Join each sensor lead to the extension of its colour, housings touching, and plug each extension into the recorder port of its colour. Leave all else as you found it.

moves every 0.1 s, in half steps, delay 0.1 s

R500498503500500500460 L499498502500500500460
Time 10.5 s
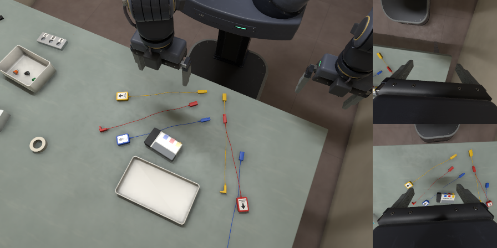C568 R484642341500600500592500461110e478547410 L584651328500600500592500461110e607542383

R500502503499500502460 L487502500499502502460
R502506504496502502460 L468506498495506503460
R506516508492504504460 L437516492489512507460
R514526511487508507460 L403524486486518511460
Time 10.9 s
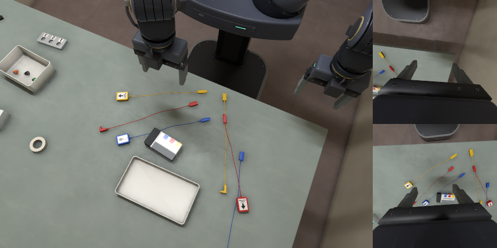C568 R484643341499600498591500460083e479547410 L580652327498600498591501458083e607542382

R520540514481510510460 L377530480483522515460
R525552517477512512466 L364534477479524516460
R526558519475514515500 L366534478478524518473
R530560520473516517500 L364534477478526518500
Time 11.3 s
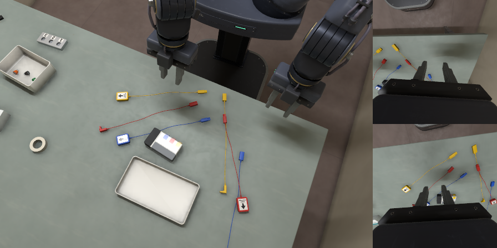C568 R489653344490598485588501453027e484545412 L554659322487598486583503444033e599545374

R530562520472516516500 L364534477478526518500
R530560520472516516500 L362534476478526518500
R526556519476514514500 L364534477479526516500
R521550515480510512500 L371534478479524516500
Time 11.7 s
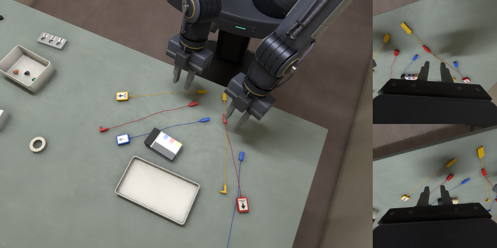C568 R495666347476592468582501443027e507546410 L526666317472593476570503429028e585551363

R514542511485508509500 L390532483481520513500
R508526506491506505500 L426528489487514510500
R503514505493504502500 L459520493492508506500
L485508496
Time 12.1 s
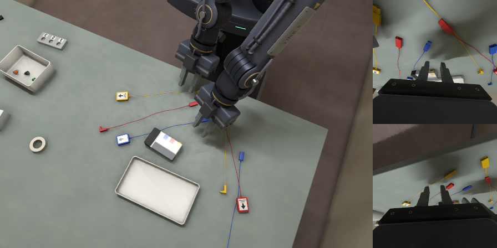C568 R498674349469587461579500438027e530555410 L506673314461587471560500420028e568558358

hold
hold
hold
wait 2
R500498503 L500498503
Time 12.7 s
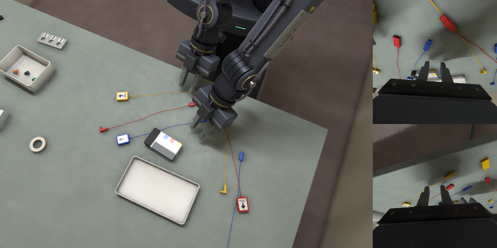C568 R498674349469587461578500438027e533557410 L505674313460587470560500420028e566559357

R500496503
hold
R500498503
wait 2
R500494500501500498500 L502492501501498498500
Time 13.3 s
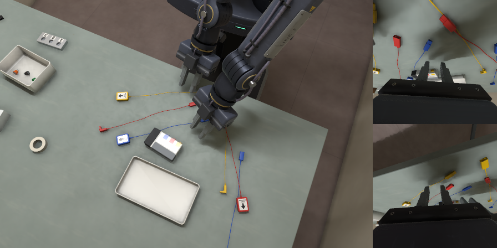C568 R498674349469587461578500438027e533556411 L505674314460587470560500420028e566559357

R503486497505504494500 L506484499505496497500
R509488486514510480500 L519484490513488490500
R517494473525520463500 L536494481528480482500
R517496460533528450500 L551500472540470473500
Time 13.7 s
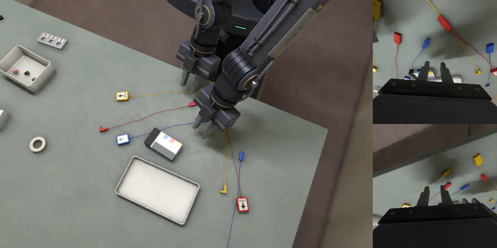C568 R499672347476592468575497434027e523553409 L508672312466590474565502424028e570559357

R522496454538532441500e325528440 L561500467549464468500
R526496452539534436500 L565498468553460466500
R532496451539534434500 L568498468555460465500
R530496450540534432500 L569500466555460465500
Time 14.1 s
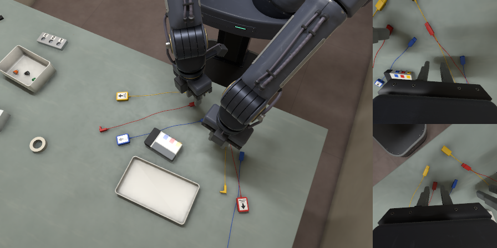C568 R505672337513599496554490416027e488557396 L521672305491600503584509447028e573567349

R528498453540532435500 L564500469551462466500
R524502458538530441500 L558504473545466470500
R522506466529524452500 L544508481535476477500
R516514477521518465500 L532516490523484485500
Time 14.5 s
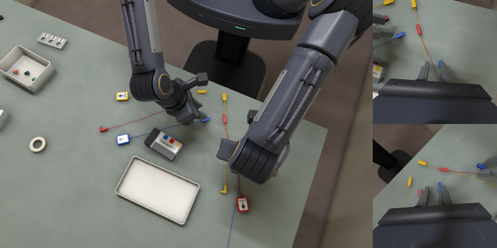C568 R510672327555583514530496405027e471576385 L533672298508592537596503472028e567585339

R509524489510510482500 L514524499509492492500
R504526498504504493500 L506526502
R503522503 L500520503
R500512503 L500510500
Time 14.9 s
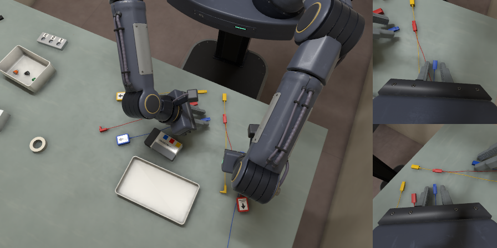C568 R511676325565574516524500403027e467588381 L536677297510589544597500477028e565597336

L500504503
hold
hold
hold
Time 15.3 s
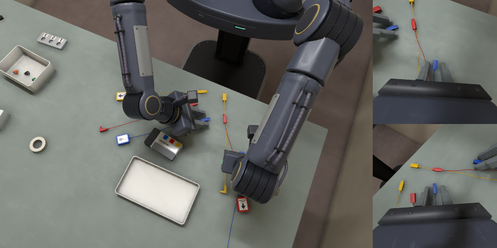C568 R511677325565574516524500403027e466589380 L536678297510589544597500477028e565598336

hold
hold
hold
hold
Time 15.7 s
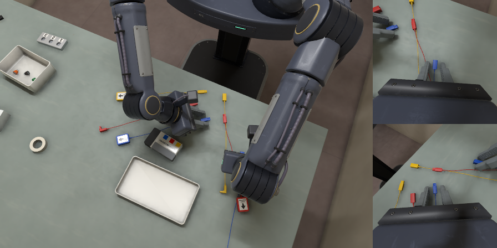C568 R511677325565574516524500403027e466589380 L536678297510589544597500477028e565598336

L500500503
hold
hold
R500500503500500500472 L502500504500500500472
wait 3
L500500503
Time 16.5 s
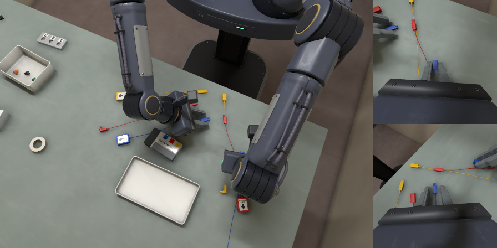C568 R511677325565574516523500403027e466589380 L536678297510589544597500477012e565598336

hold
hold
R502500501
R502496501 L500498503
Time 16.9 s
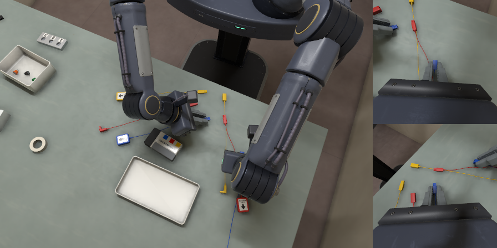C568 R511677325565574516524500403009e466589380 L536678297510589544597500477011e565598336

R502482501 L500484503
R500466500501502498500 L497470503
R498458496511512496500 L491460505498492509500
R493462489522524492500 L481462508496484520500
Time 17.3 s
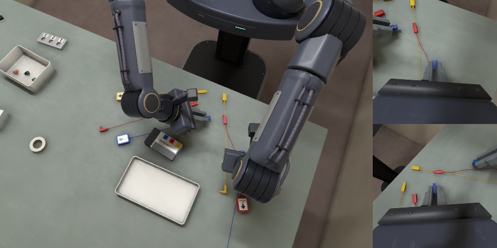C568 R511673324566574516522501402009e466587381 L536674297509589544598501478011e565596336

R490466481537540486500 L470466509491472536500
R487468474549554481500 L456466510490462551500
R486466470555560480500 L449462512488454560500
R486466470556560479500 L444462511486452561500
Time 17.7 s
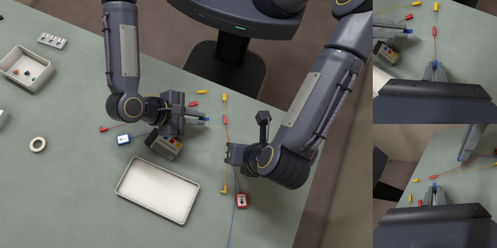C568 R509666320578562513492530405009e464590381 L528667298474589537596528499011e577584338

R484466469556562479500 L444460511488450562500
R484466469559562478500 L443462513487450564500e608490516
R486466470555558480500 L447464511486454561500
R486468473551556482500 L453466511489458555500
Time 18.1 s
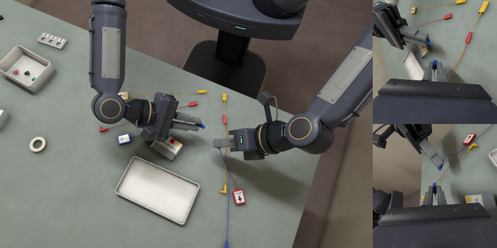C568 R506659313589546499463568436009e460593382 L516660301429570512570567524011e598575343

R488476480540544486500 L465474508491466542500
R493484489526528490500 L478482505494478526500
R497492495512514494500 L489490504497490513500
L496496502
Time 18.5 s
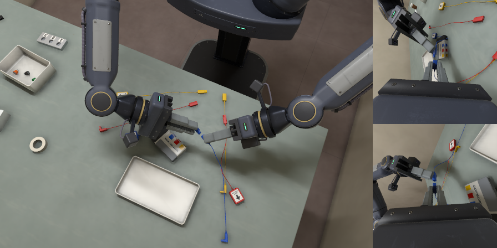C568 R504655309590540484457584468009e457590384 L510655302413549492544584532011e615583343

L499498502499500502500
hold
hold
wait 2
R500496503507504488500 L499498502493504512500
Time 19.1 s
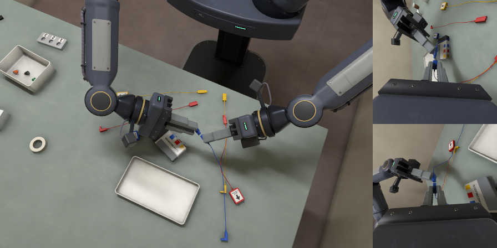C568 R504655308590540484457584468009e457590384 L510655302413548491543584532011e616585343

R502494504517508473500 L497496503483510527500
R502492504529516452500 L496494502472518547500
R503490505536522439500 L496486502462522562500
R501492506534520445500 L498486499465518556500
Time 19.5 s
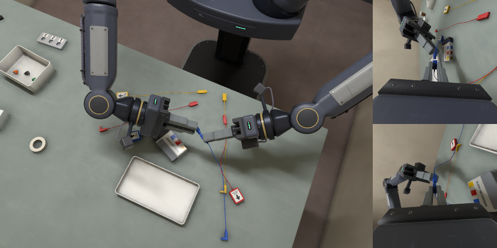C568 R504654309595525482472594480009e453595384 L509655302405531494529594520011e625601342

R500490503523512462500 L500490500476510539500
R502494501512506479500 L497496503488506521500
R503498500
R503498497 L500498503
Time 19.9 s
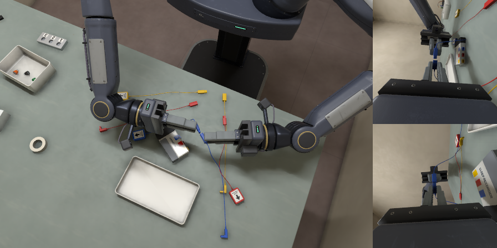C568 R504653309597500474500600500009e448603385 L509653302400500500500600500011e629626343

R504498495 L500498503
R504498498
R504498501
R503500500
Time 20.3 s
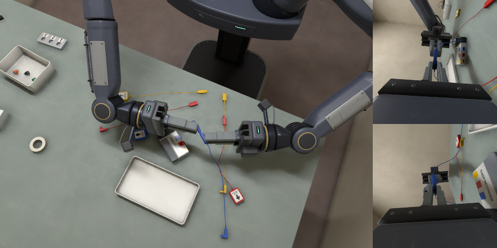C568 R505653308597500474500600500009e449604385 L509653301400500500500600500011e629626343

R498500499
R497498497
R498494499
R504494493500500500500
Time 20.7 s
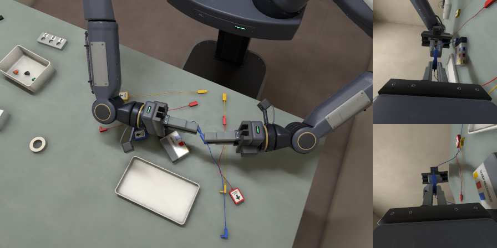C568 R505653307597500475500600500009e449605384 L509653301400500500500600500011e629626343

R507498488
R511498483500502500500
R510498482499508502500
R507496485
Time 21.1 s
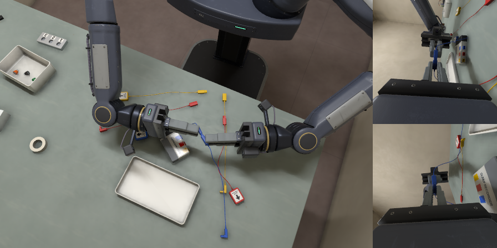C568 R506653306597500476500600501009e451606383 L510653300400500498500600500011e629627343

R506496489
R505496491500506500500
hold
hold
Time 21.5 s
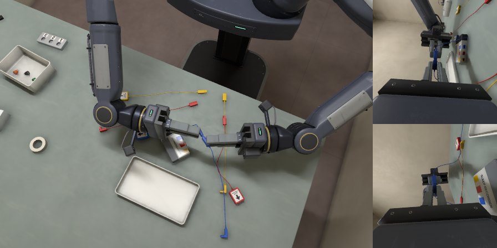C568 R506653305597500474500600501009e451606383 L510653300400500497500600500012e630626343

R501496498498498499500
R499496504498492499500
R503496497
R509496489
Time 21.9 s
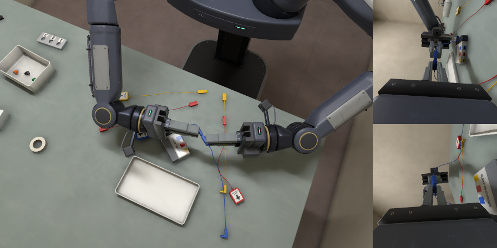C568 R506653306597500478500600500009e451607383 L510653300400500498500600500012e629626343

R510496488
hold
hold
hold
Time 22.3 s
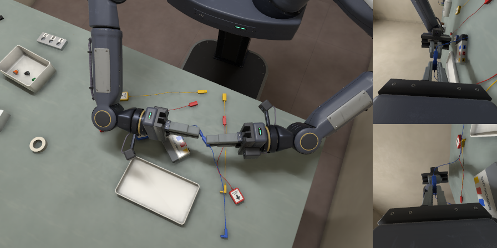C568 R506653305598500479500600500009e452608382 L510653300400500497500600500012e630626343

R503496500500512500500
R501496506500518500500
R503496500500516500500
R507496488
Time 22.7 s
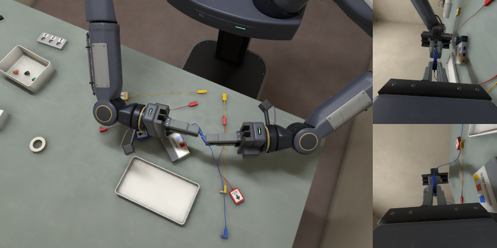C568 R506653306596500472500600501009e450605384 L510653301400500499500600500012e629626343

R509498486
hold
hold
hold
R501496498497492500500
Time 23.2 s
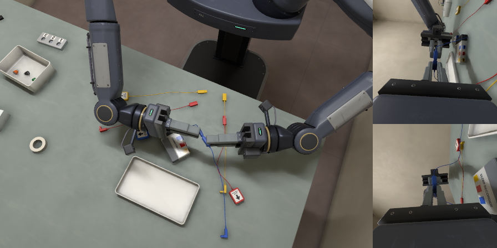C568 R506653305596500472500600501009e450605384 L510653300400500498500600500011e630626343

R499496504497480500500
R504496498500484500500
R512498489
R512496489
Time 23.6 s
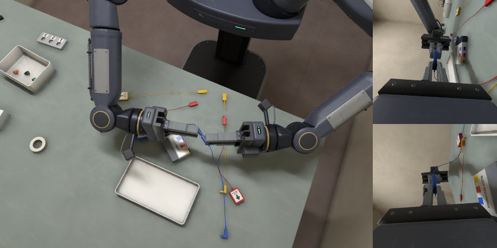C568 R505653305598500482500600500009e453609382 L510653301400500499500600500011e629626343

hold
hold
R501496506
R498496512
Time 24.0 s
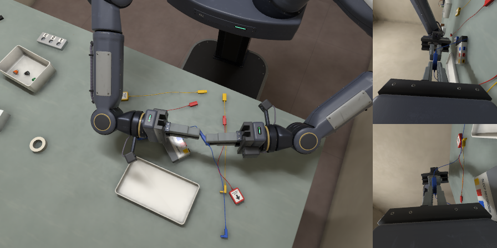C568 R506653304598500482500600501009e454611381 L510653301400500499500600500011e629626343

R498498512
hold
R502498504
hold
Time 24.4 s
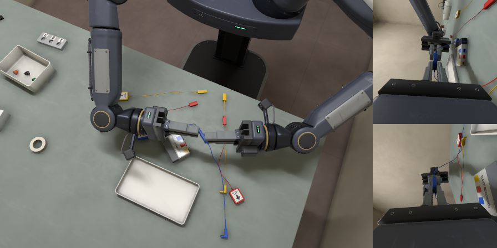C568 R506653306598500481500600501009e452609382 L509653302400500500500600500011e629626343

R502498504500498500519
hold
hold
hold
hold
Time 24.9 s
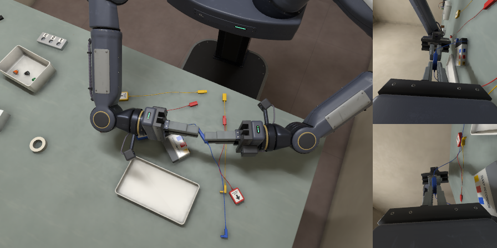C568 R506653306598500482500600501016e453609382 L509653302400500500500600500011e629626343

hold
R497498503
R481498505
R464498509497500500500
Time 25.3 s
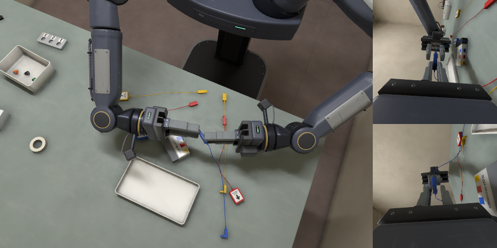C568 R505653306598500482500600501028e453609382 L509653302400500500500600500011e629626343

R455500517490494502500 L502502504506496492500
R457502524481488508500 L504508508515492484500
R476508532463476514500 L509514515532486470500
R498514540448466520500 L512522520545480457500
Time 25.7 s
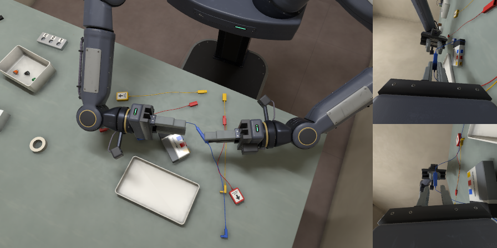C568 R497653309599502488497599490028e450611383 L509654303400508497508599509011e630623343

R512516546439460525500 L515526523552476449500
R512516549433456525500 L515530525557474446500
R511516547433454525500 L518530525558474444500
R511518547433454525500 L518528522557472443500
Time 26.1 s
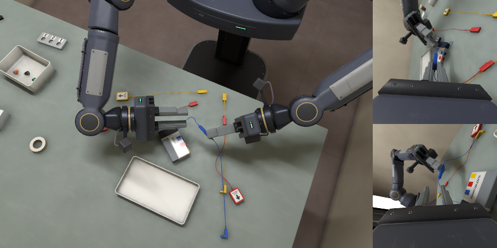C568 R499657318597520513490583446028e455611381 L512661307412546491536579549011e624594343

R511514547434456524500 L518526522555472445500
R511516547434458524500 L516524521556474447500
R511516547434458524500 L516524521556474447500
R512516546434456527500 L516526521553476448500
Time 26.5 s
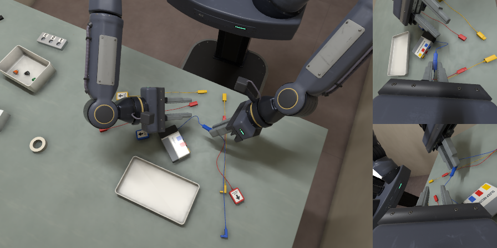C568 R501661328585546526501547412028e458599381 L516666311437577501546536581011e595565349

R510516544436456525500 L513530519541482459500
R510514542440460523500 L510532513528488472500
R508510532455470517500 L505534509515494484500
R504504521473482511500 L502534507
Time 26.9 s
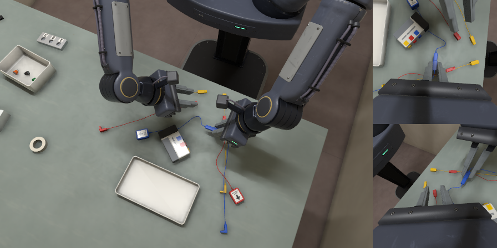C568 R503664336568570522524507403028e460580387 L519672314457589517540501592011e574564351

R501502511488492506500 L500530503
L500520503
hold
R500498500500500500500 L500502503
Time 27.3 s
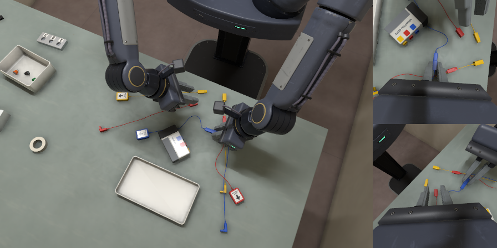C568 R503665338564574520530500404028e461575390 L519678314459589518540500592011e572567349

hold
hold
R497500495498498506540 L500498503500500500517
R493500484496498512540
R485502465491496521540
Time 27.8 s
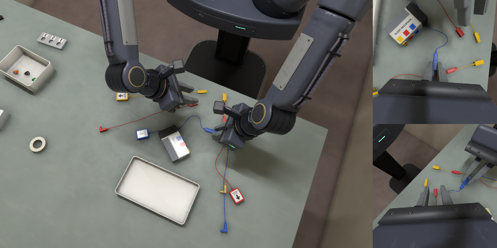C568 R503665337563575520530500405028e461575389 L519678314458589518540500592011e572567349

R478506451486492530540
R474508443485490537540 L500486500
R472508439484492539540 L502474501500502500500
R471506438483492540535 L503470505502512501500
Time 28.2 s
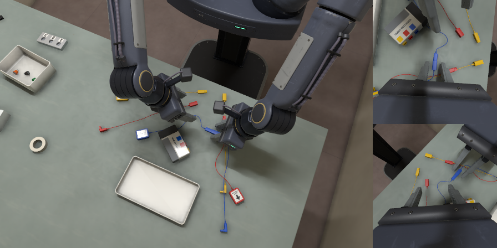C568 R499667328545588516535499406075e469575386 L519677314458589518540500592028e572567349

R469508436482490542500 L505474509505524504500
R471508438483490540500 L509484515509544508500
R474508440484492539500 L512494520514564509500
R480506452488494531500 L515498523515574510500
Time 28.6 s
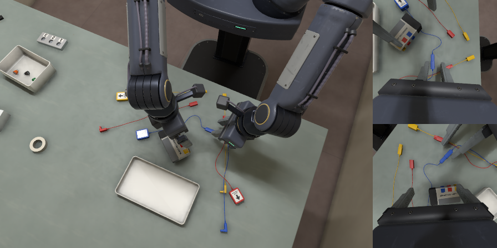C568 R492668314518598507542499409110e481578382 L520672316460587529556498583028e573567348

R485508467489496522500 L518498525515576510500
R490514484494498513500 L517496527515580510500
R495520496 L514498527515576510500
R497526500 L512502523514566509500
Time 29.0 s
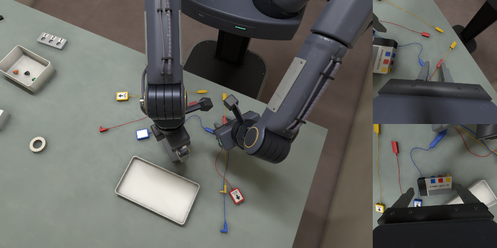C568 R489671306500600500545500411110e488581379 L523671320478580555591496541028e570578342

R499528502 L510506519512552507500
R500524503 L508516512507532504500
R500516503 L502524507503514503500
R500508503 L501524506
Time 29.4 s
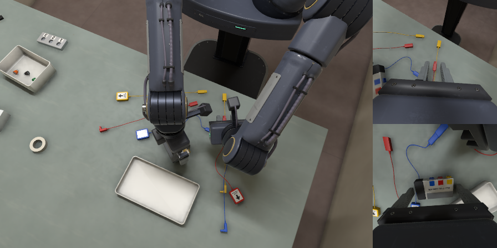C568 R489676306500600500545500411110e488584377 L526673324498574567600500504028e565587340

L500516503
L500508503
R500498503 L500502500
hold
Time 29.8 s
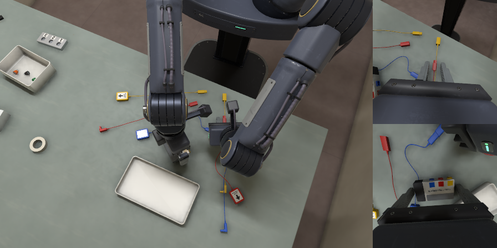C568 R489677306500600500545500411110e488585377 L526677324499574567600500502028e564590339

hold
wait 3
R500498503498498499460
R500498503500498500460
R500498503500500500460
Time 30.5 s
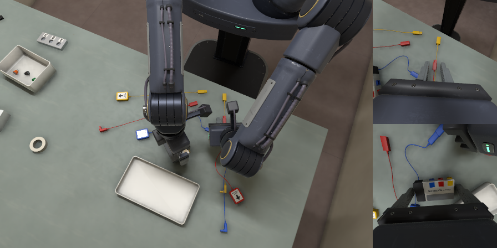C568 R489677306500600500545500411110e488585377 L526677324498574567600500502028e564590339

hold
R499498502500500500460
R499498502500500500490
R499496502499500502490
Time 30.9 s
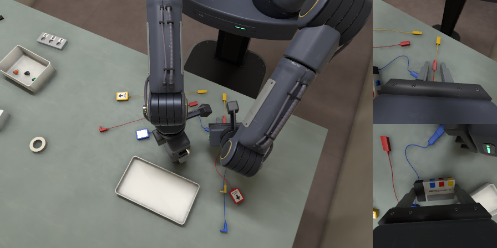C568 R489677306500600500545500411095e488585377 L526677324498574567600500502028e564590339

R500490503499500502490
R500486503500498500500
R499484502500494500500
R498488499498482499500
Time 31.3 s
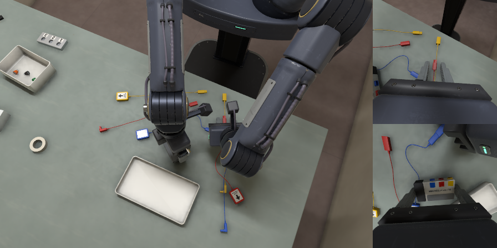C568 R489676306500600500546500411095e488584377 L526677324498574567600500502028e564590339

R498492496498466499500
R497496495500450500500
R496498492500442500500
R496500492500446500500
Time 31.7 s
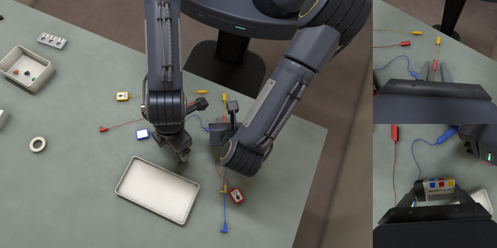C568 R489675305500600500565500424095e486585377 L526677324498574567600500502028e564590339

R497502495500456500500
R500506497500470500500
R500510500500484500500
R499510502
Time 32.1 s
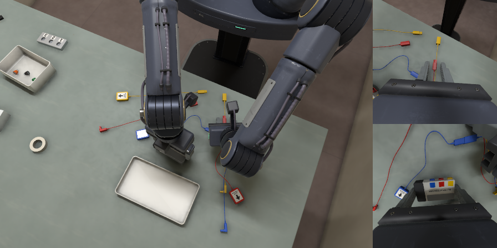C568 R488675303500600500586500449095e485588376 L526677324498574567600500502028e564590339

R499508502
hold
hold
R500498503499500502500
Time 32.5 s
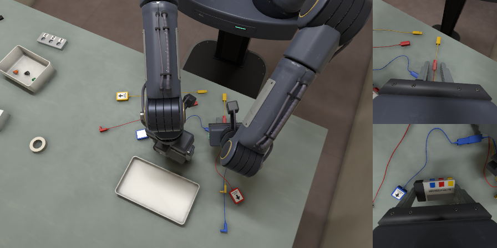C568 R488677303500600500587500451095e485589376 L526677324498574567600500502028e564590339

hold
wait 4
R500500503500500500515
hold
hold
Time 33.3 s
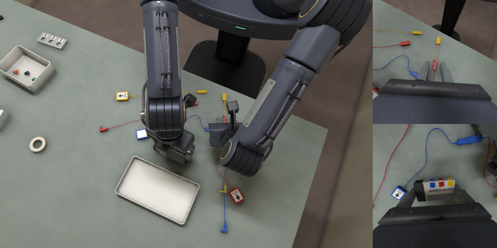C568 R488677303500600500587500451095e485589376 L526677324498574567600500502028e564590339

hold
hold
hold
R499492502
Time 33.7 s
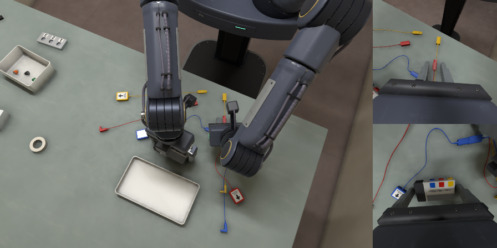C568 R488678303500600500587500451110e485589376 L526677324498574567600500502028e564590339

R499482502
R502472507501502498500
R505464517505506494500
R513468534511518486500
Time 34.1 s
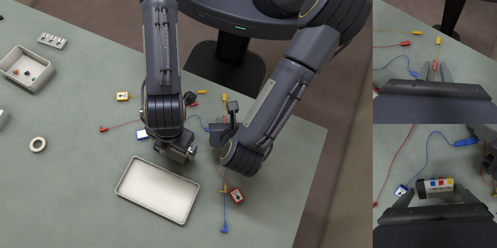C568 R488674303501600501587500451110e485587376 L526677324498574567600500502028e564590339

R523478560521534474500
R527488568525538469500
R521492556520530475500
R514494537514520483500
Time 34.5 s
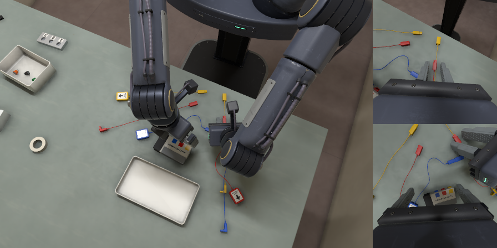C568 R493670314520597512573494432110e480582379 L526677324498574567600500502028e564590339

hold
R501498506
hold
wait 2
R506498515505508494460 L500498503500502500500
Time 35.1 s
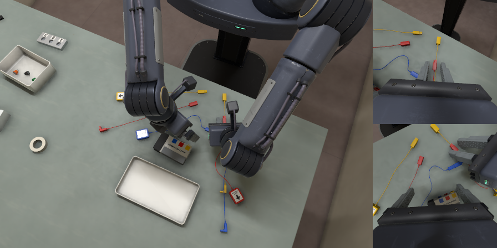C568 R494669317525596515569493428110e477581381 L526677324498574567600500502028e564590339

R513498531511518486460
R524496556521532474460
R532496575529544464460
R534496579530546463460
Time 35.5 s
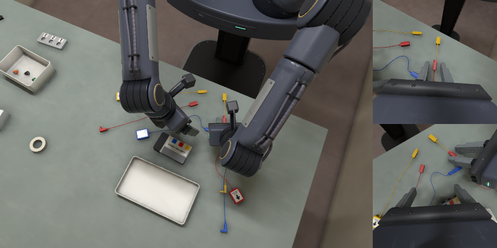C568 R497669323537591519558493419090e473580382 L526677324499574567600500501028e564590339

R528500570528542466460 L499498502498502499500
R520510548519528477465
R509522523510514488500
R505530509 L502500501
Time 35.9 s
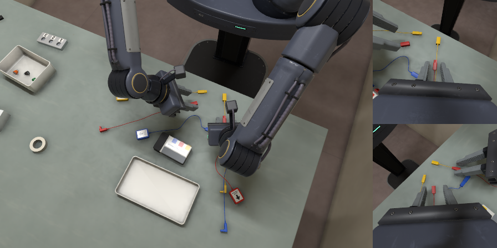C568 R503670337562576520532499405034e462578388 L526677324500574567600500500028e563590339

R502534504 L502500501500502500500
R500526503
R499518502
R499508502
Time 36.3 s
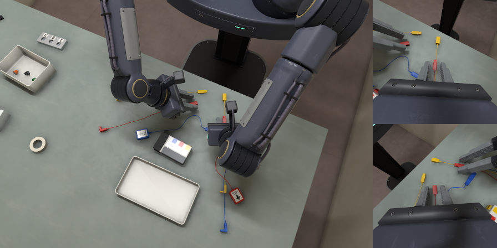C568 R503676338564574520530500405028e461582386 L526677324501574567600500499028e563590339

hold
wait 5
R500500503500500500472 L500498503500500500472
hold
hold
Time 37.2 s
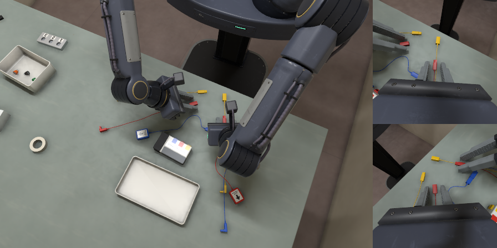C568 R503677338564574520530500405028e461583385 L526677324501574567600500499028e563590339

hold
R502500501
hold
hold
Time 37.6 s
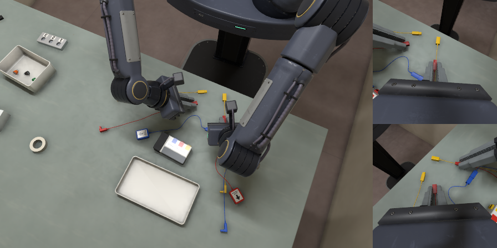C568 R503677338564574520530500405011e461583385 L526677324501574567600500499010e563590339

hold
R502492501 L502494501
R502476501 L502486501
R504464501503508500500 L499476502499498502500
R507466498508520496500 L499468502499496504500
R512476492516538493500 L497470500497490510500
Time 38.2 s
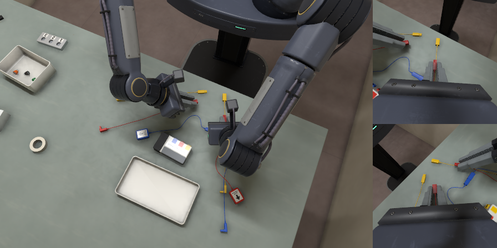C568 R503674338564574520528501404011e461580387 L526675324500575567600500500010e564589339

R519482487524556489500 L494476498495482519500
R524484483530570488500 L491482498493474528500
R524484483533574488500 L490482497491466534500
R522486482534576487500 L487482494488460540500
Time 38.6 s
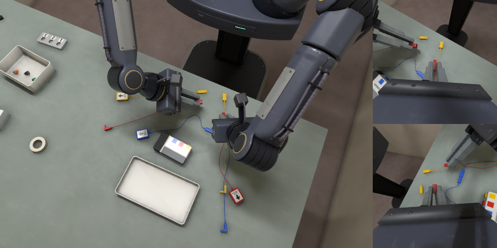C568 R507669335574567505492516402011e459577390 L524670323483576563599513511010e571582340

R522486482533576488500 L487480494489458542500
R522486482531574487500 L487482494488462540500
R524484483530572488500 L489484494491468534500
R519488487526560490500 L493488496493474525500
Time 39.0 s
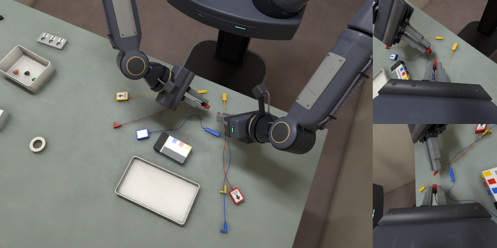C568 R512667331576562479446541427011e458571394 L522666322446570547584541536010e589574343

R513490493518542494500 L496490499495482516500
R505494497511522496500 L497494500497492510500
hold
R500498500500502500500
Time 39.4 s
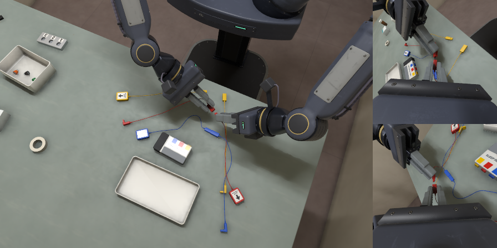C568 R515665328569563464429554455011e459567397 L520664321431563536572553544010e597573344

hold
hold
hold
hold
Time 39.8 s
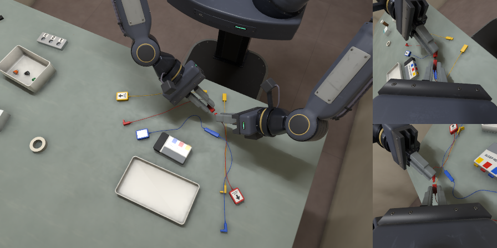C568 R515665328569563464428554456011e459567397 L520665321431563536572554544010e597574344

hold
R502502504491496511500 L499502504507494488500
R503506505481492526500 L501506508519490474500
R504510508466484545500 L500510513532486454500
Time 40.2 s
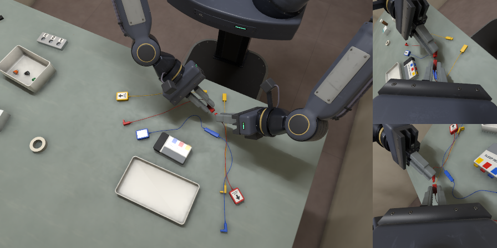C568 R515665328568564463427551454011e459567397 L520665321432564536573551546010e596573344

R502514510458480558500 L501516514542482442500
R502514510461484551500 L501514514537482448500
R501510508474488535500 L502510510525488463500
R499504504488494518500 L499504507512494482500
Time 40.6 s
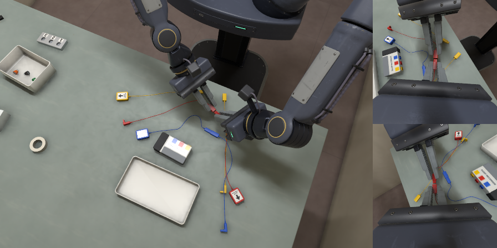C568 R516668330548573452423509437011e457566399 L521668323452574548577509563010e582572344

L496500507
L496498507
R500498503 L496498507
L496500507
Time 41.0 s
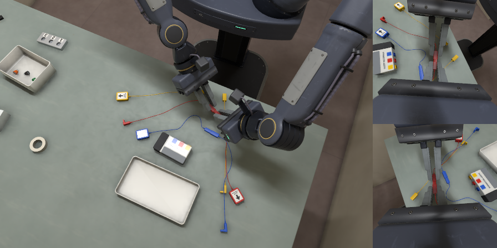C568 R516669330544574449425500434011e455567399 L520668324457575550575500566010e578572344

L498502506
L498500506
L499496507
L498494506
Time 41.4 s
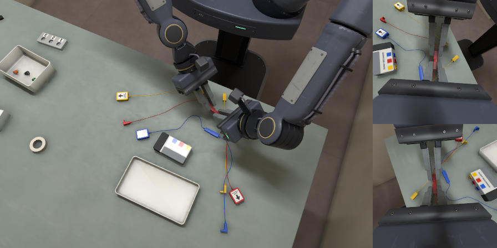C568 R515669330544575450424500434011e455567400 L520669325457575550575500566010e578572344

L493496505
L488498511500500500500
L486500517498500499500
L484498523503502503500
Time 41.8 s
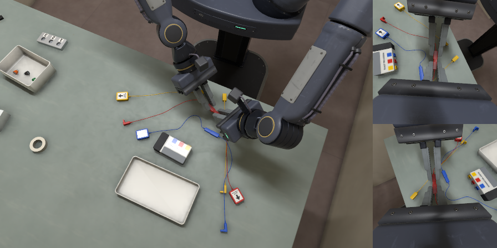C568 R515669330543575449424500435011e455566400 L520668325457576549575500566010e578572345

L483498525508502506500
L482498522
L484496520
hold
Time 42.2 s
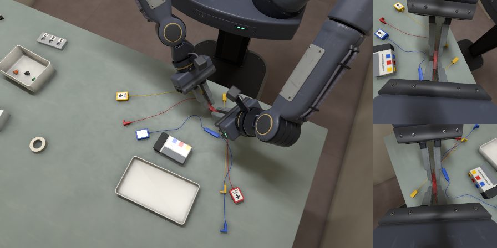C568 R514669331543575450424500435011e456565400 L519669326457575550575500566010e578572345

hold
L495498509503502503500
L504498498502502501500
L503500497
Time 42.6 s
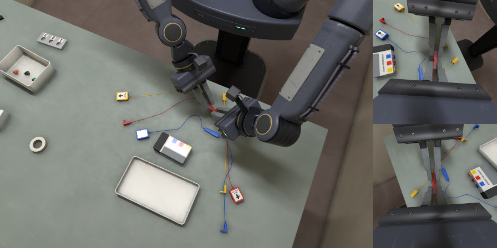C568 R514669331543575450424500435011e456565400 L519668326457575550575499566010e578572345

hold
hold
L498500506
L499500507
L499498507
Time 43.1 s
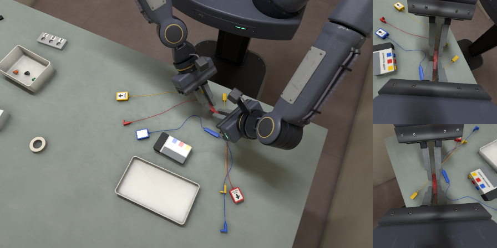C568 R515669330543575450424500435011e455566400 L520668325457575550576499565010e578572344

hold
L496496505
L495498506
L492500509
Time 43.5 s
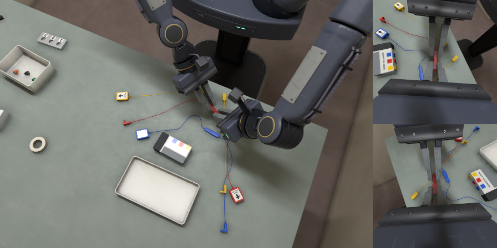C568 R515668330544575450424500434011e455566400 L520668325457575550575499566010e578572344

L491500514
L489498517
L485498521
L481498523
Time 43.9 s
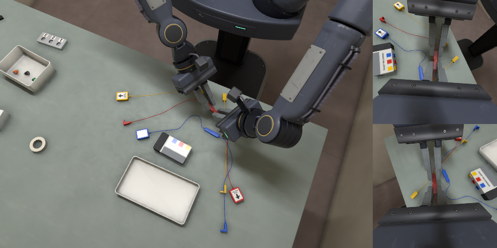C568 R515669331543575450424500435011e455566400 L520669325457576549575499566010e578572345

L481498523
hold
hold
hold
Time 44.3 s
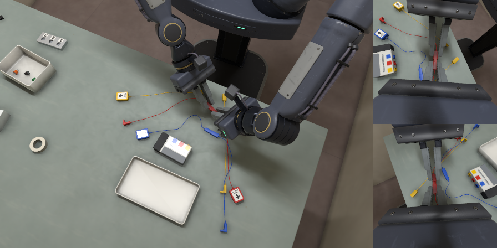C568 R514669332543576450424500435011e456565400 L519669326458577549575500566010e577571345

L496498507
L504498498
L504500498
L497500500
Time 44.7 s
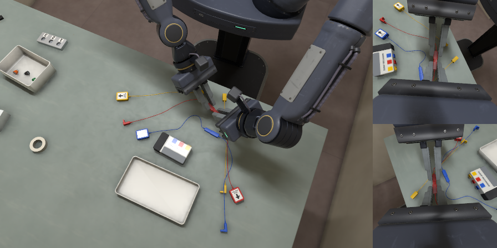C568 R515669330543575450424500435011e456566400 L520668325457575550576499566010e578572345

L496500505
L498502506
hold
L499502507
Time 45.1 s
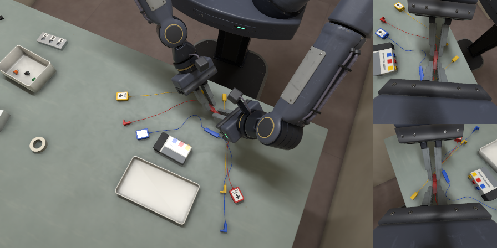C568 R515669330543575450424500435011e455567400 L520669325457575550576499566010e578572344

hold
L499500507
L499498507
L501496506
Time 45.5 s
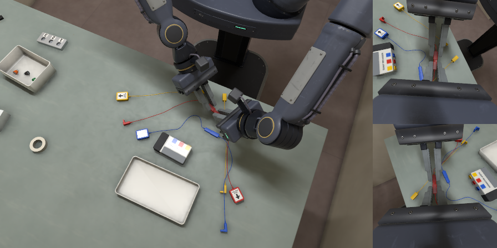C568 R515669330544575450425500434011e455567399 L520669325457575550576499566010e578572344

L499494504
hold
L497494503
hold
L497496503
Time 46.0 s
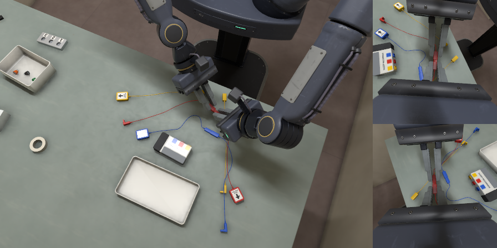C568 R516668330544574449425500434011e455567400 L520668325457575550576499566010e578572344

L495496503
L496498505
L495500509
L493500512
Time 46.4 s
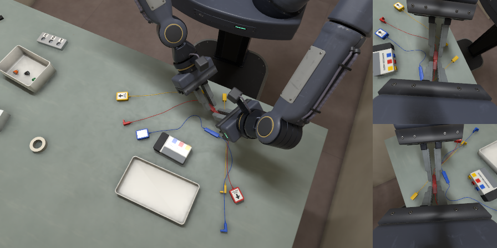C568 R515668330544574449424500434011e455567400 L520668325457575550576499565010e578572344

L490498515
L485496519
L484496520
L485496519
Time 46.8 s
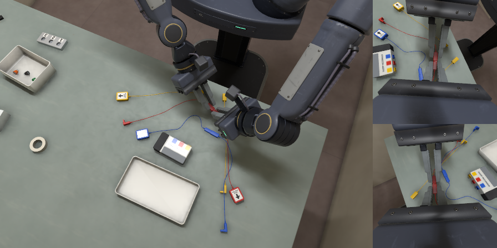C568 R515668331543575450424500435011e455566400 L519669326457576549575499566010e577571345

hold
hold
R507510495 L494508511
R507520495 L496518507
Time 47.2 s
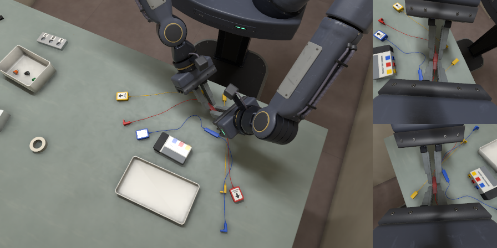C568 R515669331543575450424500435011e455566400 L518669327458576549575499566010e577571345

R507530495 L495528506
R505534497 L494532508
R505530497 L495528509
R505522497 L495520509
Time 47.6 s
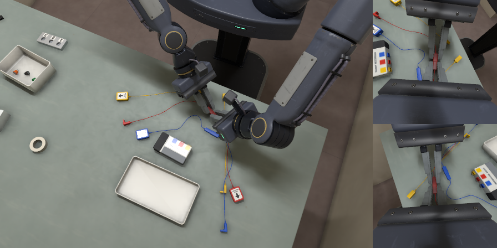C568 R515675331543575450424500435011e450573397 L518675327458576550575499566010e576575343

L499510504
R504504498 L504502498
hold
R502500501498500499500
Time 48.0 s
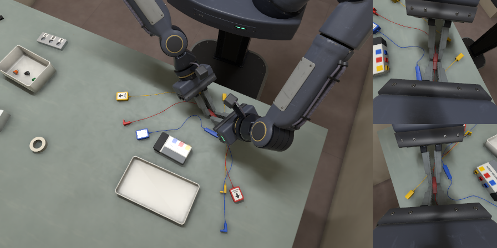C568 R516677330544574449424500435011e448578396 L519677326457575550576499565010e576577342

hold
hold
R500500500500500500517 L500498500500500500519
hold
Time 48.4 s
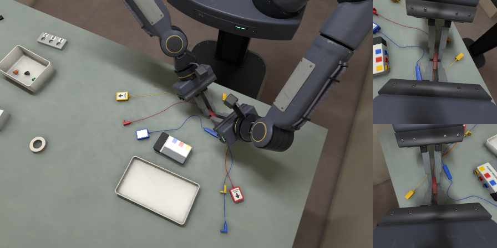C568 R516677330544574449424500435011e447578396 L519677326457575550576499565010e576577342

hold
R500500503
hold
hold
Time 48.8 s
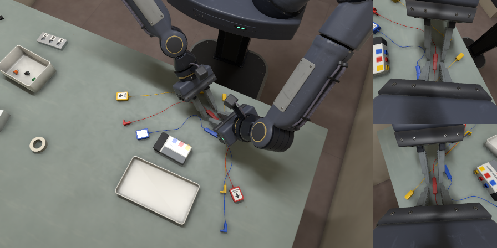C568 R516677330544574449424500435028e448578396 L519677326457575550576499565029e576577342

R500496503 L500496503
R500482503 L500484503
R500470503500496500500 L502472504500502500500
R498470512500484500500 L504470511500510500500
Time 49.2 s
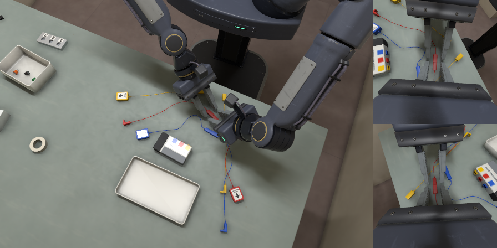C568 R516675330544574449425500434028e448577396 L519675326457575550576499565029e576577342

R494478523500470500500 L509476520500524500500
R488488537498450499500 L515486535502542501500
R485494547500430500500e524480502 L520494548502560501500
R481500554502422501500e515496494 L523498555500568500500
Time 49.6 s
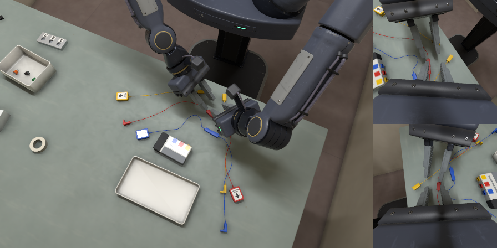C568 R514671336557574463446500416028e456567399 L521671331469574559589500546029e575574343

R480500559502422501500e510508488 L524500556500568500500
R483504553500430500500e507516482 L522504549500560500500
R487510541500444500500e505522478 L517510537500546500500
R494520523500466500500e501526477 L511518522500526500500
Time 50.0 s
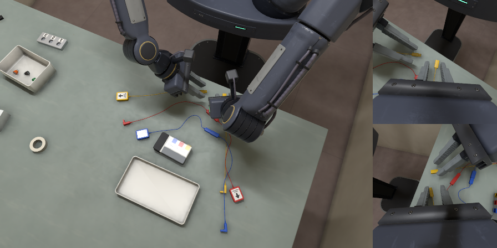C568 R510672346567574496495499400028e458567397 L526672341498575567600500503029e568575344

R500526510500486500500 L504524511500510500500
R501524506 L502522504
R500516503 L502514501500500500500
R502508501500500500500 L502506501
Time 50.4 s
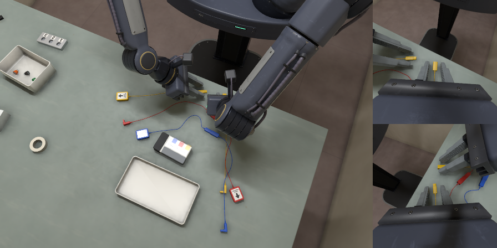C568 R509677348567574504506500400028e458571394 L527677343504574567600500494029e565578344

hold
hold
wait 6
L500498500
hold
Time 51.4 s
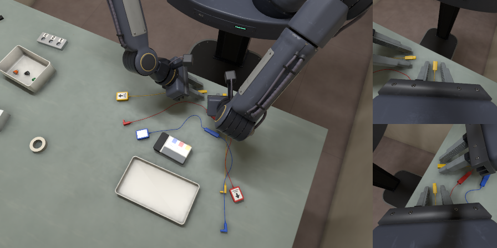C568 R510677348567574504506500400028e458572393 L527677343504574567600500495029e565578343

hold
hold
R502498501500500500472 L502500501500500500472
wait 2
L500498503
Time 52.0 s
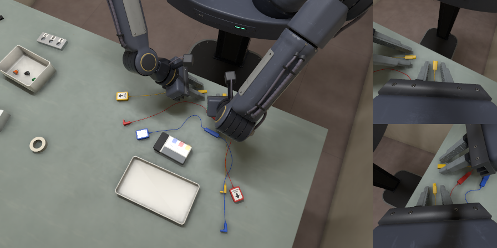C568 R510677348567574504506500400028e458572393 L527677343504574567600500495029e565579343

hold
hold
R499496502 L502490501
R500488503 L502472501
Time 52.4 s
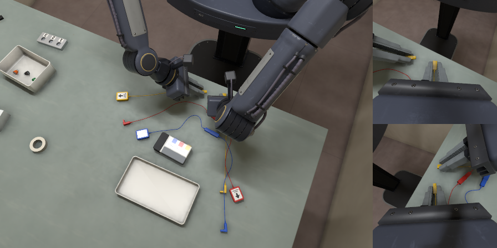C568 R510677348567574504506500400009e458572393 L527677343504574567600500495011e565579343

R500478503 L497466500500490500500
R502470501500504500500 L494474501500474500500
R501474498500512500500 L490486500500452500500
R503484497500522500500 L486496499500432500500
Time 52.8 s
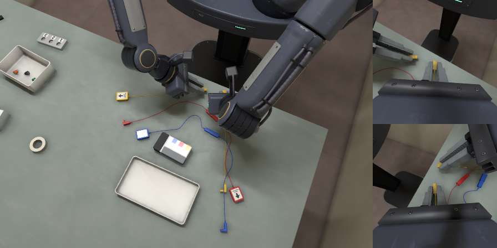C568 R510674348567574503505500400009e458569395 L526672343498574567600500503011e568575345

R505494497500532500500 L483500499500420500500
R507498495500544500500 L481500498500412500500
R507502495498546499500 L481500498499414502500
R505502494498542499500 L483500499499418502500
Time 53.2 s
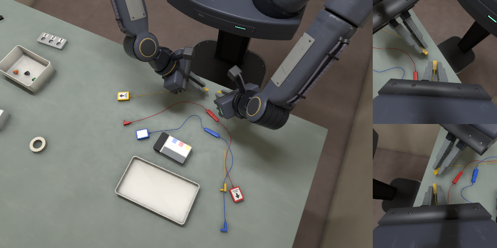C568 R511672347566574489483500402009e457566399 L523672343464574556584499555011e578568347

R504502495500532500500 L486500499500430500500
R503500500500522500500 L491500498500450500500
R500498500500512500500 L496500499500472500500
hold
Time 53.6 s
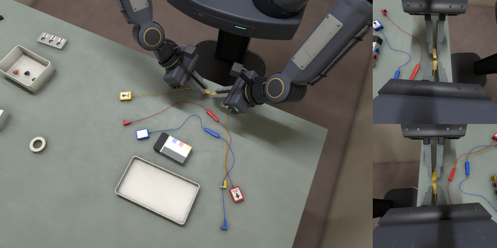C568 R511672346562574473460500408009e453565402 L520672342441574532547500588011e587563351

hold
hold
hold
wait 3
R500492500512504494500 L498492499487504507500
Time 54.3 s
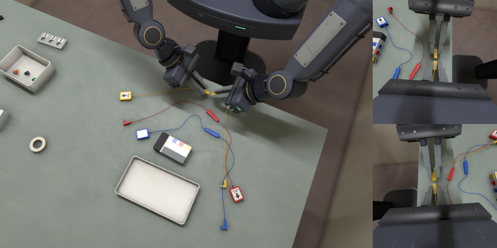C568 R511672346561574472458500409009e453565402 L519672342440574529543500590011e588562351

R500484497527508486500 L497484497472508516500
R499474494547514474500 L498472493452514528500
R498468493562520465500 L498466490438518535500e615528501
R498468493557518469500 L499468492443516531500
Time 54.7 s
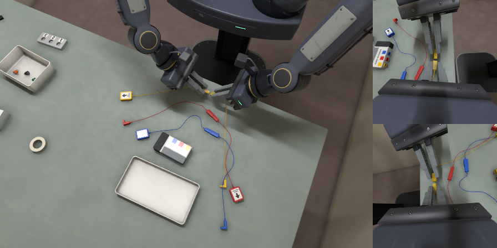C568 R511669345567572481454521414009e458564400 L519669341433572519547521586011e596562352

R498478496539512478500 L501476493461512522500
R498488499517506488500 L497486497480506512500
L497496500493502505500
R500498503501500498500
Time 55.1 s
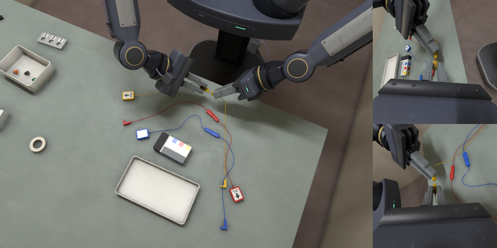C568 R511665344577563495452553430009e460567396 L519665339423563504547553570011e614569352

hold
L500498503
hold
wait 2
R500502503487496507500 L501502506512496492500
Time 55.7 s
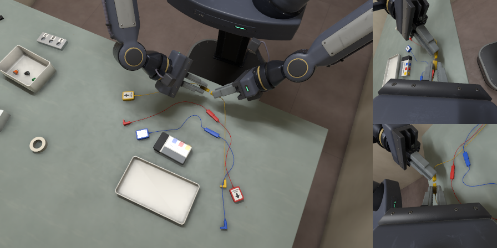C568 R511665344578562496453554430009e460567396 L518665339422563504547554570011e615570351

R502506504472492516500 L501506508527492483500
R504510508453486526500 L501510511544486474500
R505514509442482533500 L504514511558482467500
R504512511446484531500 L504510511555484467500
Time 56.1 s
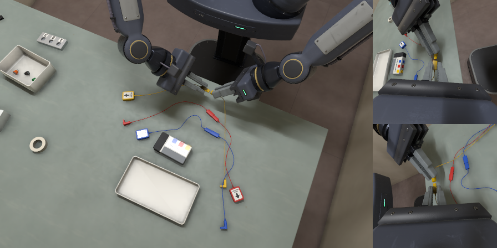C568 R511666344572569487452535419009e460564399 L519666340429569512548535581011e603563353

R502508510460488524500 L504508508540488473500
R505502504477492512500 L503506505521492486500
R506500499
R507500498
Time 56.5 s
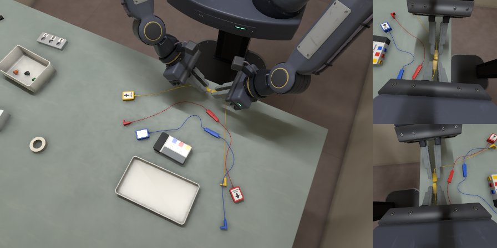C568 R512668346561574472458500409009e456561404 L519668342440575528543500590011e588559354

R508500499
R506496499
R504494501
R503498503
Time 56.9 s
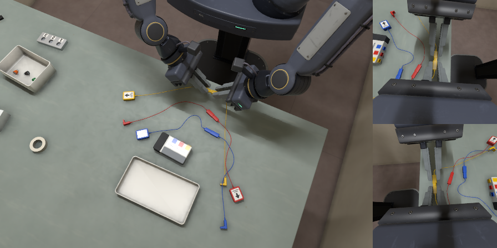C568 R513668345561574472458500409009e457562403 L520668342440575528542500591011e588559354

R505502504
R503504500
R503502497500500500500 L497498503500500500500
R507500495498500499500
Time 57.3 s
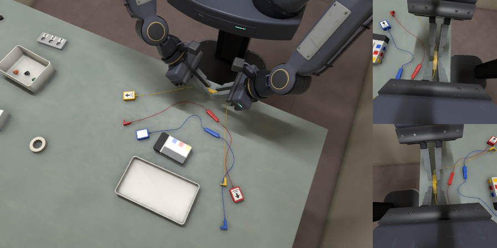C568 R513668345561574472458500409009e457562403 L520668342440575528542500591011e588559354

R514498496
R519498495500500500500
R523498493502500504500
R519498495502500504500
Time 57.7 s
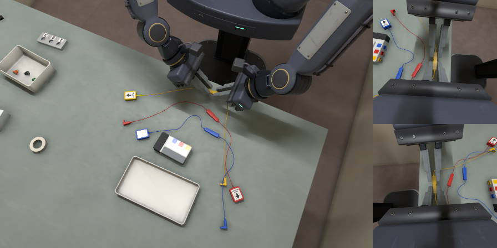C568 R515668344561574471458500409009e458562402 L520668341441576528542500591011e588559354

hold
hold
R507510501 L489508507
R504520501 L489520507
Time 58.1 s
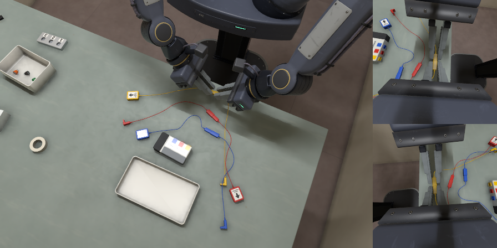C568 R516668343559576472457500410009e461560402 L521668341441576528542500591011e588559354

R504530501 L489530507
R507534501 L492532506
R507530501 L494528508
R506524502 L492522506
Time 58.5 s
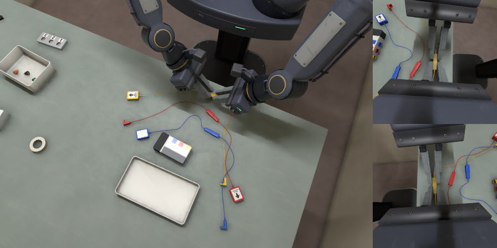C568 R516674344559576472457500410009e458565399 L520674341441576528542500591011e587563351

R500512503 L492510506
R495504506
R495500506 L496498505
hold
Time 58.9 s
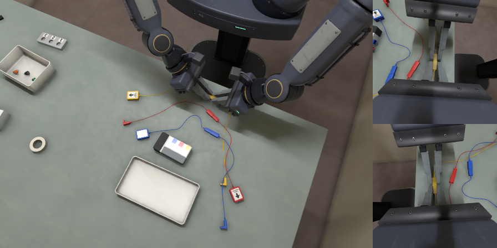C568 R515677344559576472458500409009e456568398 L520677342440575528542500591011e587565349

hold
hold
R499500502500500500519 L500498500500500500517
hold
hold
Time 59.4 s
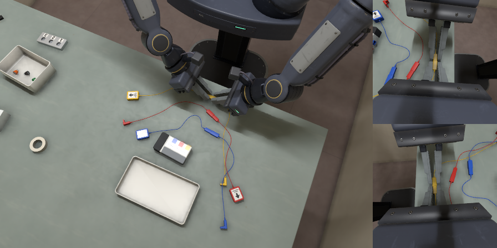C568 R515677344560575472458500409009e455568398 L519677342440575529543499590011e587566348

hold
hold
hold
R502496501 L500490503
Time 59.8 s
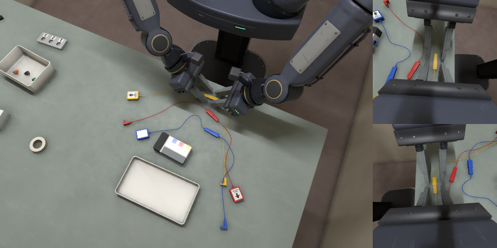C568 R514677344560575472458500409028e455569398 L519677342440575529543499590028e587566348

R502490501 L500476503
R500480503 L502468488494504498500
R499470502 L502474466488512493500
R497464495 L500484433480524486500
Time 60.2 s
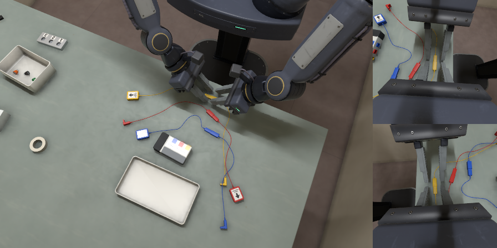C568 R515676344560575472458500409028e456567399 L519673341441576528543500590028e587563351

R491466485497500500500 L502494403471534482500
R480474471494502501500 L503500379463540475500
R471484456493502499500 L504502372460544473500
R462492438493502499500 L503500366457546473500
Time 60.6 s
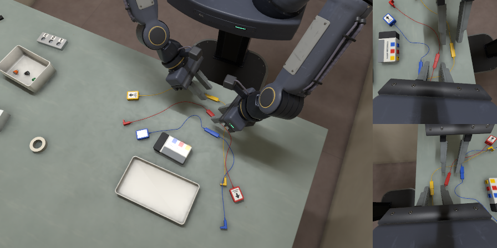C568 R513669341559575470457498410028e459562401 L520672322457587524563510577028e577563351

R456496428490502500500 L505500367459546474500
R454496421487502500500 L506500366459546474500
R452496422488502498500 L504502369459544474500
R452496422490504500500 L504502369457544473500
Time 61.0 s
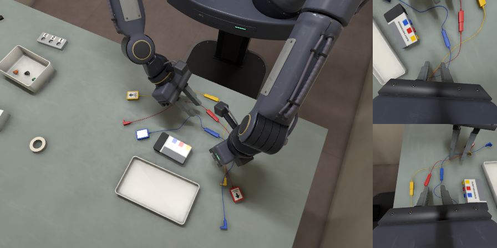C568 R504668326559572465456492411028e457567398 L521672293480598507587514548028e564572348

R452498422489504501500 L504502369457546473500
R452496422487504500500 L505502377461544476500
R454496424488502498500 L505506399468534482500
R456498428488502498500 L505514427475524487500
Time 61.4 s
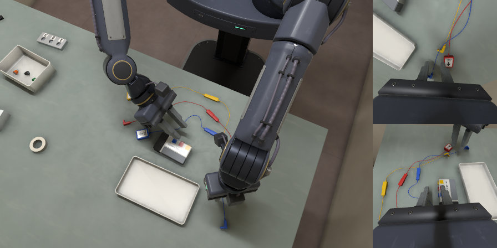C568 R493668309559569458454486412028e456575393 L521672266497598482599505514028e555587343

R464504440490502500500 L503524461485514493500
R470506455492504501500 L501526486
R482504472 L501522498
R490500484497502500500 L502514501
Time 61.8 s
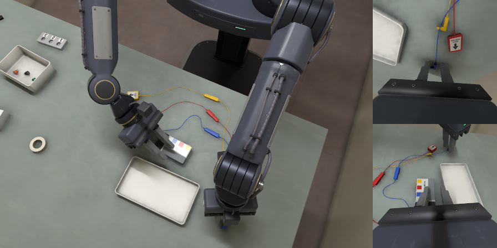C568 R485668296558566453453480414028e455584388 L522676255501596471600500502028e553596341

hold
hold
L502498504
hold
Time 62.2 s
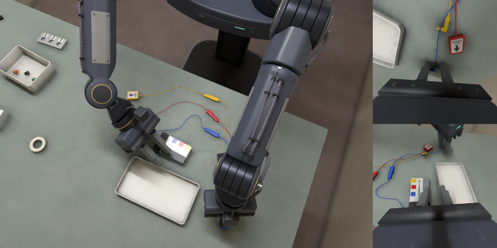C568 R484669294558566452452479415028e455585387 L522678255500596471600500502028e553597341

hold
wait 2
R500498503500500500472 L502498504500500500472
L502498504500498500500
L502498504
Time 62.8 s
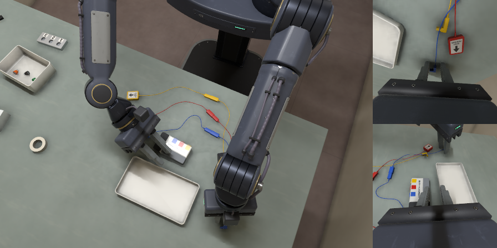C568 R484669294558566452452479415028e455585387 L522678256500596471600500502028e553597341

L502496504
L502484504
L500470503
L497454510504498501500
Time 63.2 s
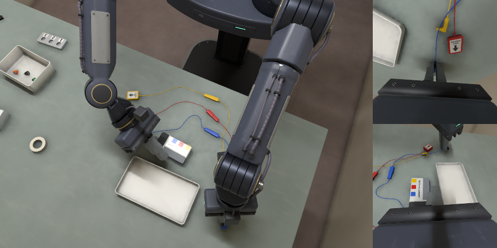C568 R484669294558566452452479415000e455585387 L522676256501596471600500503006e553596341

L492444522512492507500
L481454546529484518500
L469476570545474527500
L462494588557468534500
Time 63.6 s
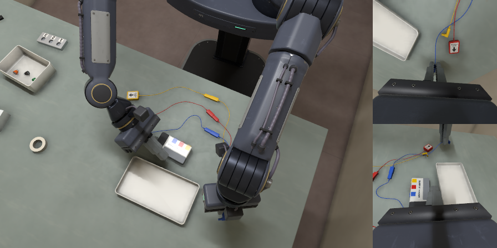C568 R484669294558566452452479415000e455585387 L519667262494599484599508511006e555592341

L458496600564464539500
L457496604567462542500
L457496604567462542500
R502500501 L457498604567464542500
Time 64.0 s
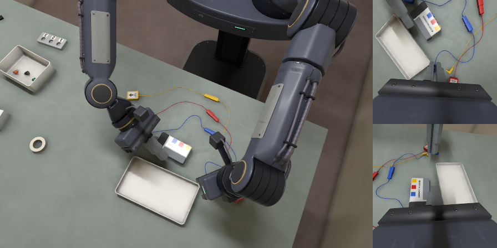C568 R484669294558566452452479415000e455585387 L510666282467591523587521544006e561595338

R502502501 L455496603567464542500
R500510503 L455496603568462540500
R500516503 L456496598565464540500
R501520506 L459502588559466538500
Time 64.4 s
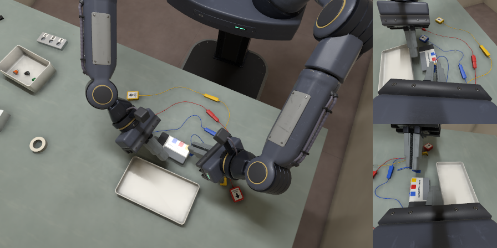C568 R484670294558566452452479415000e455586387 L500666303435560547566515574006e572594336

R501518506 L465510572550470530500
R502512504 L473518545533480519500
R500506503 L484522520518490510500
L493516505
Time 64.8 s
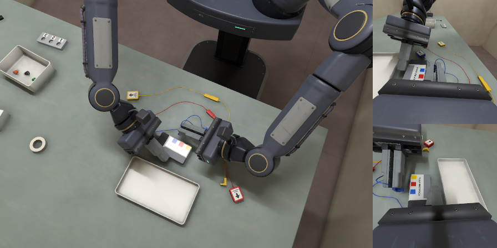C568 R484674294558566452452479415000e455588386 L494668315418531547550501587006e582599333

hold
L500500503
hold
hold
R502498501
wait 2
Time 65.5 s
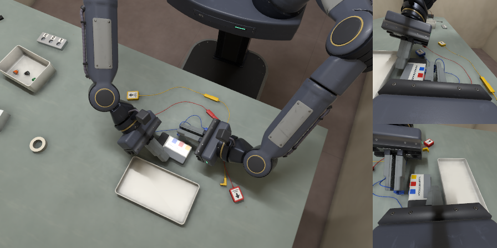C568 R484674294558566452452479415000e455589386 L493670315417530547549500587006e582602333

hold
L500504497500498503500
L498508493
L498506490499498502500
L495500491
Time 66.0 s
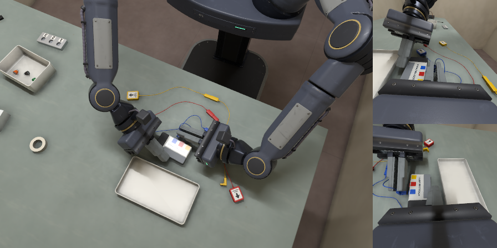C568 R484674294558566452452479415000e455589386 L493671314416529546549500587006e582604332

R500500503 L494500492497500500500
R501502506 L494500492496500502500
R504504508 L493498489492500504500
R506506512500500500500 L494498488492498504500
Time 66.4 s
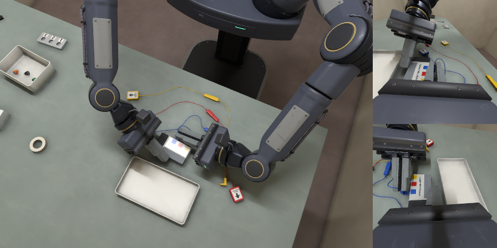C568 R484674294558565451452479415000e454589386 L492672312416529546549502587006e580605332

R509506515 L493498487492498504500
R510508516 L493500487
L493500489495496503500
hold
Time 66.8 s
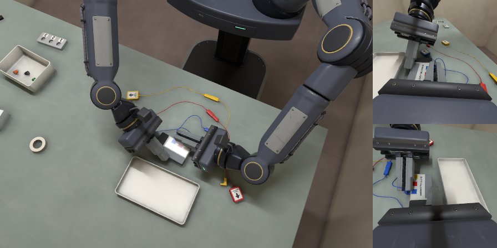C568 R484674295557565450451477416000e454588387 L491672311416529547550506586006e579607332

L496500492
hold
R508506512 L496500492498496499500
R503502505 L498500499503496497500
R501498498 L502498504508496494500
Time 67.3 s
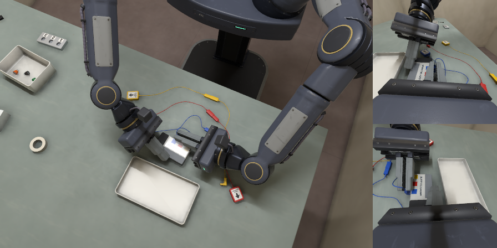C568 R484674295557565450451477416000e454588387 L491672311416528547550505587006e579607332

R501498498
R500498500 L502498504
hold
hold
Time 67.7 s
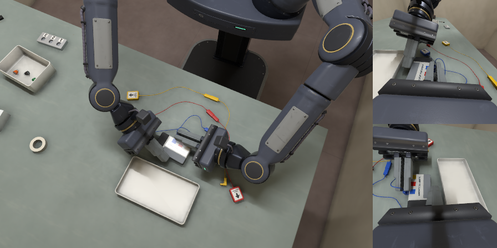C568 R484674294558565451452479415000e454589386 L491672311416529546548501587006e580606332

L500498503500500500523
hold
hold
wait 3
R500496503
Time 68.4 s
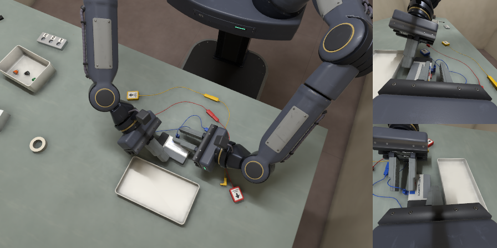C568 R484674294558565451452479415000e455589386 L491671311416529546548501588029e580606332

R500484503
R500472503
R500470503 L502498501
R502472501 L506498499
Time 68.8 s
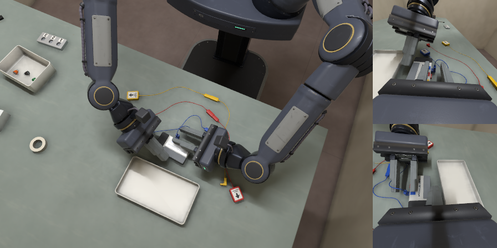C568 R484671294558565451452479415000e455587387 L491671311416529546548501588029e580606332

R502462504 L519494492
R504450511 L530488486
R512450536 L530474486
R524464566 L522462489
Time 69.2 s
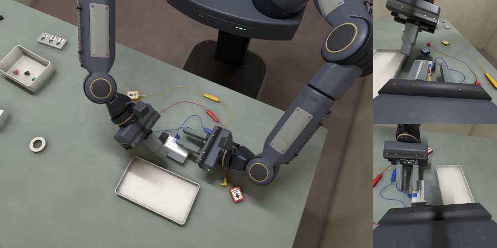C568 R484664295558565451452479415000e456581389 L494670309416529546548501587029e581605332

R536480599 L507452498494506501500
R547492623 L493450505486512501500
R549498636 L477464512469528503500
R549500636 L466480516455542505500
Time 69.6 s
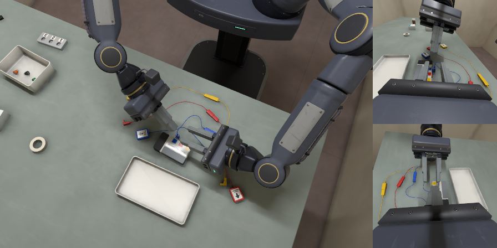C568 R491659314557565451452479415000e452568401 L496662308418531548552505585029e582599333

R549502633 L456494519444552506500
R547502623 L454500519438556506500
R537510594 L455502520438558506500
R525518567 L452500520438558506500
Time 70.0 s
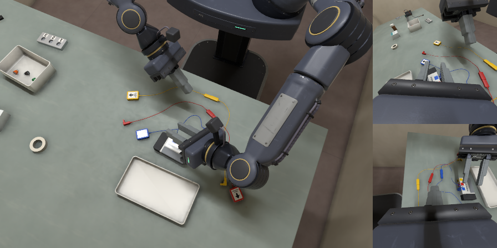C568 R501659340557565451452478415000e443562416 L488660311435548559576535554029e568599335

R513524531 L454500519438556506500
R507524511 L455502520438556506500
R503516503 L456500519437558508500
R502506501 L456500519435558507500
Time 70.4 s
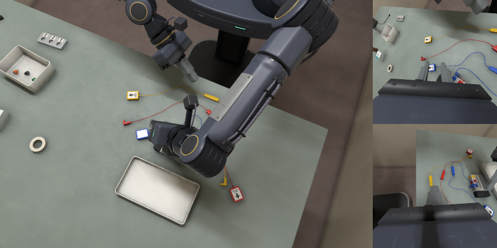C568 R505663349558565451452479415000e434569419 L478660315457572554585552498029e553596341

L457500521435558507500
L457500521435558507500
L456500519437558505500
L454500519437558505500
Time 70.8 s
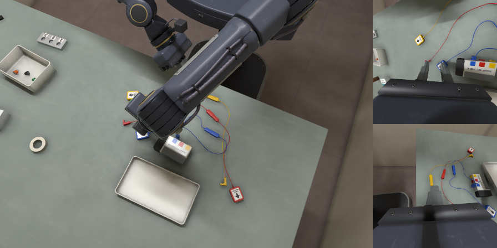C568 R505664349558565451452479415000e434570419 L469661319472591530569541441029e544586350

L456500519440554508500
L463502517445548507500
L474508513461536504500
L485518509477522502500
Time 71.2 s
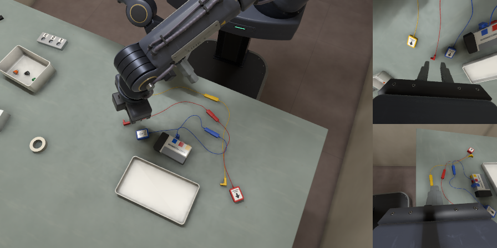C568 R505664349558565451452479415000e434570419 L459661322473596500537510408029e539576359

R502500501 L496530502489510501500
L502538501496502502500
L500540503
L502542501
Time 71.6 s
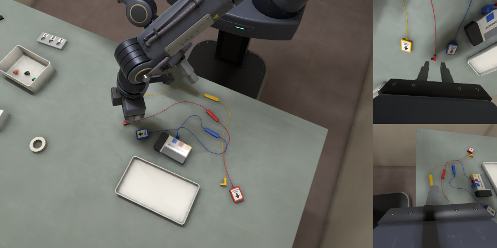C568 R505664349558565451452479415000e434570419 L457667323472596492527500404029e536577361

L502540501
L504538501
L504528501
L502518501
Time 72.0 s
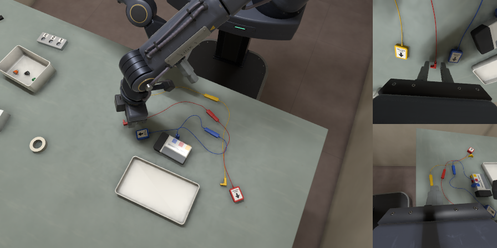C568 R505664349558565451452479415000e434570419 L457676323472596492528500404029e534581360

L502506501
hold
hold
hold
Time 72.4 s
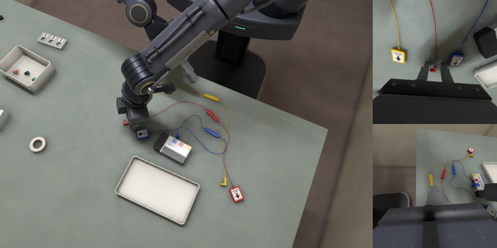C568 R505664349558565451452479415000e434570419 L457678323472596492528500404029e534582359

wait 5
R504498501
hold
hold
hold
L502498501500498500472
L503498500500496500500
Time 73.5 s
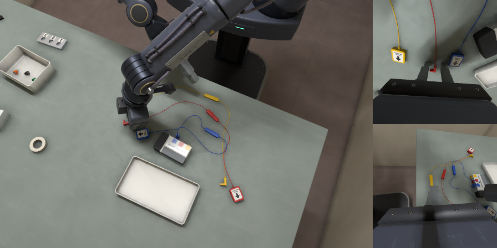C568 R505664349558565451452479415000e434570419 L457678323472596492528500404029e534582359

hold
hold
L503488503
L503474503
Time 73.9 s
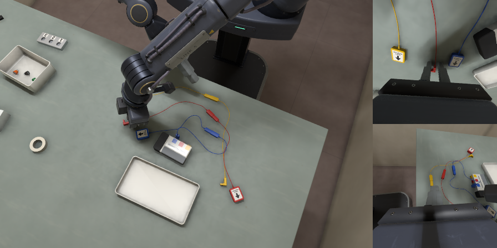C568 R505664349558565451452479415000e434570419 L457678323472596492529500404011e534582360

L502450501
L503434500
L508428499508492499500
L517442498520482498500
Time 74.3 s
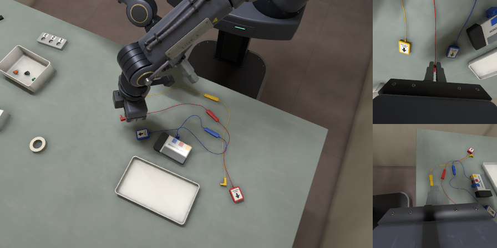C568 R505664349558565451452479415000e434570419 L457667323472596492530500405006e536577361

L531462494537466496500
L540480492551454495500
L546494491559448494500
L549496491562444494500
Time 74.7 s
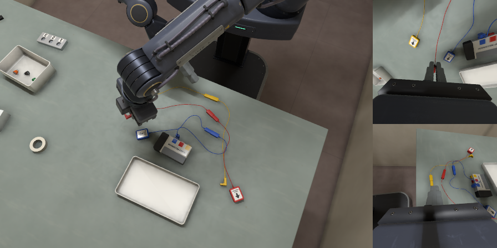C568 R505664349558565451452479415000e434570419 L464660322475596512554525420006e540578357

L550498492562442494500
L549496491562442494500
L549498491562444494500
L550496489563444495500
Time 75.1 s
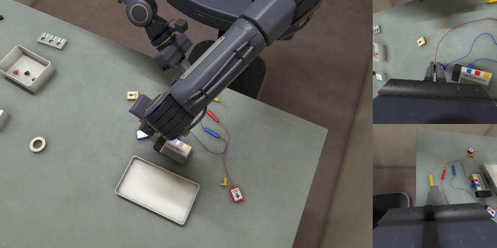C568 R505664349558565451452479415000e434570419 L473660319468585542581548466006e547586348

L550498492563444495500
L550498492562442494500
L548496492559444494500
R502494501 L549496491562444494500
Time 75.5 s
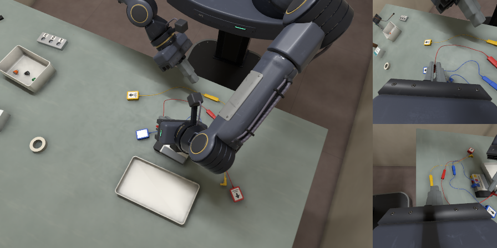C568 R505664349558565451452479415000e434570419 L484660317449564558585546523006e558593340

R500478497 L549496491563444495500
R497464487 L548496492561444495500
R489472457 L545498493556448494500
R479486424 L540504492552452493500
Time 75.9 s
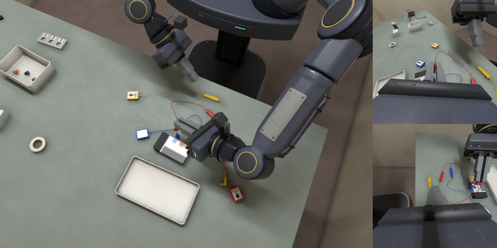C568 R504659347558565451452479415000e438565419 L493659315427539556567521572006e575594335

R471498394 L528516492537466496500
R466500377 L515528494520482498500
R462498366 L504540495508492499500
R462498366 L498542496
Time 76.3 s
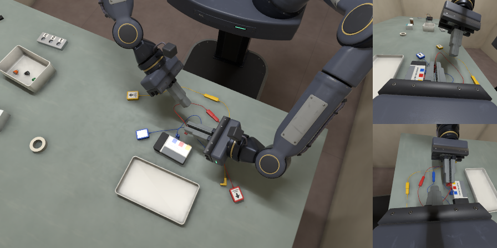C568 R498659324558565452452479415000e449564408 L498664313417529548550500587006e584596334

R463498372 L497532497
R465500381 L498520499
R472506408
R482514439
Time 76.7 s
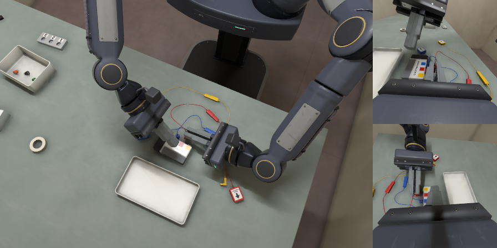C568 R491659297558566452453479414000e458574392 L498670312417529547549500587006e583602332

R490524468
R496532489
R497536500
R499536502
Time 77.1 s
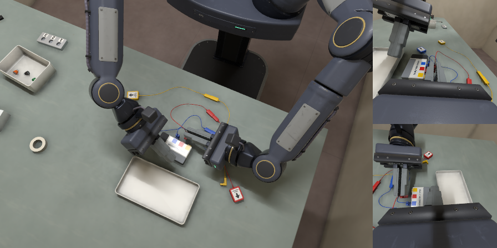C568 R489665291558566452452479415000e460583386 L498670312417529547549500587006e583602332

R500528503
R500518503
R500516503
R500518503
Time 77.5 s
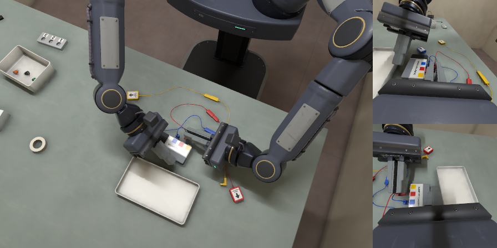C568 R489670291558565451452479415000e459587385 L498670312417529547549500587006e583602332

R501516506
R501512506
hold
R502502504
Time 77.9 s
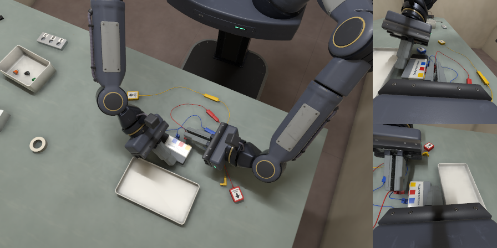C568 R489674291558565451452479415000e458589384 L498670312417529547549500587006e583602332

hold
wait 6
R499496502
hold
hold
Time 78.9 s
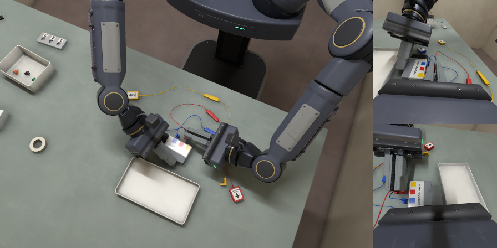C568 R489674292558565451452479415000e458589384 L498670312417529547549500587006e583602332

hold
R500498503 L502490501498500496500
R500494503 L504482498493500489500
R500490503 L510486490485500475500
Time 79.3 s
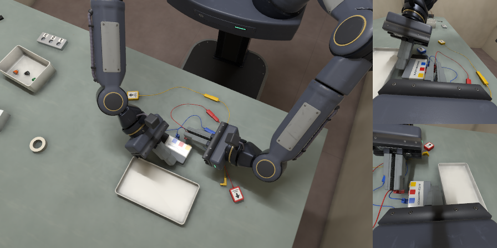C568 R489674292558566451452479415000e458589384 L498669312417531547549500587006e583601333

R500486503 L515496484476500457500
R500482503 L519502480468500441500
R497480503 L521502474462500433500
R495480503 L524500471458500427500
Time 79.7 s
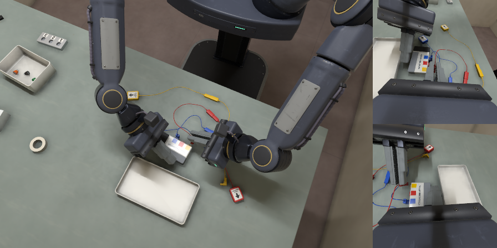C568 R489671292558565451452479415000e458587385 L502669308433564538549499587006e577586337

R491480505 L526502472458500427500
R485482509 L526504472458500427500
R478484511 L524502471460500429500
R471490513 L521502474462500433500
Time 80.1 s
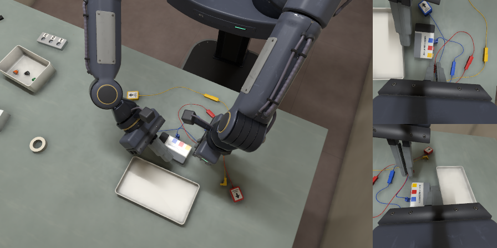C568 R486667293558565451452479415000e458585386 L507669302476596514549500587006e559572349

R467492515 L519506480467500445500
R467492515 L514514486478500461500
R467492515 L509522492488500477500
R473494511 L504530498
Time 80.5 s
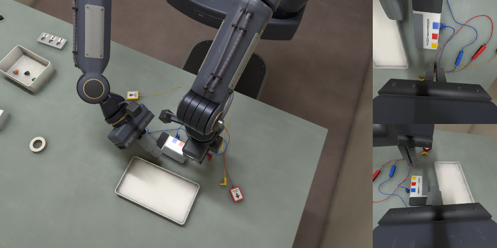C568 R479666295558565451452479415000e455583388 L510671297510599494549500587006e540574360

R478496511 L503532503497500497500
R487496507 L503526503
R492496506 L502518501
hold
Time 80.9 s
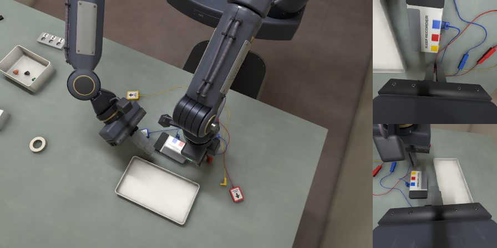C568 R475665297558565451452479415000e452583390 L510677297513599492549501587006e537578360

hold
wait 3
R503500500
hold
hold
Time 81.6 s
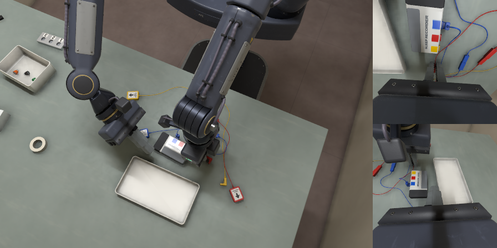C568 R475665297558565451452479415000e452583390 L510678297513599492549500587006e537578359

hold
L502498501
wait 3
L502498501500500500523
hold
hold
R502498501
hold
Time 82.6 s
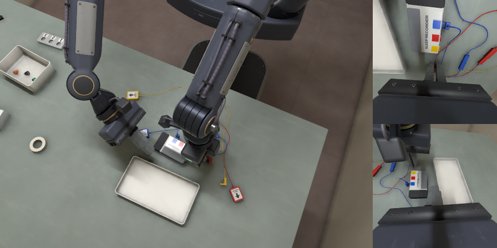C568 R475665297558565451452479415000e452583390 L510678297513599492549500587008e537578359

hold
hold
hold
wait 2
R473494514 L500502503493502487500
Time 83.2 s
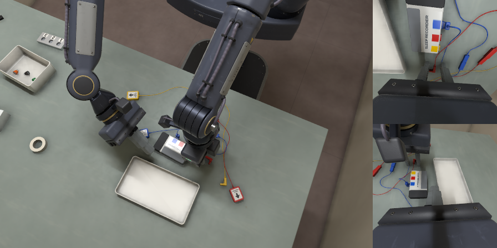C568 R475665297558565451452479415000e452583390 L510678297513599492549500587029e537578359

R450492524 L500504503486502473500
R458494520 L499502504488502480500
L502500501495500493500
hold
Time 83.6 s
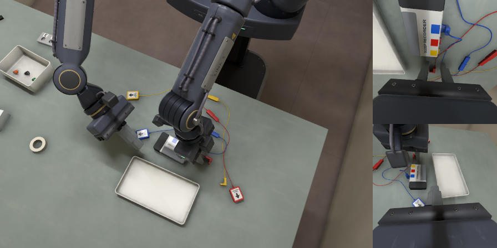C568 R468665300558565451452479415000e449582393 L510678297525596485550500587029e531581363

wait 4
L502500501500500500472
hold
L503500500500502500500
L503496500
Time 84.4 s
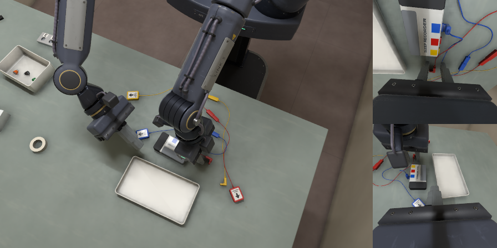C568 R468665300558565451452479415000e449582393 L510678297525596486550500587024e530581363

L502482501
L500464503500500503500
R508498499 L499460507506500512500
R521500494 L494468513515500525500
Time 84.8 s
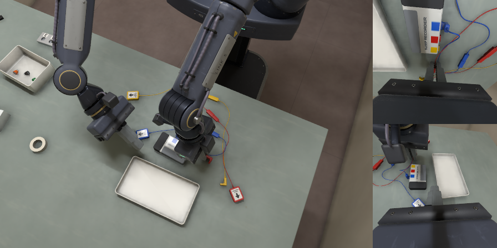C568 R468665300558565451452479415000e449582393 L510675297524596486550500586006e531579364

R552506480 L489480520526498544500
R579510466 L486486527536498560500
R587518465 L483488530540500568500
R579522469 L479488532542500573500
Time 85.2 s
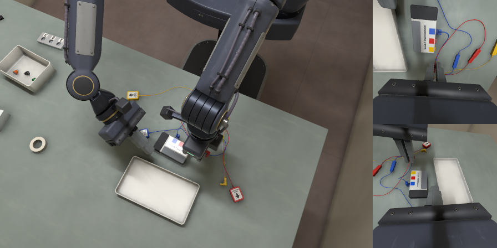C568 R477666296558565451452479415000e453584389 L508670301496600502550500587006e546571357

R549518481 L478488534540500574500
R522508492 L479488532542500575500
R504506501 L479486532543500577500
R500510503 L479488532542500573500
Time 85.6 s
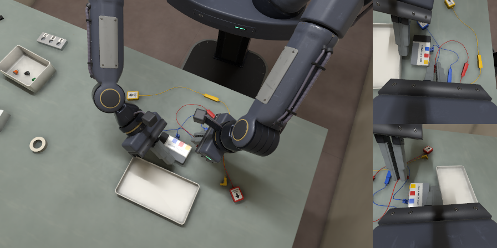C568 R488670291558566451452479415000e459587385 L503668307448580530550500587006e569576344

R499516504 L480494528537498566500
R503518505 L482504519533498555500
R503512505 L485516509522500536500
R502506504 L490522502510500519500
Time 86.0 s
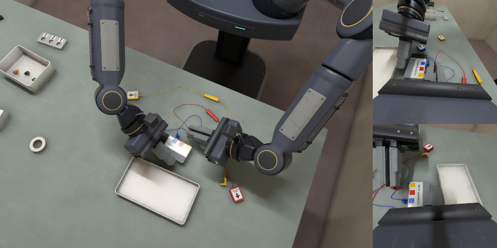C568 R489673291558566451452479415000e458589384 L499667312420538546549500587006e583594334

R499500504 L494514501
hold
hold
hold
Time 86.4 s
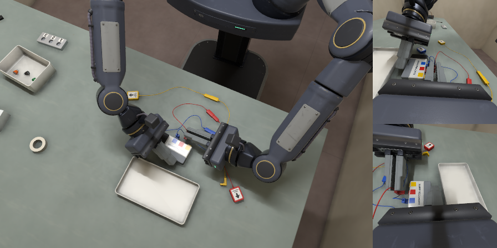C568 R489674292558565451452479415000e458589384 L498670312417529547549500587006e583602332

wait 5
R497498503
hold
hold
hold
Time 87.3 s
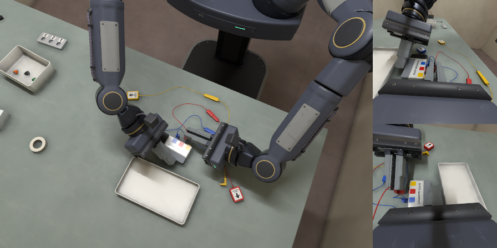C568 R488674292558565451452479415000e458589384 L498670312417529547549500587006e583602332

L498504499499500502500
L497508495497498500500
L495506493
L495500491
R500500503 L495498491497500503500
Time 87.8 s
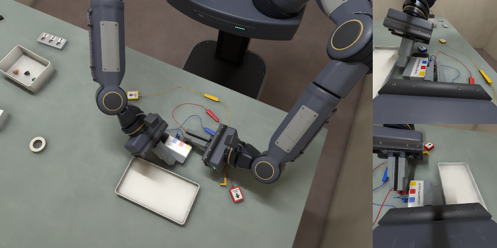C568 R488674292558565451452479415000e458589384 L497672311416530546549501587006e583603332

R502502504 L494498492495500503500
R504504508 L495500491495500503500
R507506511 L492500488493498502500
R509506515 L493502487492498504500
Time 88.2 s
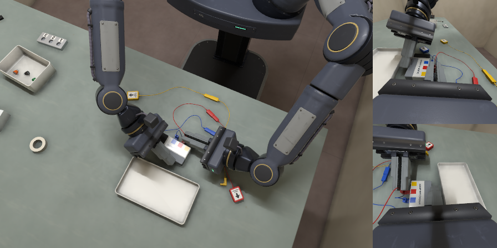C568 R488674292557565450452478415000e457589384 L496671310416529547550503587006e582605332

R512508517 L491502485
L493502487493496502500
L493502487
hold
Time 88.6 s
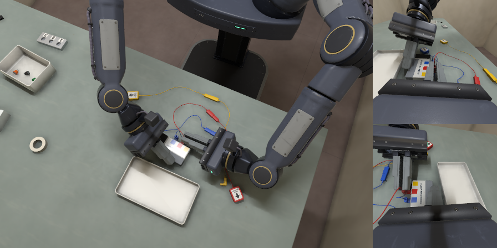C568 R488674292556565449450477416000e457588385 L496671309417528548551505586006e581607332

hold
R509502508 L500502497501494496500
R506498502 L505502507506494492500
L507502513
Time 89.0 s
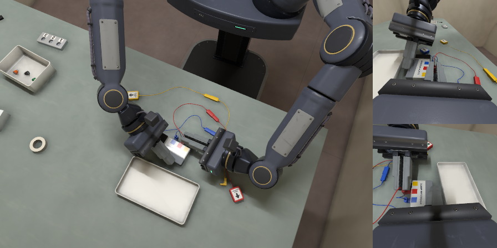C568 R488674292556565449451477416000e457589385 L496671309417528547551504586006e581606332

R505498504 L509500518
L510494516501500498500
L507488513
L504490508
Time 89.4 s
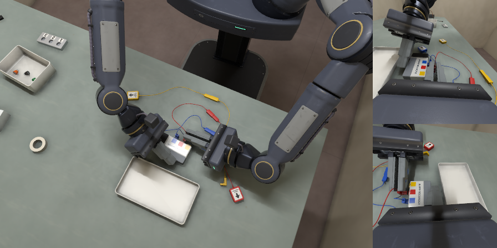C568 R489674292558565451452479415000e458589384 L498671312417529547549501587006e583603332

hold
hold
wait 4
L496504499499498502500
L494508495500496503500
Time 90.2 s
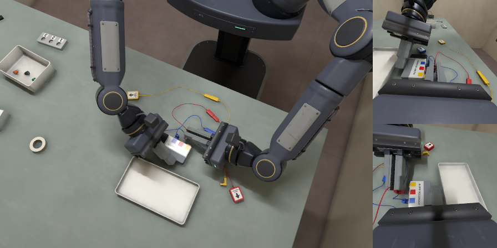C568 R489674292558565451452479415000e458589384 L498670312417529547549501587006e584602332

L494506492500496503500
L494500492499498502500
R500500503 L494498492496500502500
R502502504 L494498492496500502500
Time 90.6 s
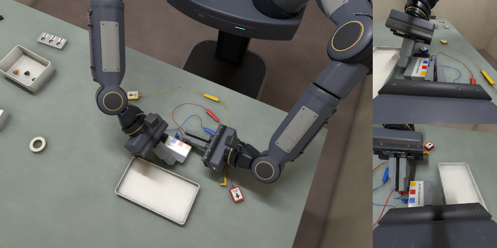C568 R488674292558566451452479415000e458589384 L497672311415528545547502588006e583604332

R504504508 L493500489495500503500
R506506512 L493500489492498504500
R507506513 L493500487492498504500
R510506516 L493500487493498502500
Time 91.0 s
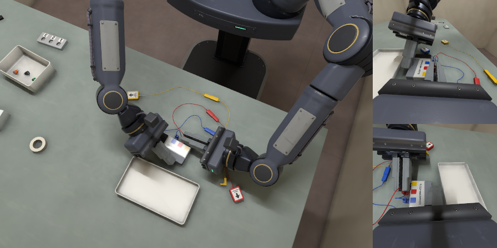C568 R488674292557565450451478415000e457589385 L496671309415528545548505587006e582606332

hold
hold
hold
R505502504 L500500500503496497500
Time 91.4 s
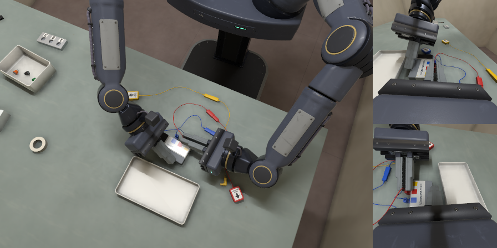C568 R488674292557565450451477416000e457588385 L495671308415528546549507587006e581607332

R501498498 L503500505508496494500
R501498498 L503500505507496495500
hold
L502500504501500498500
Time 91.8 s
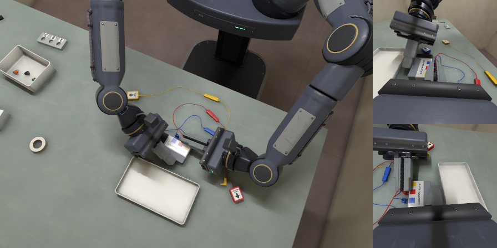C568 R488674292558565451452479415000e458589384 L495671309415528545547502588006e582606332

hold
hold
L500500503500500500523
hold
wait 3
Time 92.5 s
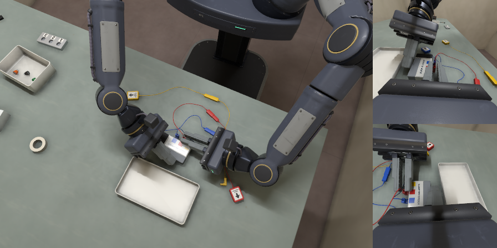C568 R488674292558565451452479415000e458589384 L496672309415528545547502588018e582606332

hold
L503496500
R499496502 L511494496
R499494502 L523492491
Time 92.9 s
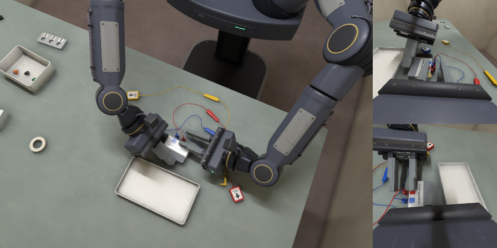C568 R488674292558565451452479415000e458589384 L496671309415528545547502588029e582606332

R502492501 L531482484497502497500
R502490501 L534476481489506494500
R500486503 L530482478473516486500
R500486503 L530494476456526475500
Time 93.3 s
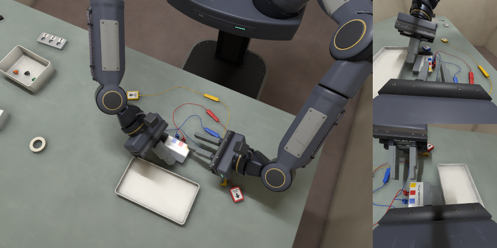C568 R488672292558566451452479415000e458588384 L503668305418533546550505586029e584603332

R500488503 L530500473445532466500
R500490503 L532502467438536462500
R500490503 L533502465436538461500
R500492503 L536500465433540458500
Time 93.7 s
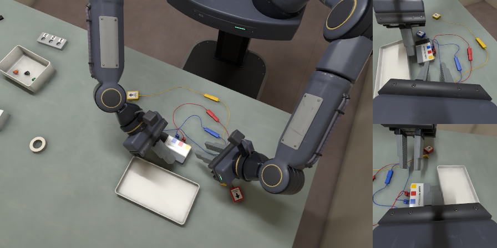C568 R488670292558566451452479415000e458587385 L509669298441569542572522566029e577593335

R499490502 L536500465433538458500
R500488500 L536502465433538458500
R507486498 L536502465435538460500
R513488493 L536502465433540458500
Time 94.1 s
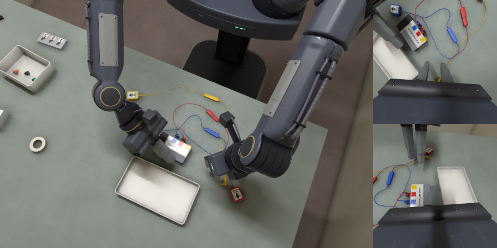C568 R489668292558566451452479415000e458586385 L517669290474596513593521531029e567579342

R518492491 L534502468439536464500
R520496491 L527504473446530469500
R515498494 L520514482464520478500
R507502498 L511524493479512488500
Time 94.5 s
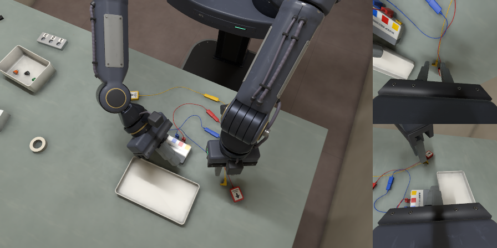C568 R492667289558565451452479415000e461585384 L523670283497597476600504502029e558568353

R503504500 L507534498
R502506501 L502534501
L500528503
R500502503 L500518503
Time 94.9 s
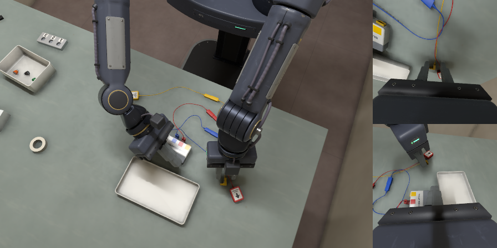C568 R493668289558566451452479415000e461586384 L524677282499596471600500499029e554570353

hold
hold
hold
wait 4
L501488498493500499492
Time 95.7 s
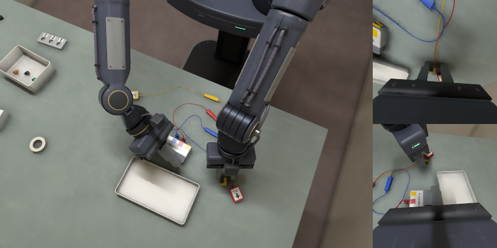C568 R493669289558565451452479415000e461587383 L524678283499596471600500499029e553571353

L501478493486502499500
L495476483477502499500
L493484477472500500500
L492494478473500501500
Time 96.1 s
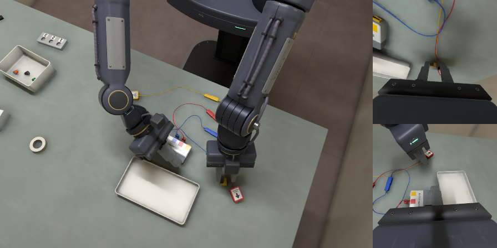C568 R493669289558565451452479415000e461587383 L523675280499592460600500498021e551569356

L495500483479500501500
L499506492487500500500
L500512500
L500512503
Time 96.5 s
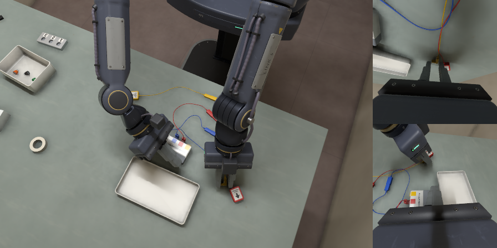C568 R493669289558565451452479415000e461587383 L522676277499586449600500498021e544570360

L500510503
L501506508510500500500
L502504517518500500500
L504500524526500500500
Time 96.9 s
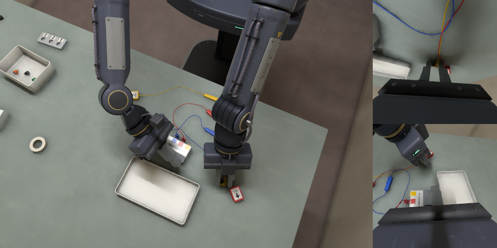C568 R492669289558565451452479415000e461587383 L522678278499588453600500498021e544571358

L504500527527500499500
L506500521523500501500
L506500515516500500500
L506500508508500499500
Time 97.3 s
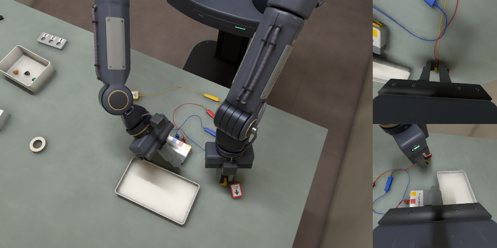C568 R493669289558565451452479415000e461587383 L523678282499595468600500498021e552571354

hold
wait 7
L502500501500500500479
hold
hold
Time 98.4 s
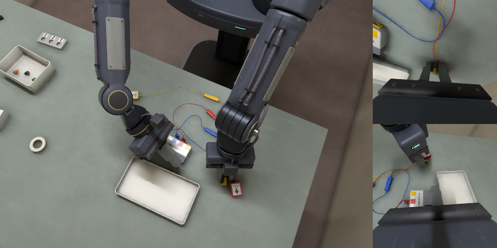C568 R493669289558565451452479415000e461587383 L524678283500596471600500498021e553572353

hold
hold
hold
L497494503
L487482503
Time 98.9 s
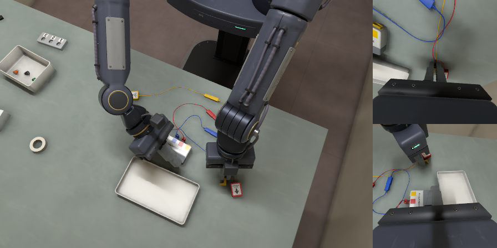C568 R493669289558565451452479415000e461587383 L523678283500596471600500498006e553572353

L476468504503498503500
L468458510511494506500
L469464519524484515500
L472476531541474526500
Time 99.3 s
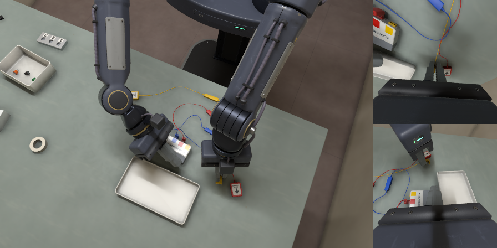C568 R493669289558565451452479415000e461587383 L519673283499597474600501500006e553570354

L478488539556468533500
L479490545562464538500
L476490548564462539500
L475490549566460539500
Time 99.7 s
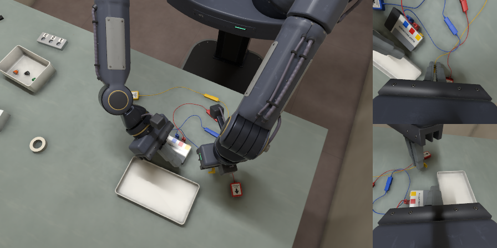C568 R493669289558565451452479415000e461587383 L514670291480598507595517525006e562575346

L474490548566462539500
R502502501 L475490547564462539500
R500506500 L476490548565460540500
R500514500500498500500 L476490548566460539500
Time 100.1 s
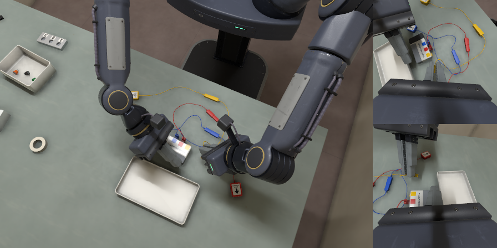C568 R493669289558566451452479415000e461587383 L509668300449577539577521560006e573585338

R500518503 L477494544561464536500
R502522507 L477502538554468531500
R502516507 L483510525539476524500
R502508504 L488520511524486515500
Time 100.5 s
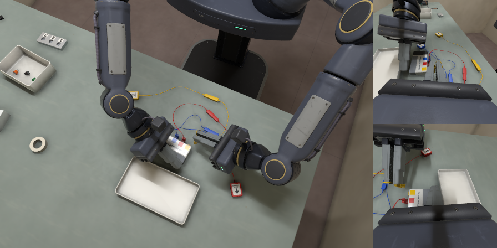C568 R493673289558566452453479414000e461589382 L504667309422540548554506584006e584595334

L493518502511494506500
L497510500
hold
L500500503
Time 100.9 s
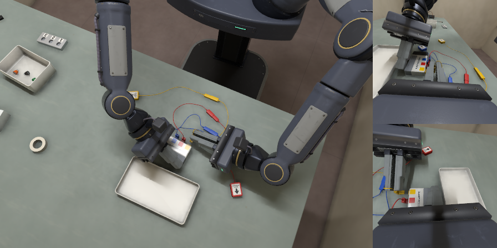C568 R493674289558566452453479414000e461590382 L502670310416529546548500587006e585602332

R499500502
hold
hold
hold
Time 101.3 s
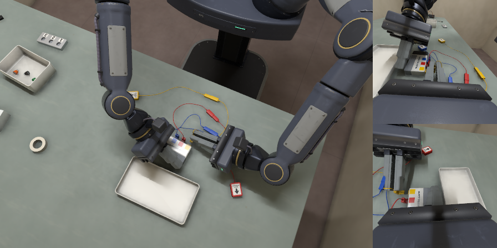C568 R493674289558566452453479414000e461590382 L502670310416529546548500587006e585602332

L500502497499498502500
L498508493500498503500
L496506492
R500498503 L494502492
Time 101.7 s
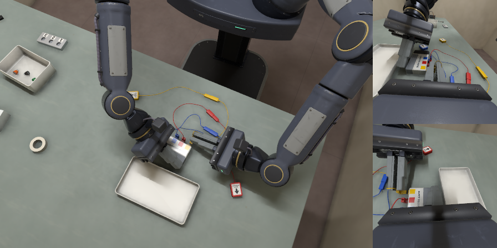C568 R493674289558566452453479414000e461590382 L502671309416528546548500588006e585604332

R502498504 L494498492496500502500
R502500504 L494500492
R504504508 L493500489493498502500
R506506512 L493500487492498504500
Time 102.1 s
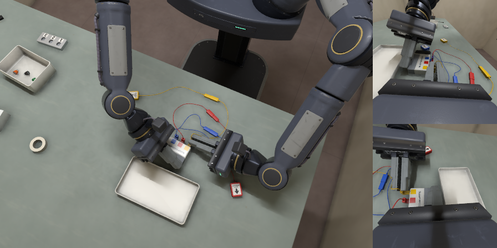C568 R493674289558565451452478415000e461590382 L501671307416528546548502587006e584606332

R510506516 L493500487492498504500
R512506517 L493500484492496504500
hold
hold
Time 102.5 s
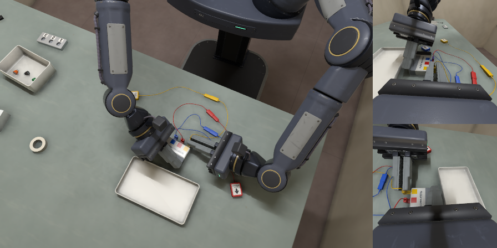C568 R492674289557565449451477416000e460590383 L500671307416527547550505587006e583607332

R513508516
L496506489
R511506514 L498506490
R508502509 L501504498501494496500
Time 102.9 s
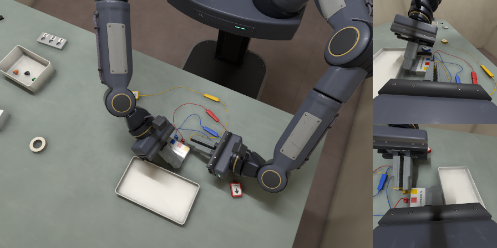C568 R492674289556565449451477416000e460590383 L500671306416526546549505587006e583607332

R506498502 L506504508506494492500
R505498504 L509502515505496494500
L509500518
L509494518501500498500
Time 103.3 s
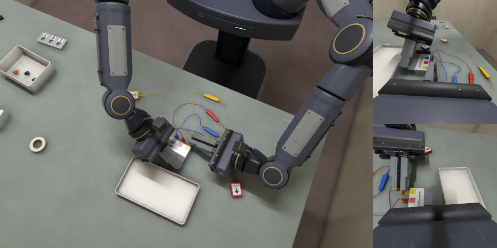C568 R493674289558565451452479415000e461590382 L501671308415528545547501588006e585605332

L506488512501502498500
L504490508
hold
hold
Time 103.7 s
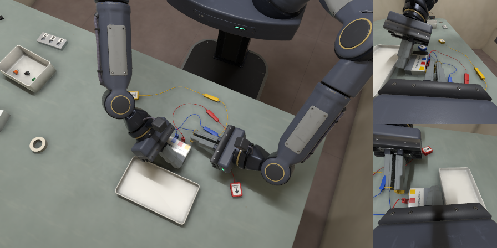C568 R493674289558566452453479414000e461590382 L502670310416528546548500588006e586602332

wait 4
L497504497496498502500
L494508495495498503500
L494506495
L497500497499500502500
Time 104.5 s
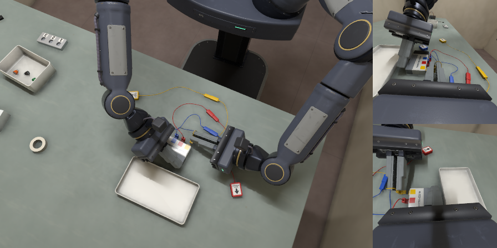C568 R493674289558566452453479414000e461590382 L502671309415528545547502588006e586603332

L498498499
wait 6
L499498502
hold
L497498500
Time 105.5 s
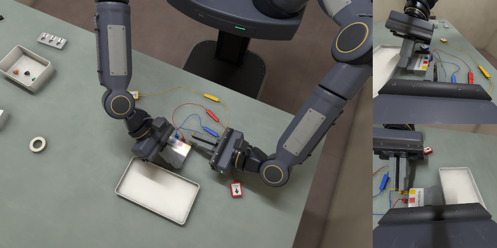C568 R493674289558566452453479414000e461590382 L501672308415528545547503588006e586604332

L497498497
R502500501 L494498495496500502500
R500502503 L494500492
R504504508 L495500491493498502500
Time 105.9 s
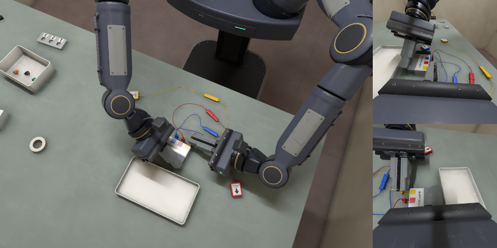C568 R493674289558566452453479415000e461590382 L501671308415528545547504588006e585605332

R507506511 L493500489492498504500
R509506515 L493500487492498504500
R510508516 L493500487493498502500
hold
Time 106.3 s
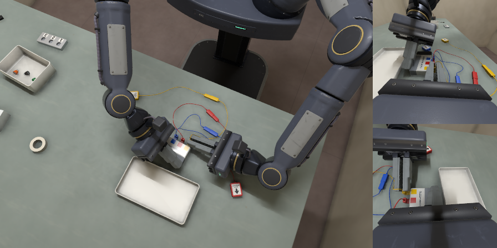C568 R493674290557565450452478415000e460590383 L500671307415527545548507587006e584607332

hold
L495500493496496502500
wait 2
R505502504 L500500500503496497500
R500494497 L502500504508496494500
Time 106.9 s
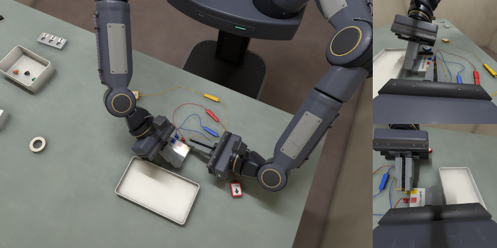C568 R493674290557565450452477415000e460590383 L500671306415527545548509587006e584607332

R500478497 L503500505507498495500
R500464497
R500470500 L502498504
hold
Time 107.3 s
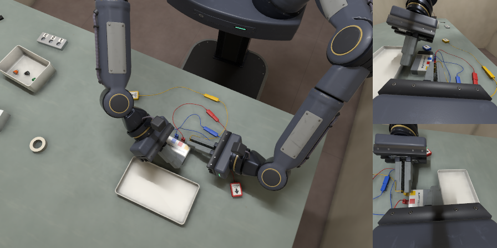C568 R493670289558566452453479414000e461588383 L500671306415528544547504588006e584606332

hold
R499498502
R499498502500500500528 L500498503500500500523
hold
R500498503
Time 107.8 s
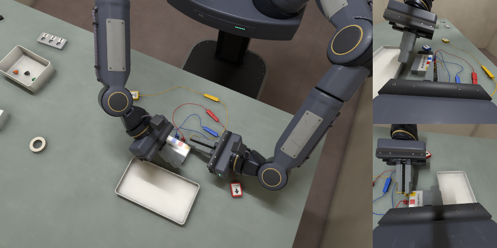C568 R493669289558566452453479414000e461587383 L500671306415528544547504588006e584606332

hold
hold
hold
R497498503 L502498501
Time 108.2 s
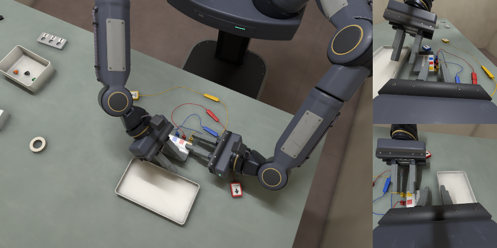C568 R493669289558566452453479414028e461587383 L500671307415528544547504588029e584606332

R491492508503502497500 L512496494
R479486514505504497500 L526492490500498497500
R459474526511510493500 L544480487496494489500
R441464534516516490500 L559468488492488478500
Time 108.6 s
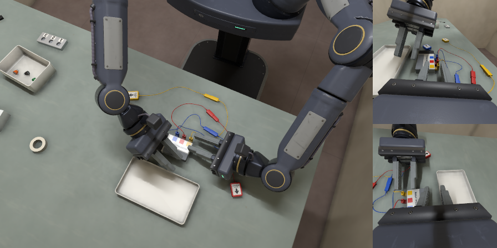C568 R490668290558566452451481415028e460586384 L503671305415528544547503588029e585605332

R430456538517518488500 L570450493487478459500
R433456538517516488500 L578440499483470445500
R449468531512512492500 L564448503485474452500
R468480520508508494500 L546464504489480466500
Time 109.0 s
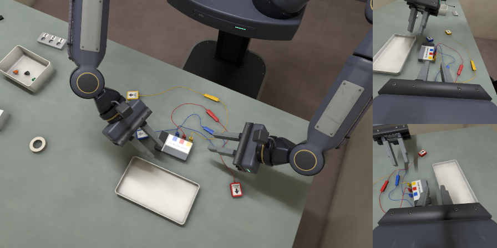C568 R477660297558567453441495420028e456579390 L516662303420554528534500594029e592580340

R487492510 L522484502495490483500
hold
L502500501
hold
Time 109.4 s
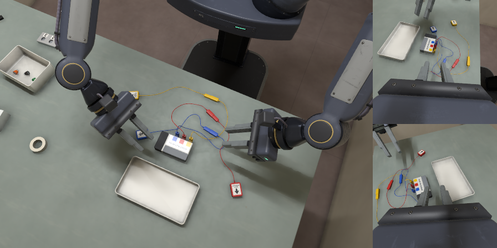C568 R473657300558567454438500422028e454577392 L523657303428567518524500597029e593568347

hold
hold
hold
hold
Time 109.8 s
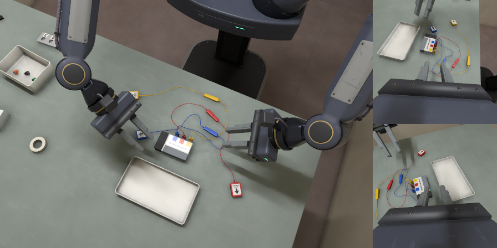C568 R473657299558567454438500422028e454577392 L523657303428567518525500597029e592568347

hold
hold
hold
hold
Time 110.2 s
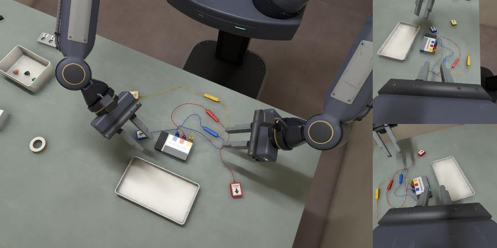C568 R473657299558567454438500422028e454577392 L523657303428566518525500597029e592568347

done
